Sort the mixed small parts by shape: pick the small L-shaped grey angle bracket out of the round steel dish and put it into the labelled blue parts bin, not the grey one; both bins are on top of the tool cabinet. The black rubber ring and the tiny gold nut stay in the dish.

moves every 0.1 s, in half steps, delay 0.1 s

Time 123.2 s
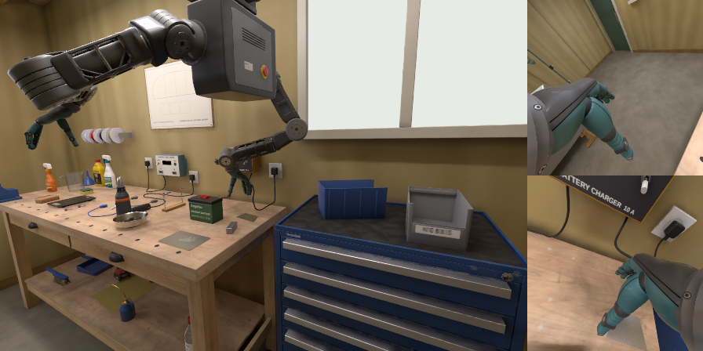C510 R464581567487599499570510571096t515488623i521606624m504606625r487607622e538500537 L314504473495600506584501553096t515512623i521394624m504394625r487393622e377468400

hold
R498496501501500502500 L500504503t500496501i500504501m500505500r500505500
R488476492508498506500e509498519 L497526518503510497500t500489501i500512501m500512500r500512500
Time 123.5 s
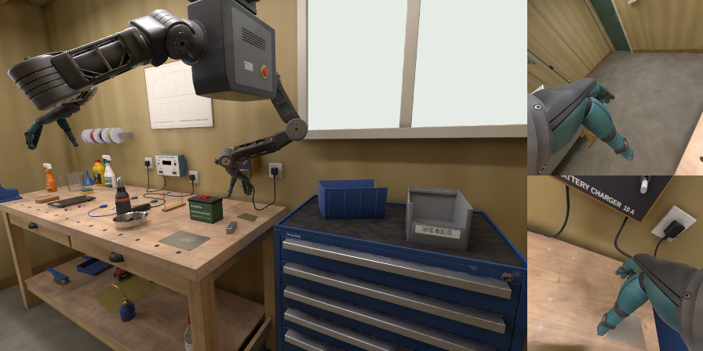C510 R464581567487599500570510571096t515488623i521606624m504606625r487607622e538500537 L314504473495600506584501554096t515512623i521394624m504394625r487393622e377468400

R477454483519496513500e514496525 L497552537506522495500i500513501m500512500r500512500
R472438480523496517500e514494509 L500564545506528495500t500487500i500512500m500512500r500512500
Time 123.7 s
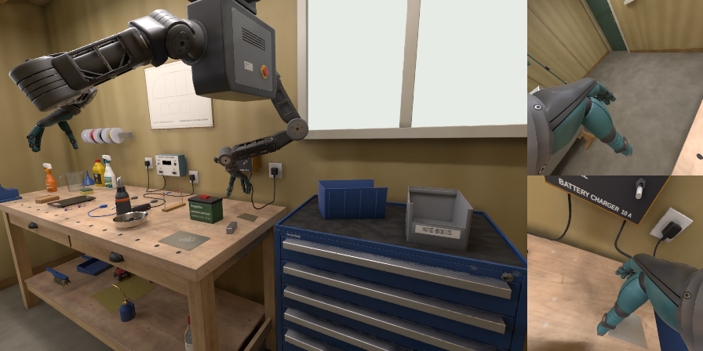C510 R462577566484599504569509572096t515488623i521606624m504606625r487607622e538500539 L313508475496600508587499549088t515505624i521403626m504402625r487401622e377469401

R471432475523496520500e513492494 L500566545506528495500t500488500i500511500m500512500r500512500
R471428475523498520500e512490489 L503568546509528495500t500487500i500511500m500512500r500512500
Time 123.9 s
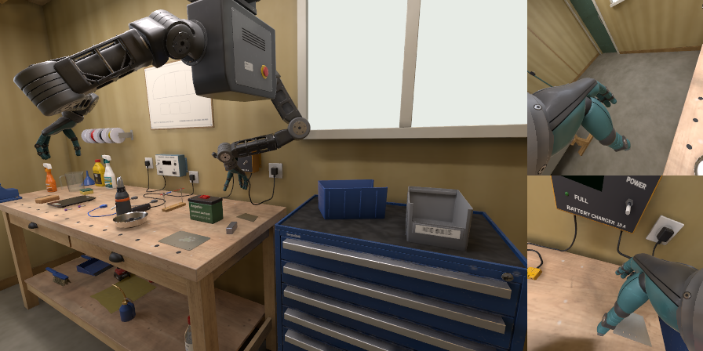C510 R459570564477596512568507573096t515488623i521606624m504607625r487607622e540500540 L313515481499599510592497539074t515498624i521410626m504408625r488408622e377471402

R473428475521500521500e511490491 L507570544509528495500t500486500i500511500m500512500r500512500
R476428476518500524500m499499500 L510568545509528498500t500488500i500511500m500512500r500512500
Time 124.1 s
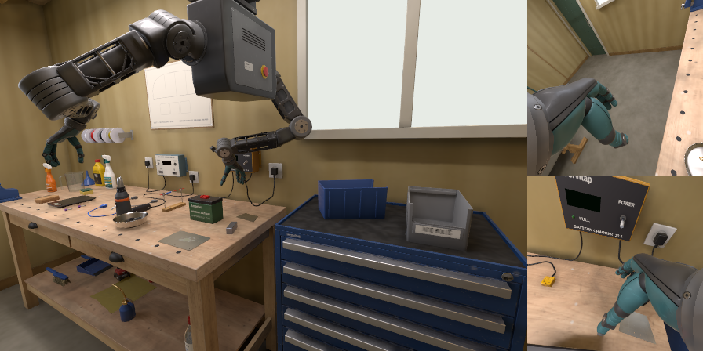C510 R455562562469593520567506574096t515488623i521606624m505607625r487607622e541499539 L314523486503599513595493529059t515490624i521417626m504416625r488416622e378473404

R480426477518502524500 L512568545509526498500t500490500i500512500m500512500r500512500
R483426478515502524500 L517568544509526498500t500491500i500513500m500512500r500512500
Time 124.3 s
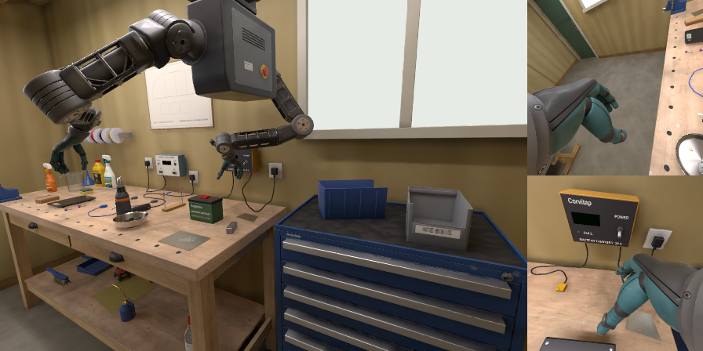C510 R453554559461588526566507575096t515488623i521606624m504607625r487607622e542497538 L315530491505599515598492519044t515483624i521424626m504424625r488423622e379475405

R484428479515504524500e509494495 L517566541508528501500t500491500i500512500m500512500r500512500
R490438485513504521500 L523566541508528501500t500490500i500506500m500505500r500505500
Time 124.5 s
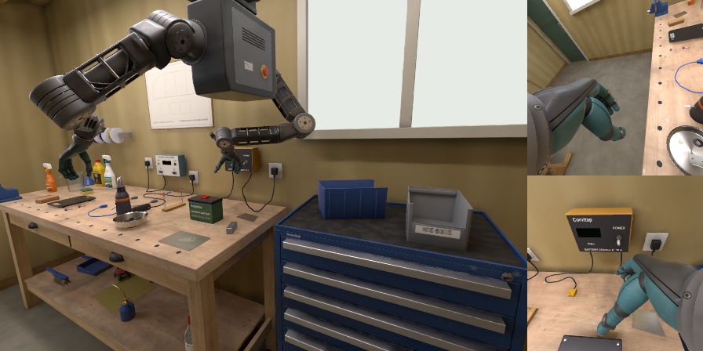C510 R451546557454583532566508574096t515488623i521606624m504606625r487607622e544496536 L317537496508598517599491509031t515478624i521432626m504431625r488431622e380478407

R492450488509502516500 L525566541510526502500t500497500i500504500m500505500r500505500
R496472493505502509500 L530564540510526502500t500496500r500502500
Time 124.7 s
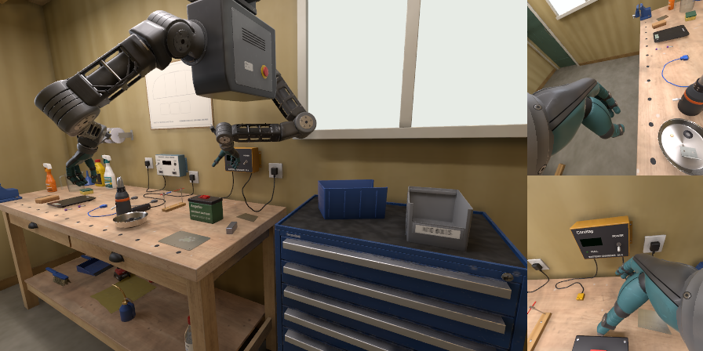C510 R449539556449578536567510574096t515488623i521606624m504606625r487607622e545496536 L319545500509598519600491498021t515472625i521436626m504435625r487435622e381481409

R499490498 L533564538510526502500t500498499i500503499
L534562536511526504500t500494498i500504498m500502499e511516512
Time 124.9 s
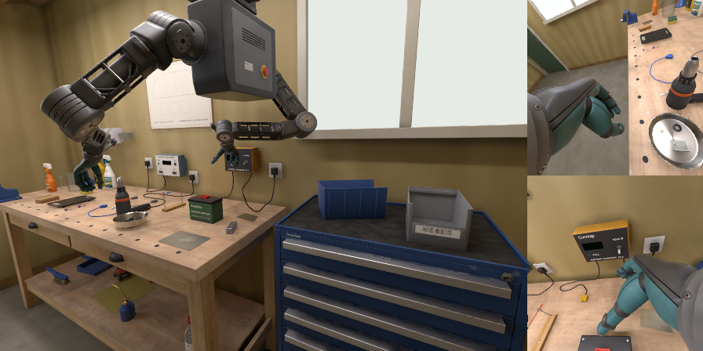C510 R449537555447576538567510573096t515488623i521606624m504606625r487607622e545495536 L323552505511597522599492488019t515471625i521437626m504437626r488437622e383483410

L537560537511526504500t500498500i500500499m500500499
L541560535511526504500i500498501m500499500
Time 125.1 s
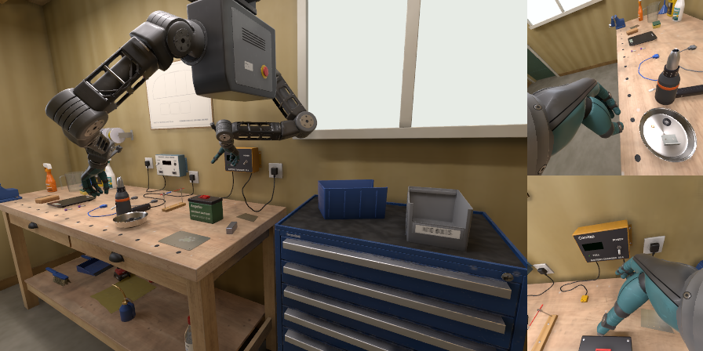C510 R449536555447576538567510573096t515488623i521606624m504606625r487607622e545495535 L327558509512596524597494478014t515468623i521440624m504438625r488437622e384485412

L544560536511524506500m500499500
L547556533512524508500i500499501
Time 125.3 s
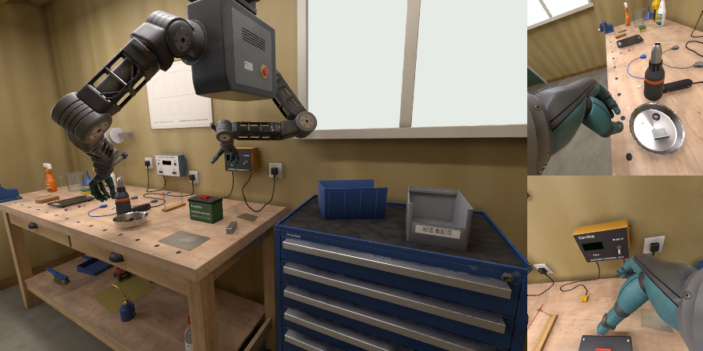C510 R449537555447576538567510573096t515488623i521606624m504606625r487607622e545495535 L331565513513595527595496468016t515468624i521438625m504437625r488437622e385487413

L550554530512522508500
L546546526511520506500
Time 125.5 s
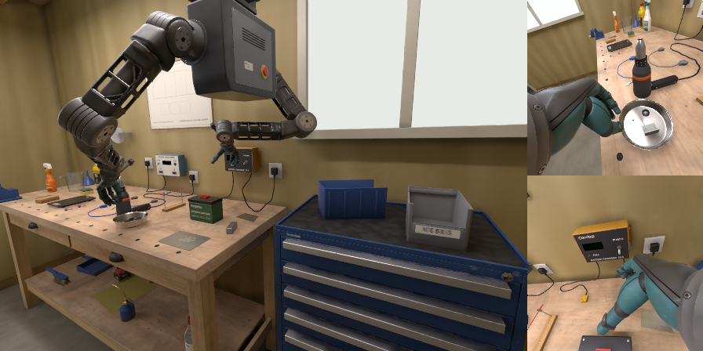C510 R449537555447576538567510573096t515488623i521606624m504606625r487607622e545495535 L336571517512595530591501459016t515469624i521437626m504437625r488437622e388490415

L540538521508516506500
L522522513505510503500
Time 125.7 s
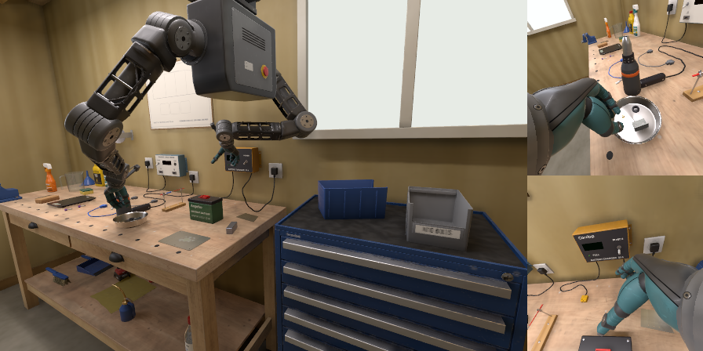C510 R449537555447576538567510573096t515488623i521606624m504606625r487607622e545495535 L341576519512594532588505453016t515469624i521437626m504437625r488437622e390493416

L510508505
hold
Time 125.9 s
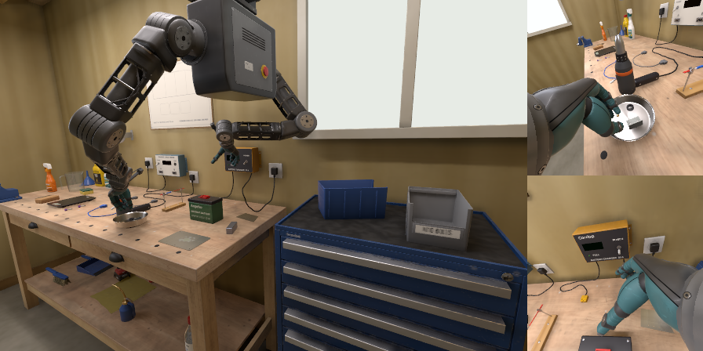C510 R449537555447576538567510573096t515488623i521606624m504606625r487607622e545495535 L343578521512593533587506451016t515469624i521437626m504437625r488437622e392494417

hold
L503530521501500502500
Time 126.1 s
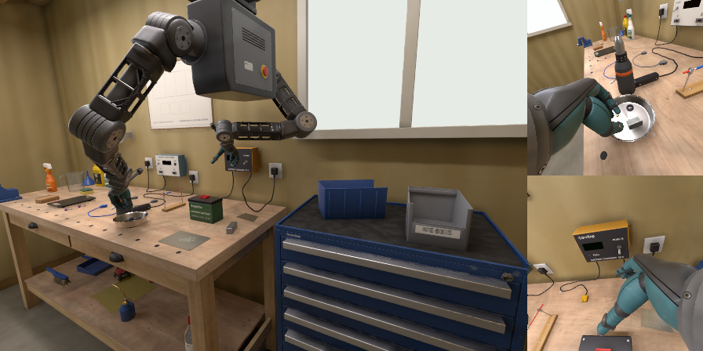C510 R449537555447576538567510573096t515488623i521606624m504606625r487607622e545495535 L343578521512593533587506451016t515469624i521437626m504437625r488437622e392494417

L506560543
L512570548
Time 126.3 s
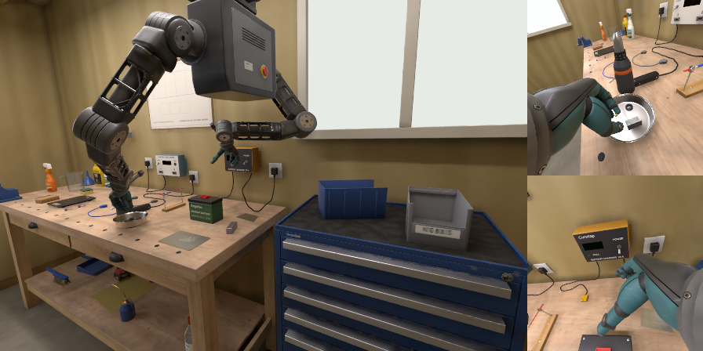C510 R449537555447576538567510573096t515488623i521606624m504606625r487607622e545495535 L344582523512593534587507451016t515469624i521437626m504437625r488437622e392495420

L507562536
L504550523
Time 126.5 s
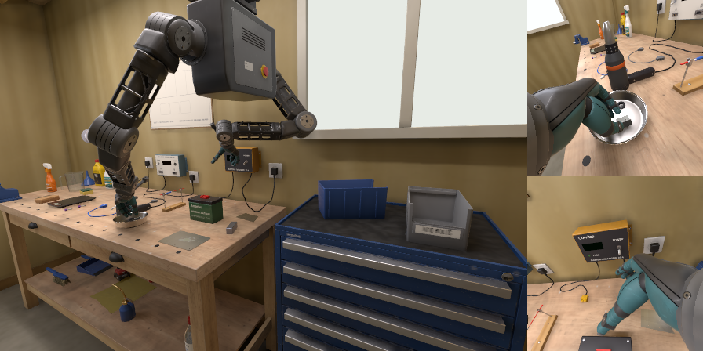C510 R449537555447576538567510573096t515488623i521606624m504606625r487607622e545495535 L345590528512593534587507450016t515469624i521437626m504437625r488437622e395499428

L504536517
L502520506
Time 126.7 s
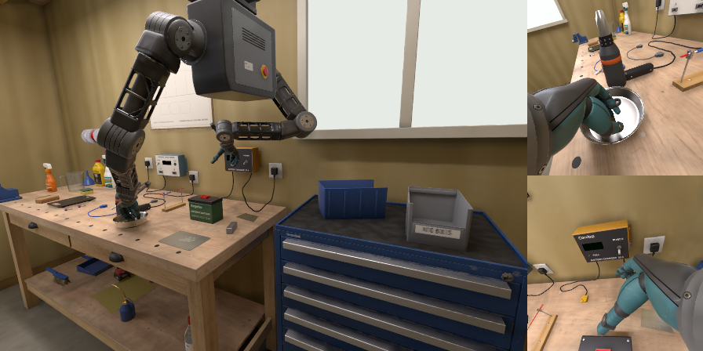C510 R449537555447576538567510573096t515488623i521606624m504606625r487607622e545495535 L345595531512593534587507450016t515469624i521437626m504437625r488437622e396501435

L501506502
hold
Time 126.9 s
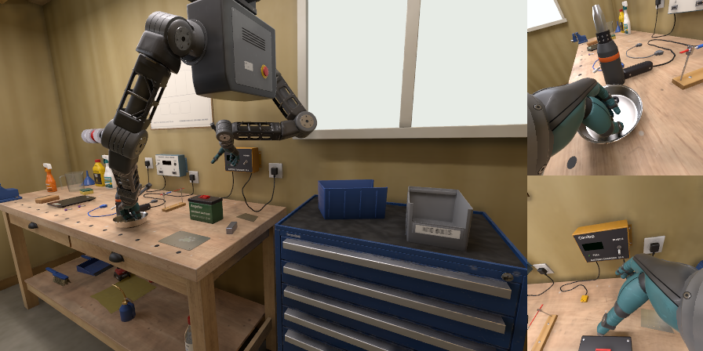C510 R449537555447576538567510573096t515488623i521606624m504606625r487607622e545495535 L345596531512593534587507451016t515469624i521437626m504437625r488437622e397502437

hold
L488498492500502503500
L474498483
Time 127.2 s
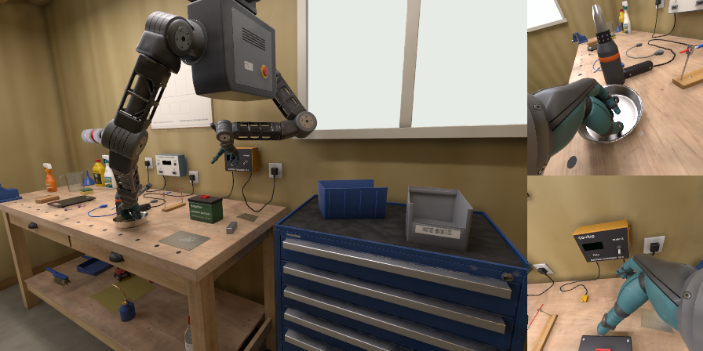C510 R449537555447576538567510573096t515488623i521606624m504606625r487607622e545495535 L346596531512593534587507451016t515469624i521437626m504437625r488437622e397502438

L471500475
L479500476501500502500
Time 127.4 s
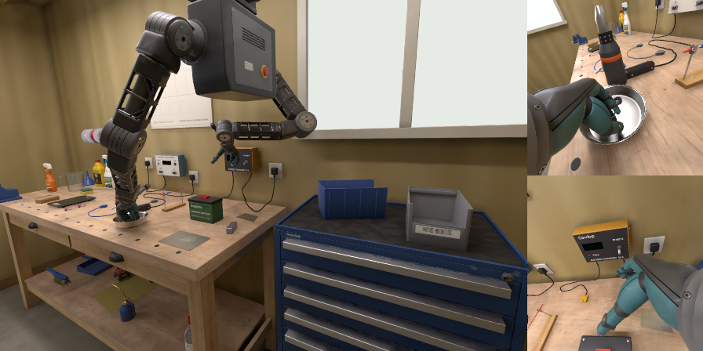C510 R449537555447576538567510573096t515488623i521606624m504606625r487607622e545495535 L343596530511593534586508450016t515469624i521437626m504437625r488437622e396501437

L490500485
hold
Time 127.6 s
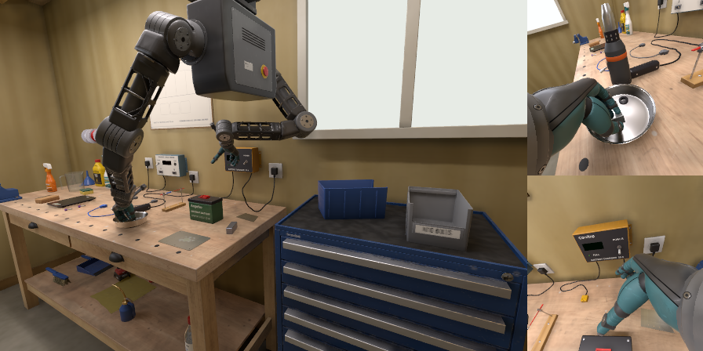C510 R449537555447576538567510573096t515488623i521606624m504606625r487607622e545495535 L340596527511593534586509450016t515469624i521437626m504437625r488437622e394500436

hold
hold
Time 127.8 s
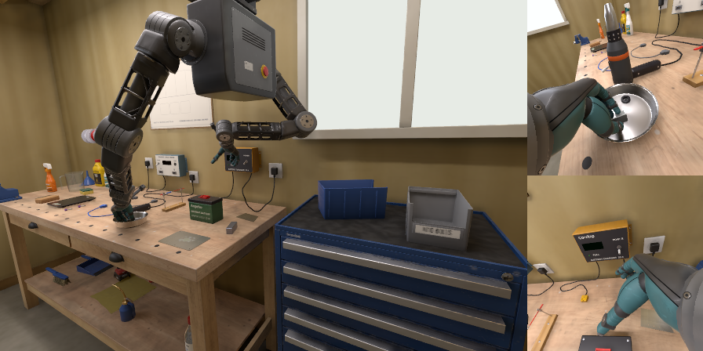C510 R449537555447576538567510573096t515488623i521606624m504606625r487607622e545495535 L340596526510593534586509450016t515469624i521437626m504437625r488437622e394500435

Lt500495500i500506500m500504501r500505500
hold
Lt500495500i500506500m500505500r500505500
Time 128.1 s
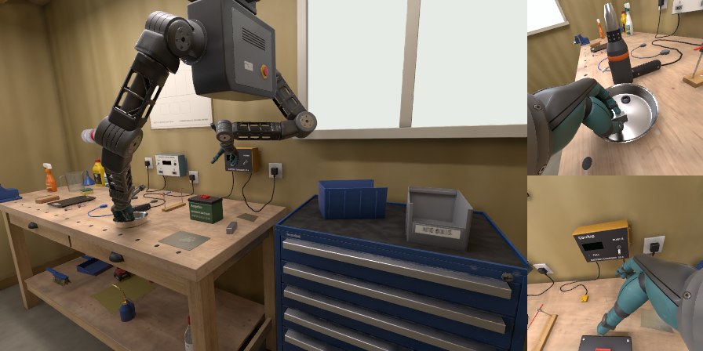C510 R449537555447576538567510573096t515488623i521606624m504606625r487607622e545495535 L340596526510593534586509450015t515468624i521438626m504438625r487438622e394500435

Lt500495500i500507500m500506500r500506500
Lt500496500i500506500m500506500r500505500
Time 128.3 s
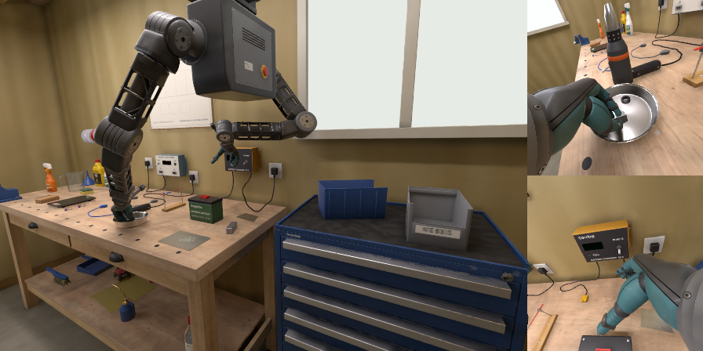C510 R449537555447576538567510573096t515488623i521606624m504606625r487607622e545495535 L340596526510593534586509450007t515464624i521443626m504441626r488442622e394500435

Lt500496500i500506499m500505500r500506500
L500496500t500495500m500505500
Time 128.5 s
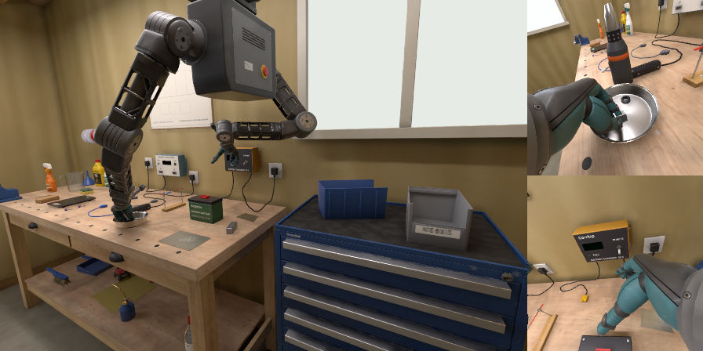C510 R449537555447576538567510573096t515488623i521606624m504606625r487607622e545495535 L340596526510593534586509450001t515462625i521446626m504445626r487445622e394500435

L502474499t500496498i500504498m500501499r500506500
L507446496498502501500t501492497i499505498m500501498e488486450
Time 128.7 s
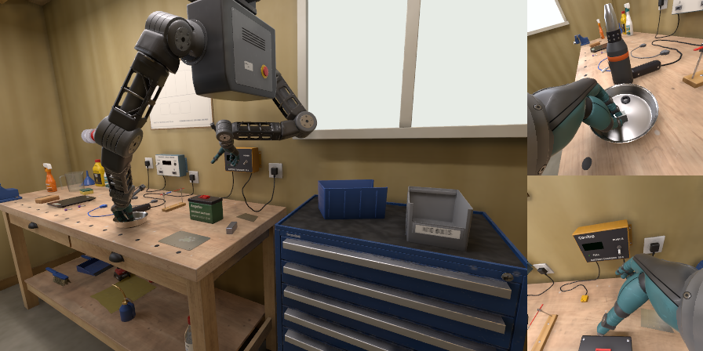C510 R449537555447576538567510573096t515488623i521606624m504606625r487607622e545495535 L340596526510593534586509450000t515462625i521448626m504447626r487448622e394500435

L519424494500508506500e483478432
L532414494501516507500t501491498i499506499m500504499e484472427
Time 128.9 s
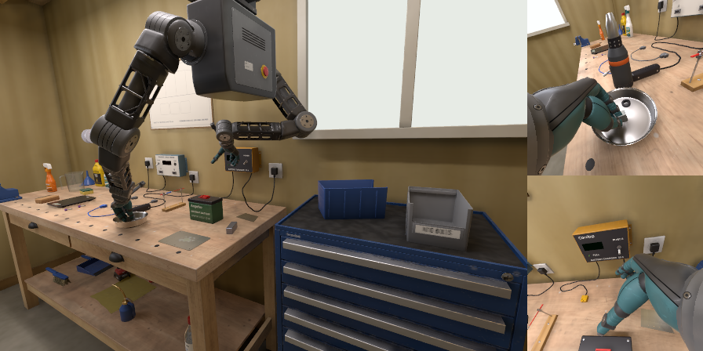C510 R449537555447576538567510573096t515488623i521606624m504606625r487607622e545495535 L341590526510594534586509449000t515461625i521448626m504447626r487451622e393499430

L547416496501524510500i500507498e485470431
L556422497499530514500e486468438
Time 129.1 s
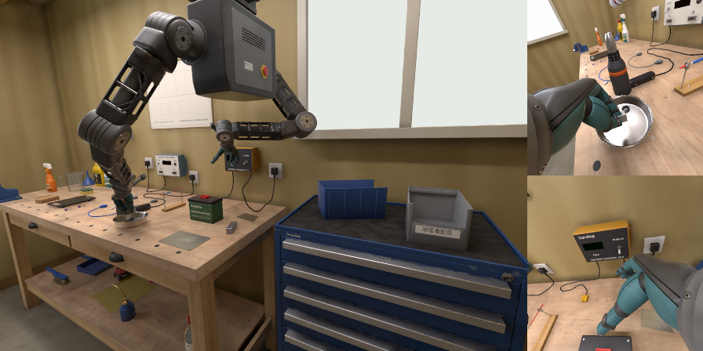C510 R449537555447576538567510573096t515488623i521606624m504606625r487607622e545495536 L344581525509594534583512445000t515461624i521448626m504446625r487452622e392496422

R500500500 L561432497500532516500e487468448
L562440499500532516500
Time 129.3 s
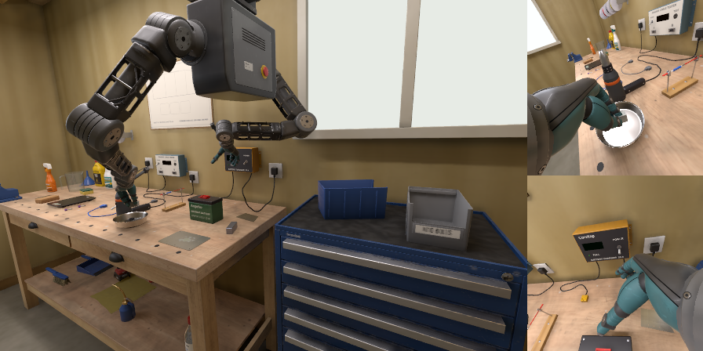C510 R449537555447576538567510573096t515488623i521606624m504606625r487607622e545495536 L350572525507594532575516436000t515461625i521448626m504447626r487453622e390492415

L562448499499532514500
L562454499499532514500
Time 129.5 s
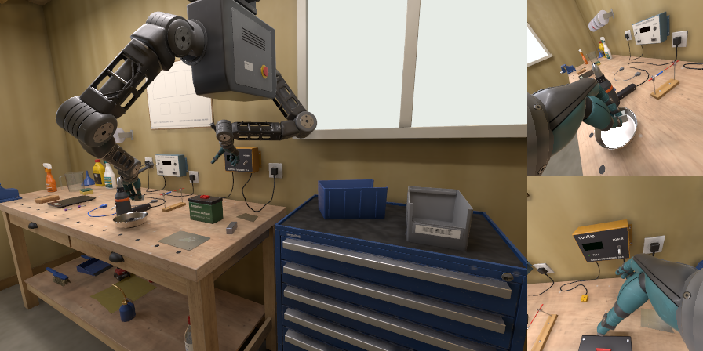C510 R449537555447576538567510573096t515488623i521606624m504606625r487607622e545495535 L357565524505595531566520428000t515461625i522448626m504447626r487453622e389489410

L562458499500530516500
L565460499500530516500
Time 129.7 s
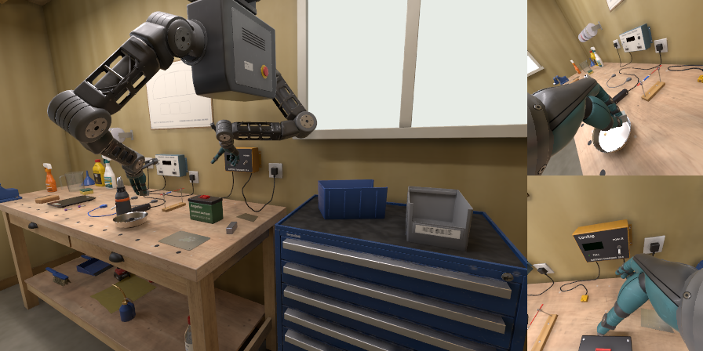C510 R449537555447576538567510573096t515488623i521606624m504606625r487607622e545495535 L363560524503595530556523420000t515461625i522448626m504447626r487453622e388486407

L568464499499532514500
L565466499499532514500
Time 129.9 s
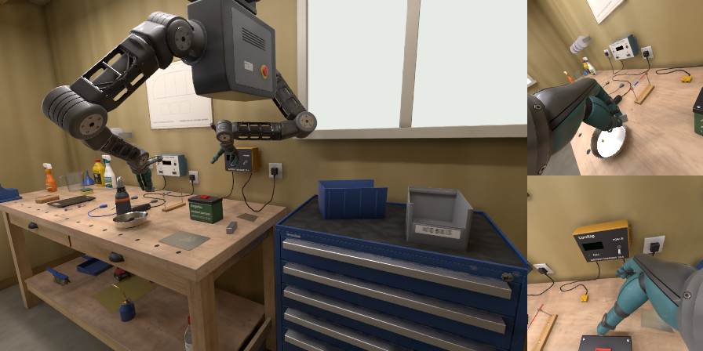C510 R449537555447576538567510573096t515488623i521606624m504606625r487607622e545495535 L370556524500595530545527415000t515461625i522448626m504447626r487453622e388484404

L567468500499532514500
L571468499500532516500
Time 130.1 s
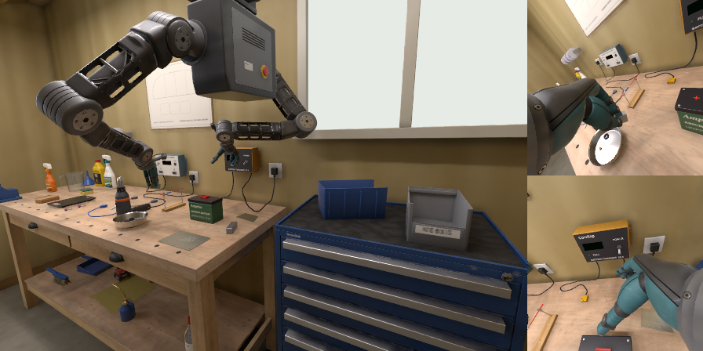C510 R449537555447576538567510573096t515488623i521606624m504606625r487607622e545495535 L377552524498596530533528410000t515461625i522448626m504447626r487453622e386482402

L574468499500532516500
L579468500499530514500
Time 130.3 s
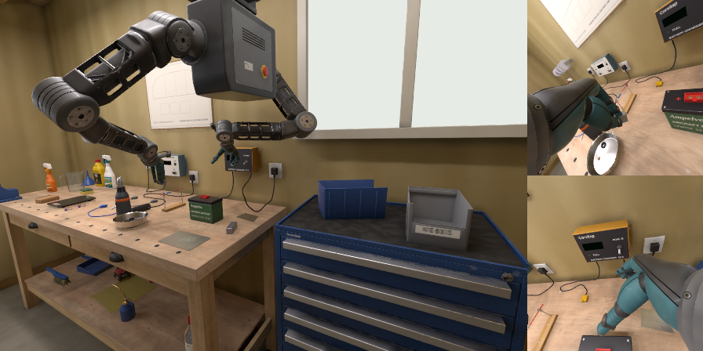C510 R449537555447576538567510573096t515488623i521606624m504606625r487607622e545495535 L385549524496595530520530407000t515461625i522448626m504447626r487453622e386480401

L582468500499530514500e487488503
L585468500499530514500e487492506
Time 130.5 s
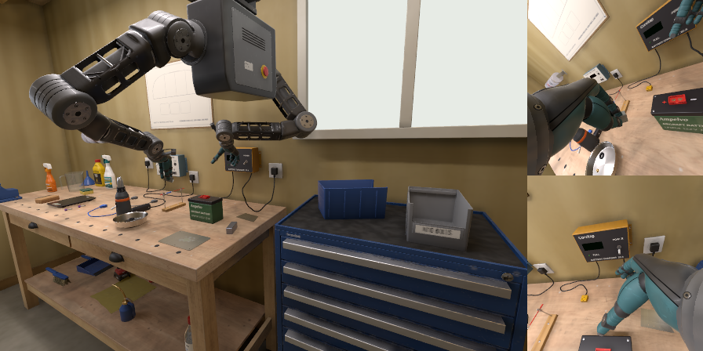C510 R449537555447576538567510573096t515488623i521606624m504606625r487607622e545495535 L394545524494595530508530405000t515461625i522448626m504447626r487453622e385479401

L577472500499524511500e494500508
L567478500499518508500e499506508
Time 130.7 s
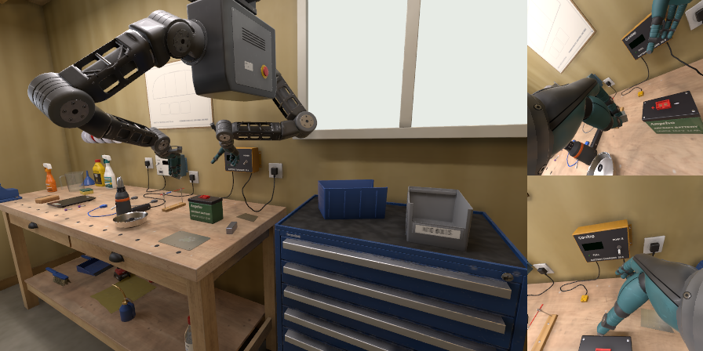C510 R449537555447576538567510573096t515488623i521606624m504606625r487607622e545495535 L403542524492595531495530405000t515461625i522448626m504447626r487453622e383478401

L540488500e500504506
Le500502503
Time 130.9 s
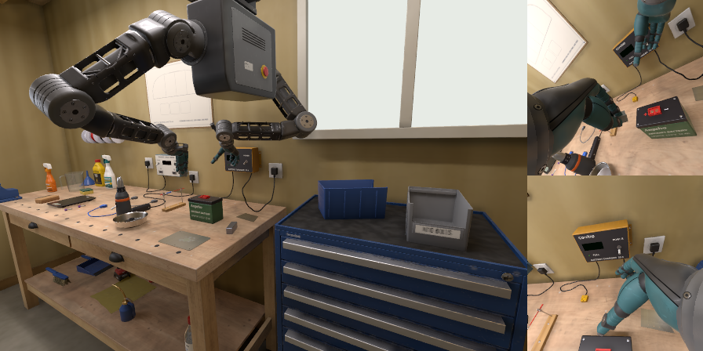C510 R449537555447576538567510573096t515488623i521606624m504606625r487607622e545495535 L410539524490595531487530405000t515461625i522448626m504447626r487453622e383479402

L500500500500502500500
hold
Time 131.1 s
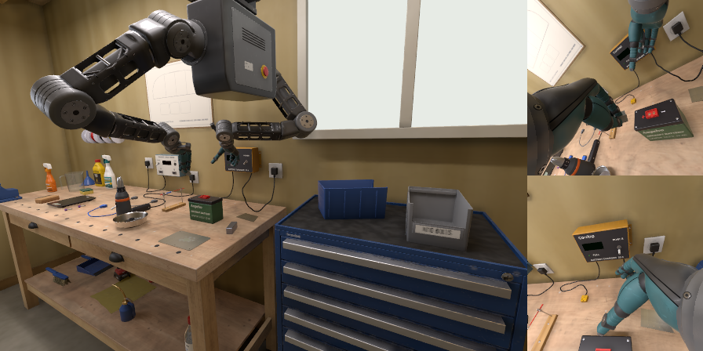C510 R449537555447576538567510573096t515488623i521606624m504606625r487607622e545495535 L412539524490595531486530405000t515461625i522448626m504447626r487453622e383479403

hold
hold
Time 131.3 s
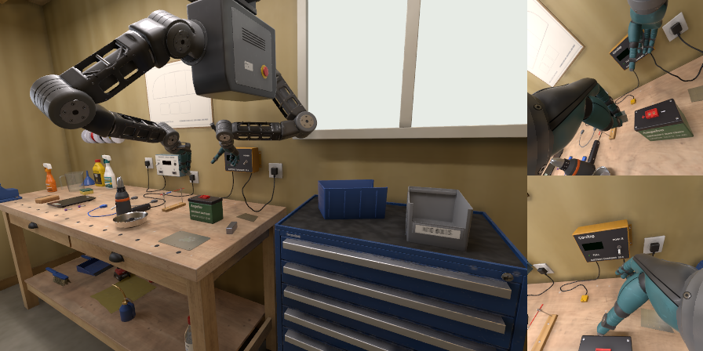C510 R449537555447576538567510573096t515488623i521606624m504606625r487607622e545495535 L412539524490595531485530406000t515461625i522448626m504447626r487453622e383479403

B497500496
B491500490
B483500483
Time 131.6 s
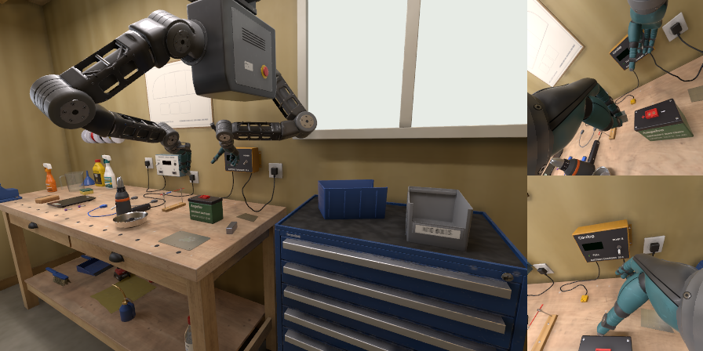C510 R449537555447576538567510573096t515488623i521606624m504606625r487607622e545495535 L412539524490595531485530406000t515461625i522448626m504447626r487453622e383479403

B476500476
B469499468
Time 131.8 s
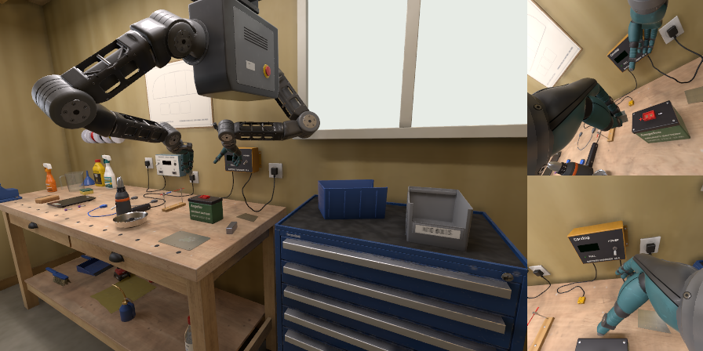C510 R454537554448576539569510572096t515488623i521606624m504606625r487607622e549495532 L415539524491595531483530406000t515461625i522448626m504447626r487453622e384478403

B463498462
B457497456
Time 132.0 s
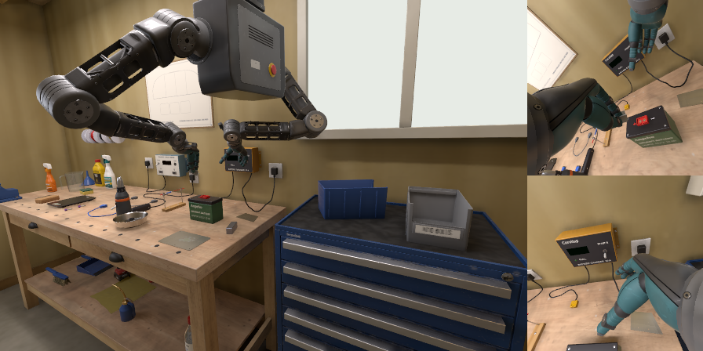C510 R462537552450576541572510568096t515488623i521606624m504606625r487607622e557495525 L423539523492595532479529407000t515461625i522448626m504447626r487453622e386478405

B451495451
B446492446
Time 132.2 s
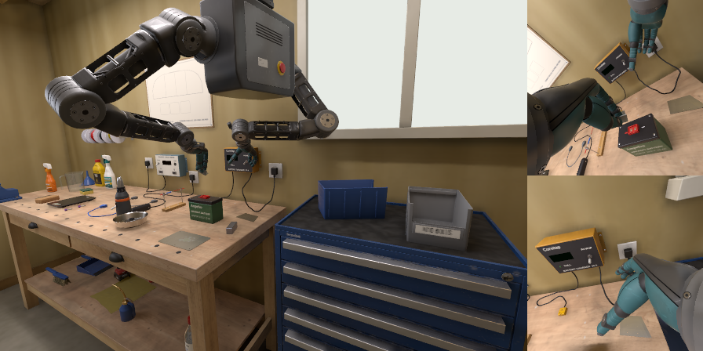C510 R475537549453576545577510563096t515488623i521606624m504606625r487607622e567495516 L433539523495595532473530408000t515461625i522448626m504447626r487453622e389479407

B442489442
B438486439
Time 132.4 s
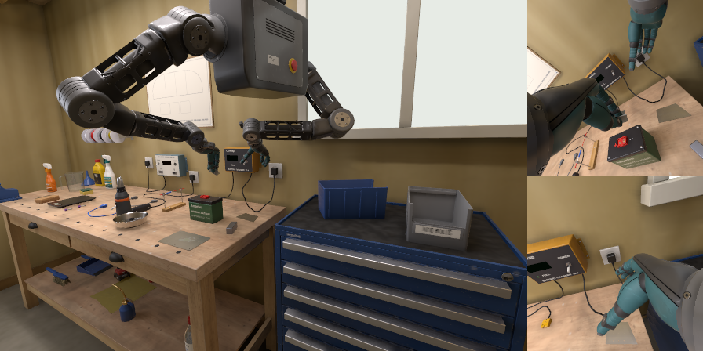C510 R491537545457576548581510557096t515488623i521606624m504606625r487607622e580495504 L447539522497595532465530411000t515461625i522448626m504447626r487453622e393479410

B435483436
B434479434
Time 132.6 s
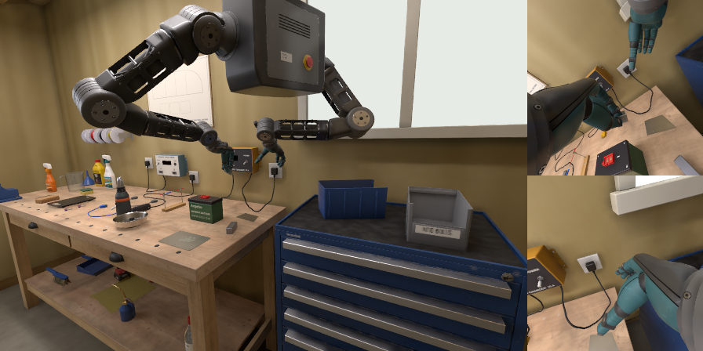C510 R509537539461576552586510549096t515488623i521606624m504606625r487607622e594495490 L464539520500595533457530415000t515461625i522448626m504447626r487453622e400479414

B434474432
R500500500501500502500 B434471432
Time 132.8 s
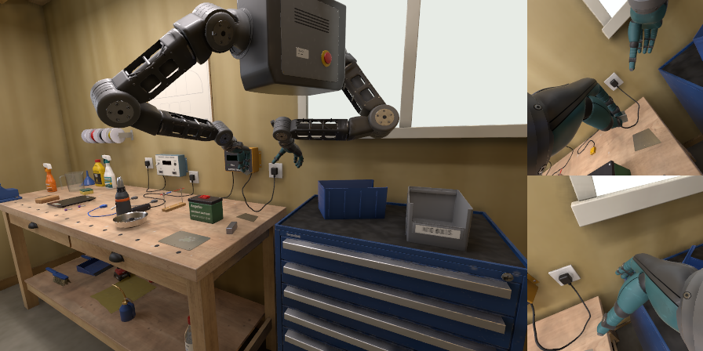C510 R529537531467576556591510540096t515488623i521606624m504606625r487607622e609495475 L482539517503595532449529419000t515461625i522448626m504447626r487453622e408479418

R500500500 B436468432
B439465434
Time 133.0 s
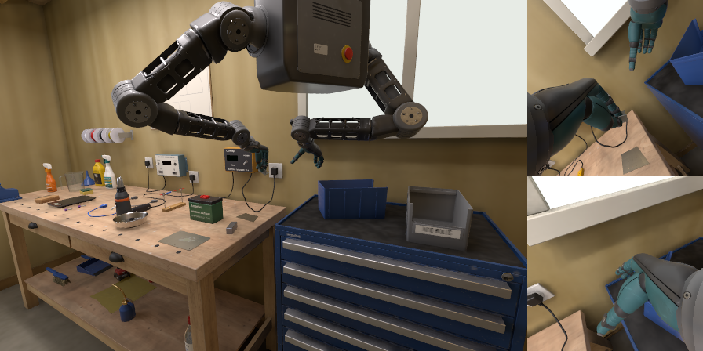C510 R550536523472576559595511531096t515488623i521606624m504606625r487607622e624495459 L502539514507594532441530425000t515461625i522448626m504447626r487453622e418479423

B443464436
B448463438
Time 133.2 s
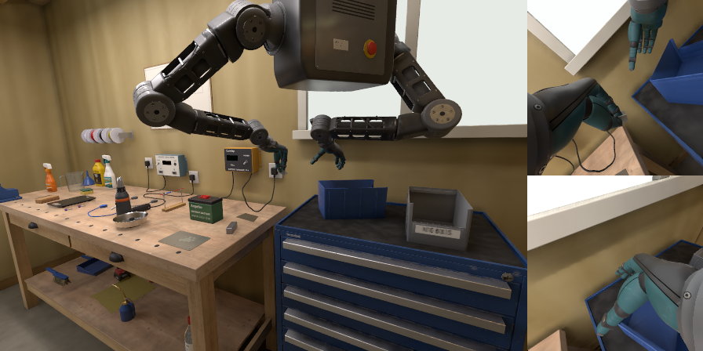C510 R571537515478576562597511521096t515488623i521606624m504606625r487607622e638495443 L522539511510594531434530431000t515461625i522448626m504447626r487453622e429479428

B453463441
B459464446
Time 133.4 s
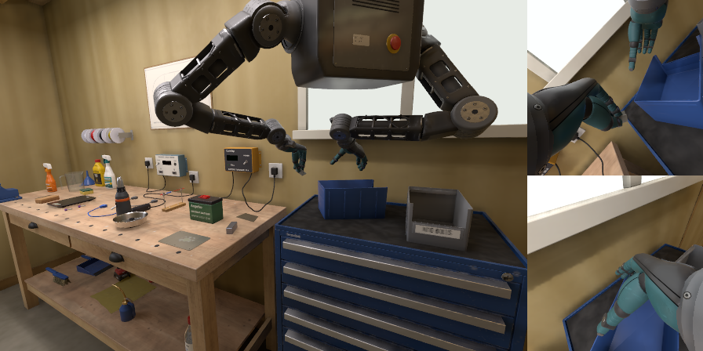C510 R590537506484576563599511512096t515488623i521606624m504606625r487607622e650495428 L541539506513595530427529438000t515461625i522448626m504447626r487453622e440479433

B464466451
B469469456
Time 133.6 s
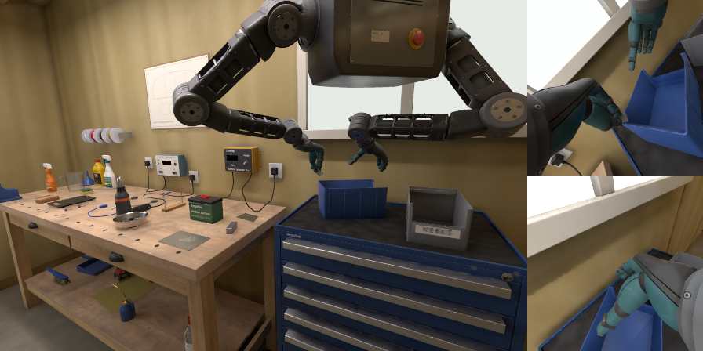C510 R606537498489576565599511504096t515488623i521606624m504606625r487607622e659495415 L557539502515595529422530444000t515461625i522448626m504447626r487453622e451479438

B475472461
B481476468
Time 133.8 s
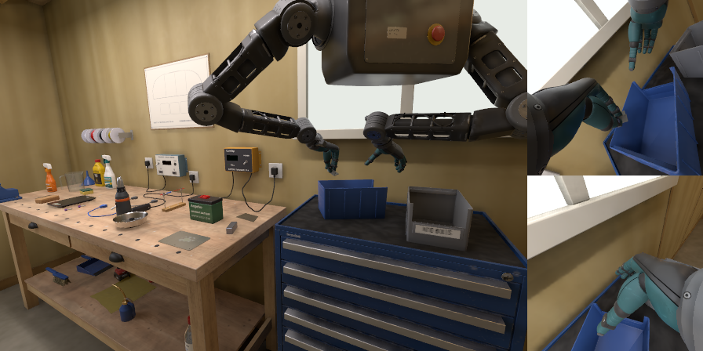C510 R619537491494576565599511497096t515488623i521606624m504606625r487607622e666495405 L571539498517595528419530450000t515461625i522448626m504447626r487453622e460479442

B485481475
B489486482
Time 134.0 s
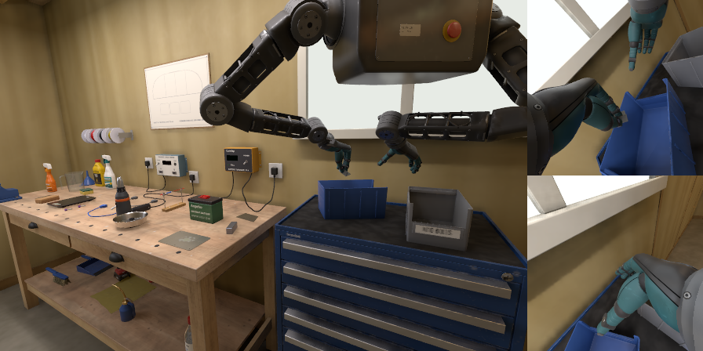C510 R628537486497576565599511492096t515488623i521606624m504606625r487607622e671495398 L581539496519595527416530454000t515461625i522448626m504447626r487453622e467479445

B494492489
B498497496
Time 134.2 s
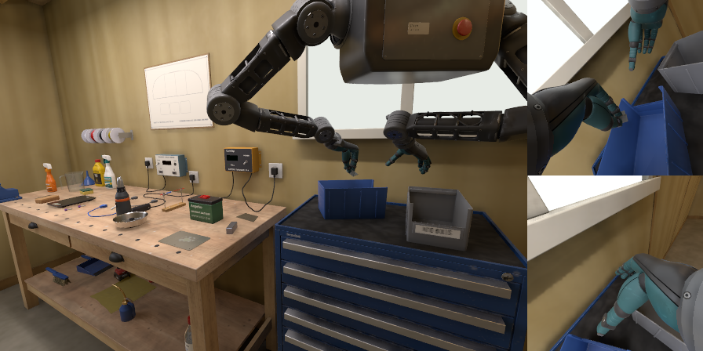C510 R634537483499576565599511489096t515488623i521606624m504606625r487607622e674495393 L586539494519595526415529456000t515461625i522448626m504447626r487453622e471479447

hold
hold
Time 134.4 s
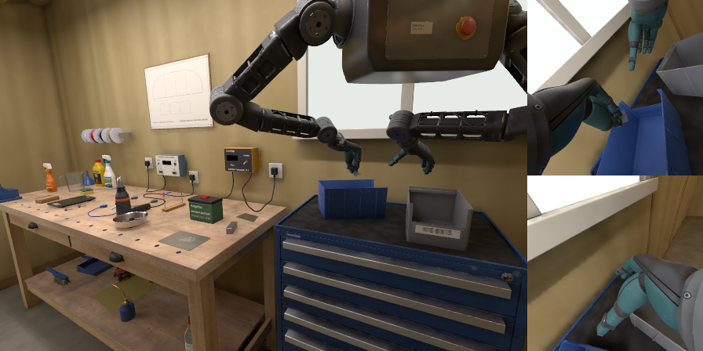C510 R635537482500576565599511488096t515488623i521606624m504606625r487607622e674495392 L588539494520595526415530457000t515461625i522448626m504447626r487453622e472479447

hold
L500506500498500501500
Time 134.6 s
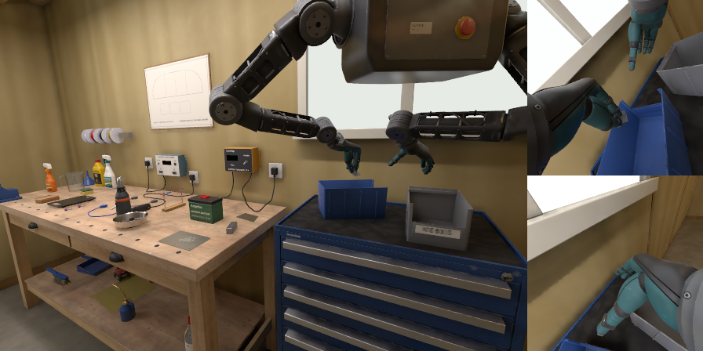C510 R634537482500576565599511488096t515488623i521606624m504606625r487607622e674495392 L587539494520595526415530457000t515461625i522448626m504447626r487453622e472479447

L501538502492506507500
L504572502485512513500
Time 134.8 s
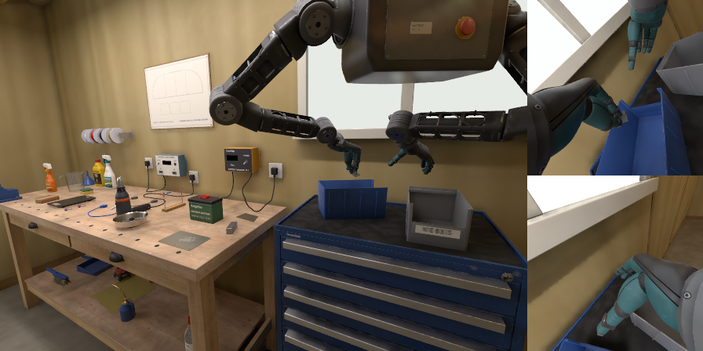C510 R634537482500576565599511488096t515488623i521606624m504606625r487607622e674495392 L587540494519595525414528457000t515461625i522448626m504447626r487453622e472479447

L505588503482514519500
L504594502480516520500
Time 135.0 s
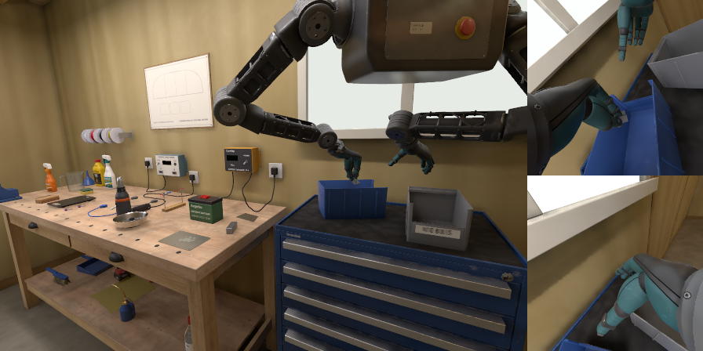C510 R635537482500576565599511488096t515488623i521606624m504606625r487607622e674495392 L588550494514597518411521460000t515461625i522448626m504447626r487453622e475479452

L501594502483512514500
L500588503489508509500
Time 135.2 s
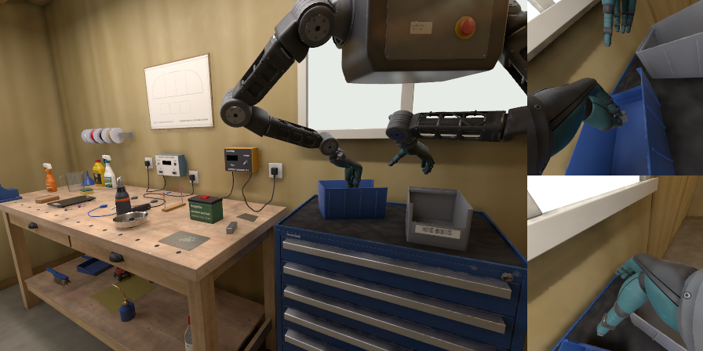C510 R635537482500576565599511488096t515488623i521606624m504606625r487607622e674495392 L588560494508599510407511464000t515461625i522448626m504447626r487453622e479480459

L500576497494504505500
L500560500
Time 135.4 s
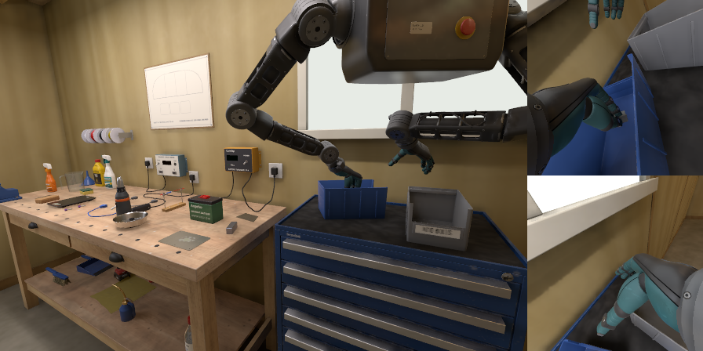C510 R635537482500576565599511488096t515488623i521606624m504606625r487607622e674495392 L588569494505600507406508466000t515461625i522448626m504447626r487453622e483482462

L500544497
L499530498e513508502
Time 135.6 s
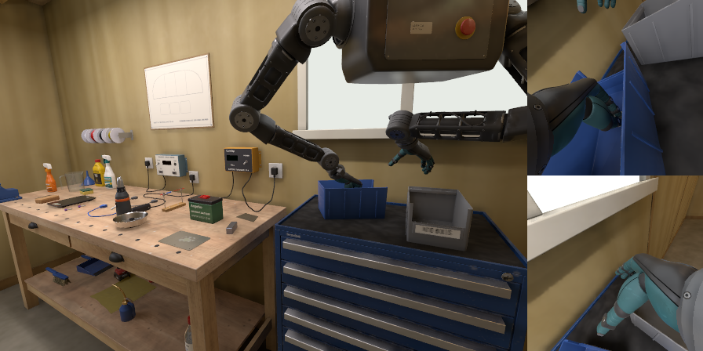C510 R635537482500576565599511488096t515488623i521606624m504606625r487607622e674495392 L588575494505600506406507466000t515461625i522448626m504447626r487453622e486484463

L500514500e507502505
L500506500
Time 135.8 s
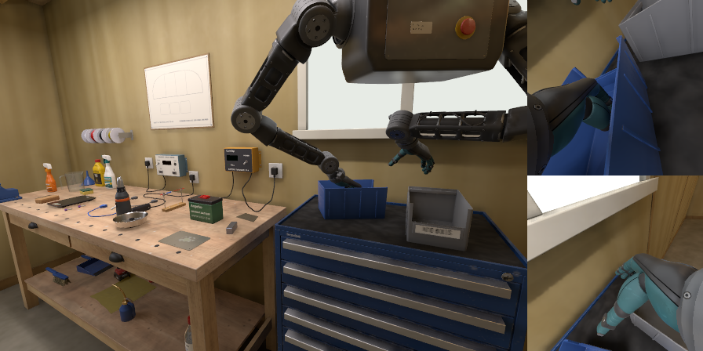C510 R635536482500576565599511488096t515488623i521606624m504606625r487607622e674495392 L588578494505600507406507466000t515461625i522448626m504447626r487453622e487485463

hold
hold
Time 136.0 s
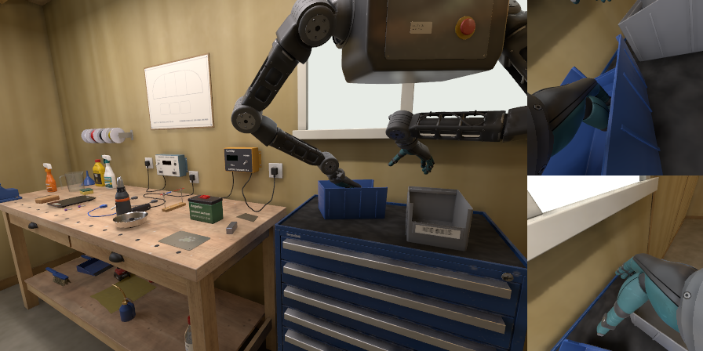C510 R635537482500576565599511488096t515488623i521606624m504606625r487607622e674495392 L588578494505600507406507466000t515461625i522449626m504447626r487453622e487486463

L499500498t501493498i499504499m501503499
L500498500t500498499i500501499m500501499
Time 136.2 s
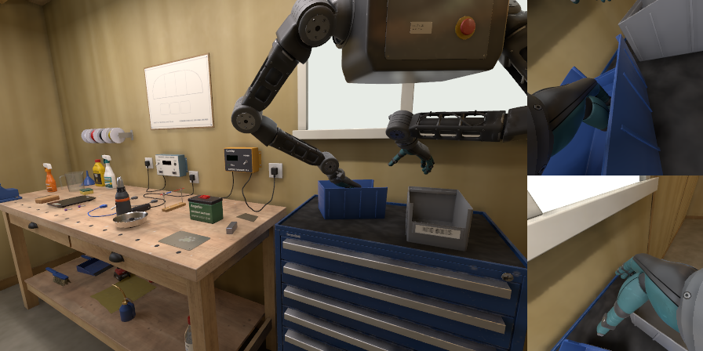C510 R635537482500576565599511488096t515488623i521606624m504606625r487607622e674495392 L588578494505600507406507466000t515461625i522449626m504447626r487453622e487486463

L500494500t500501500i500499500m500499500r500499500
L500486500t500503500i500497500m500497500r500496500
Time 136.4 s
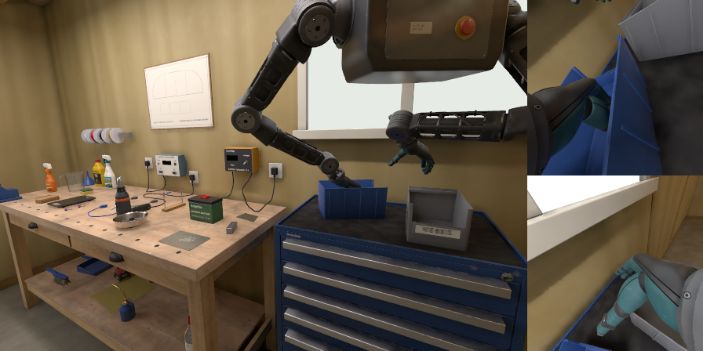C510 R635537482500576565599511488096t515488623i521606624m504606625r487607622e674495392 L588578494505600506406507466000t515462625i522448626m504447626r487453622e487485463

L500464500t500505500i500495500m500495500r500494500
L501440502t500516499i500484499m500486499r500482500
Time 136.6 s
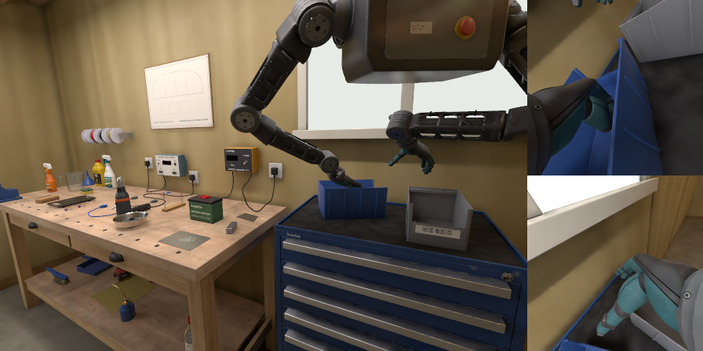C510 R635537482500576565599511488096t515488623i521606624m504606625r487607622e674495392 L588576494505600506406507466002t515463625i522446626m504445626r487451622e487485463

L500420500t500522499i500477500m500482499r499471501
L497410497t500518499i500480499r500476500
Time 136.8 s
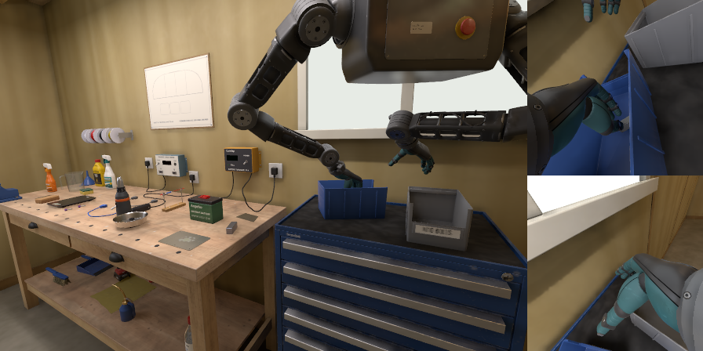C510 R635537482500576565599511488096t515488623i521606624m504606625r487607622e674495392 L588568494505600507406507466018t515471625i522438626m504438626r487441622e484483463

L495404494502500499500i499488500m500487500
L493404492506500495500
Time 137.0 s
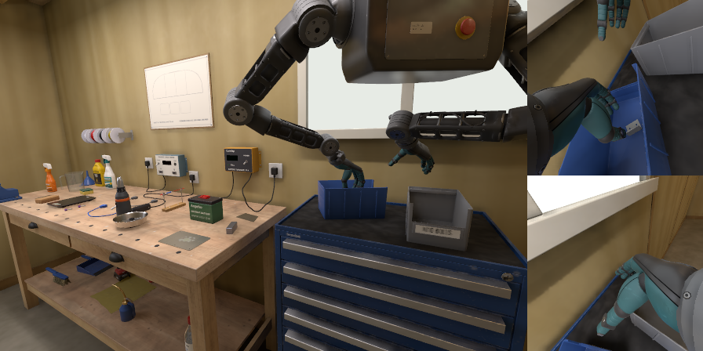C510 R635537482500576565599511488096t515488623i521606624m504606625r487607622e674495392 L587558494505600507406507466043t515483624i522424625m504428625r487423622e481479464

L489408488514498488500
L487414482521498484500
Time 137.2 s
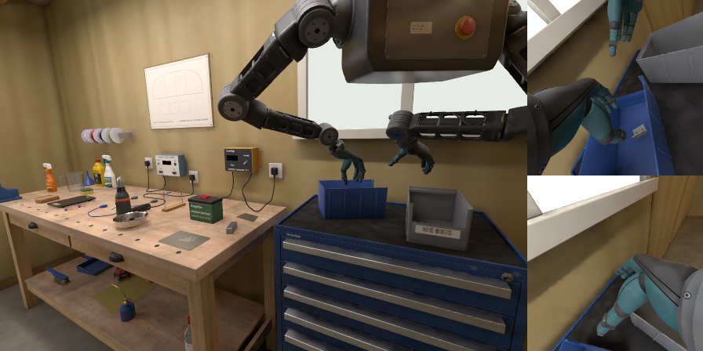C510 R635537482500576565599511488096t515488623i521606624m504606625r487607622e674495392 L587547493508599510407511466048t515485624i521422626m504422625r487422622e477475462

L483424475522498483500
L481436475520498483500
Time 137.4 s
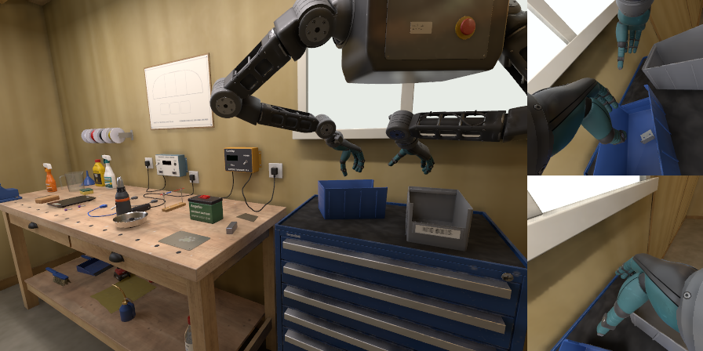C510 R635537482500576565599511488096t515488623i521606624m504606625r487607622e674495392 L585538491514597519408520467049t515485624i521422626m504421625r487421622e472473457

L486462483512498489500
hold
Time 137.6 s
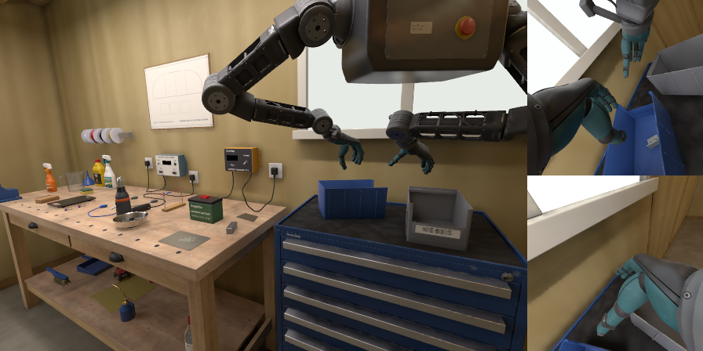C510 R635537482500576565599511488096t515488623i521606624m504606625r487607622e674495392 L583532488519595525409527467049t515485624i521422626m504421625r487421622e467470449

hold
hold
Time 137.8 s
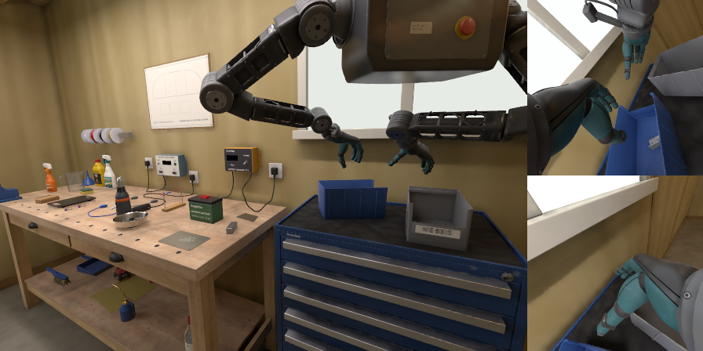C510 R635537482500576565599511488096t515488623i521606624m504606625r487607622e674495392 L583531488520595526410528467049t515485624i521422626m504421625r487421622e466470447

hold
hold
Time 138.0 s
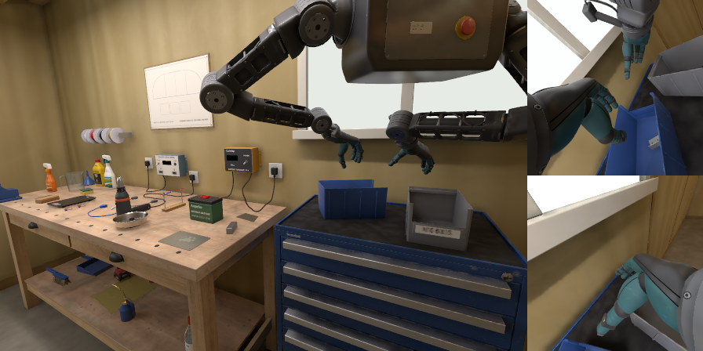C510 R635537482500576565599511488096t515488623i521606624m504606625r487607622e674495392 L583531488520595526410528467049t515485624i521422626m504421625r487421622e466470447

hold
hold
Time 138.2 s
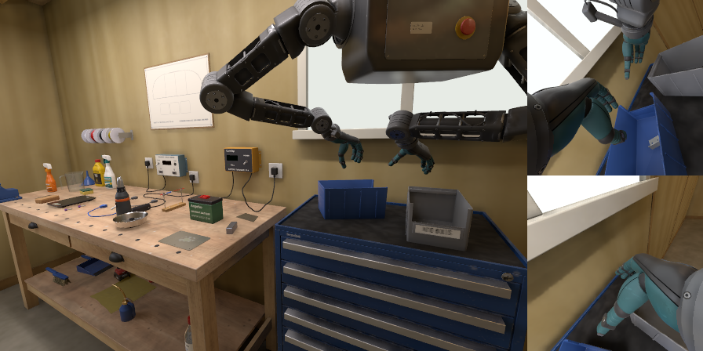C510 R635537482500576565599511488096t515488623i521606624m504606625r487607622e674495392 L583532488520595526410528467049t515485624i521422626m504421625r487421622e466470447

hold
hold
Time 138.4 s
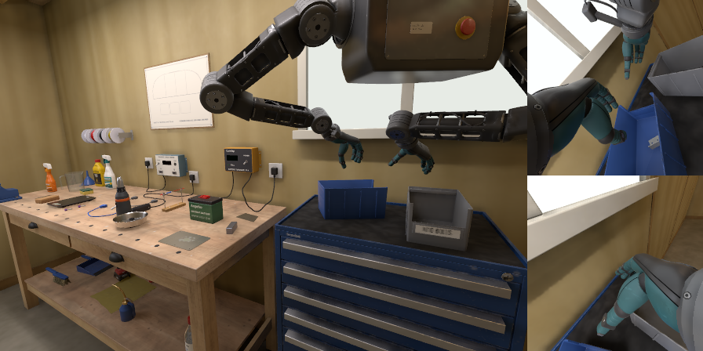C510 R635537482500576565599511488096t515488623i521606624m504606625r487607622e674495392 L583532488519595526410528467049t515485624i521422626m504421625r487421622e466470447

hold
hold
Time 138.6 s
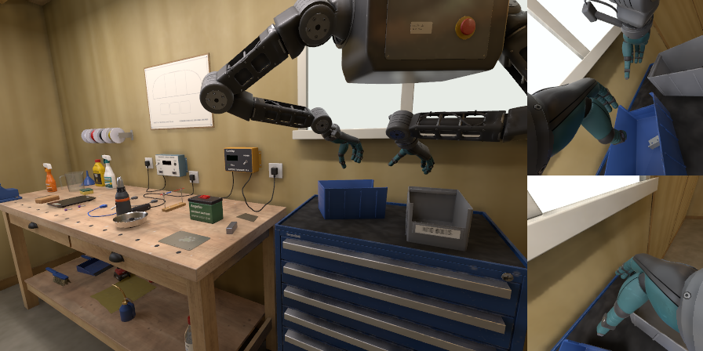C510 R635537482500576565599511488096t515488623i521606624m504606625r487607622e674495392 L583532488519595526410528467049t515485624i521422626m504421625r487421622e466470447

done
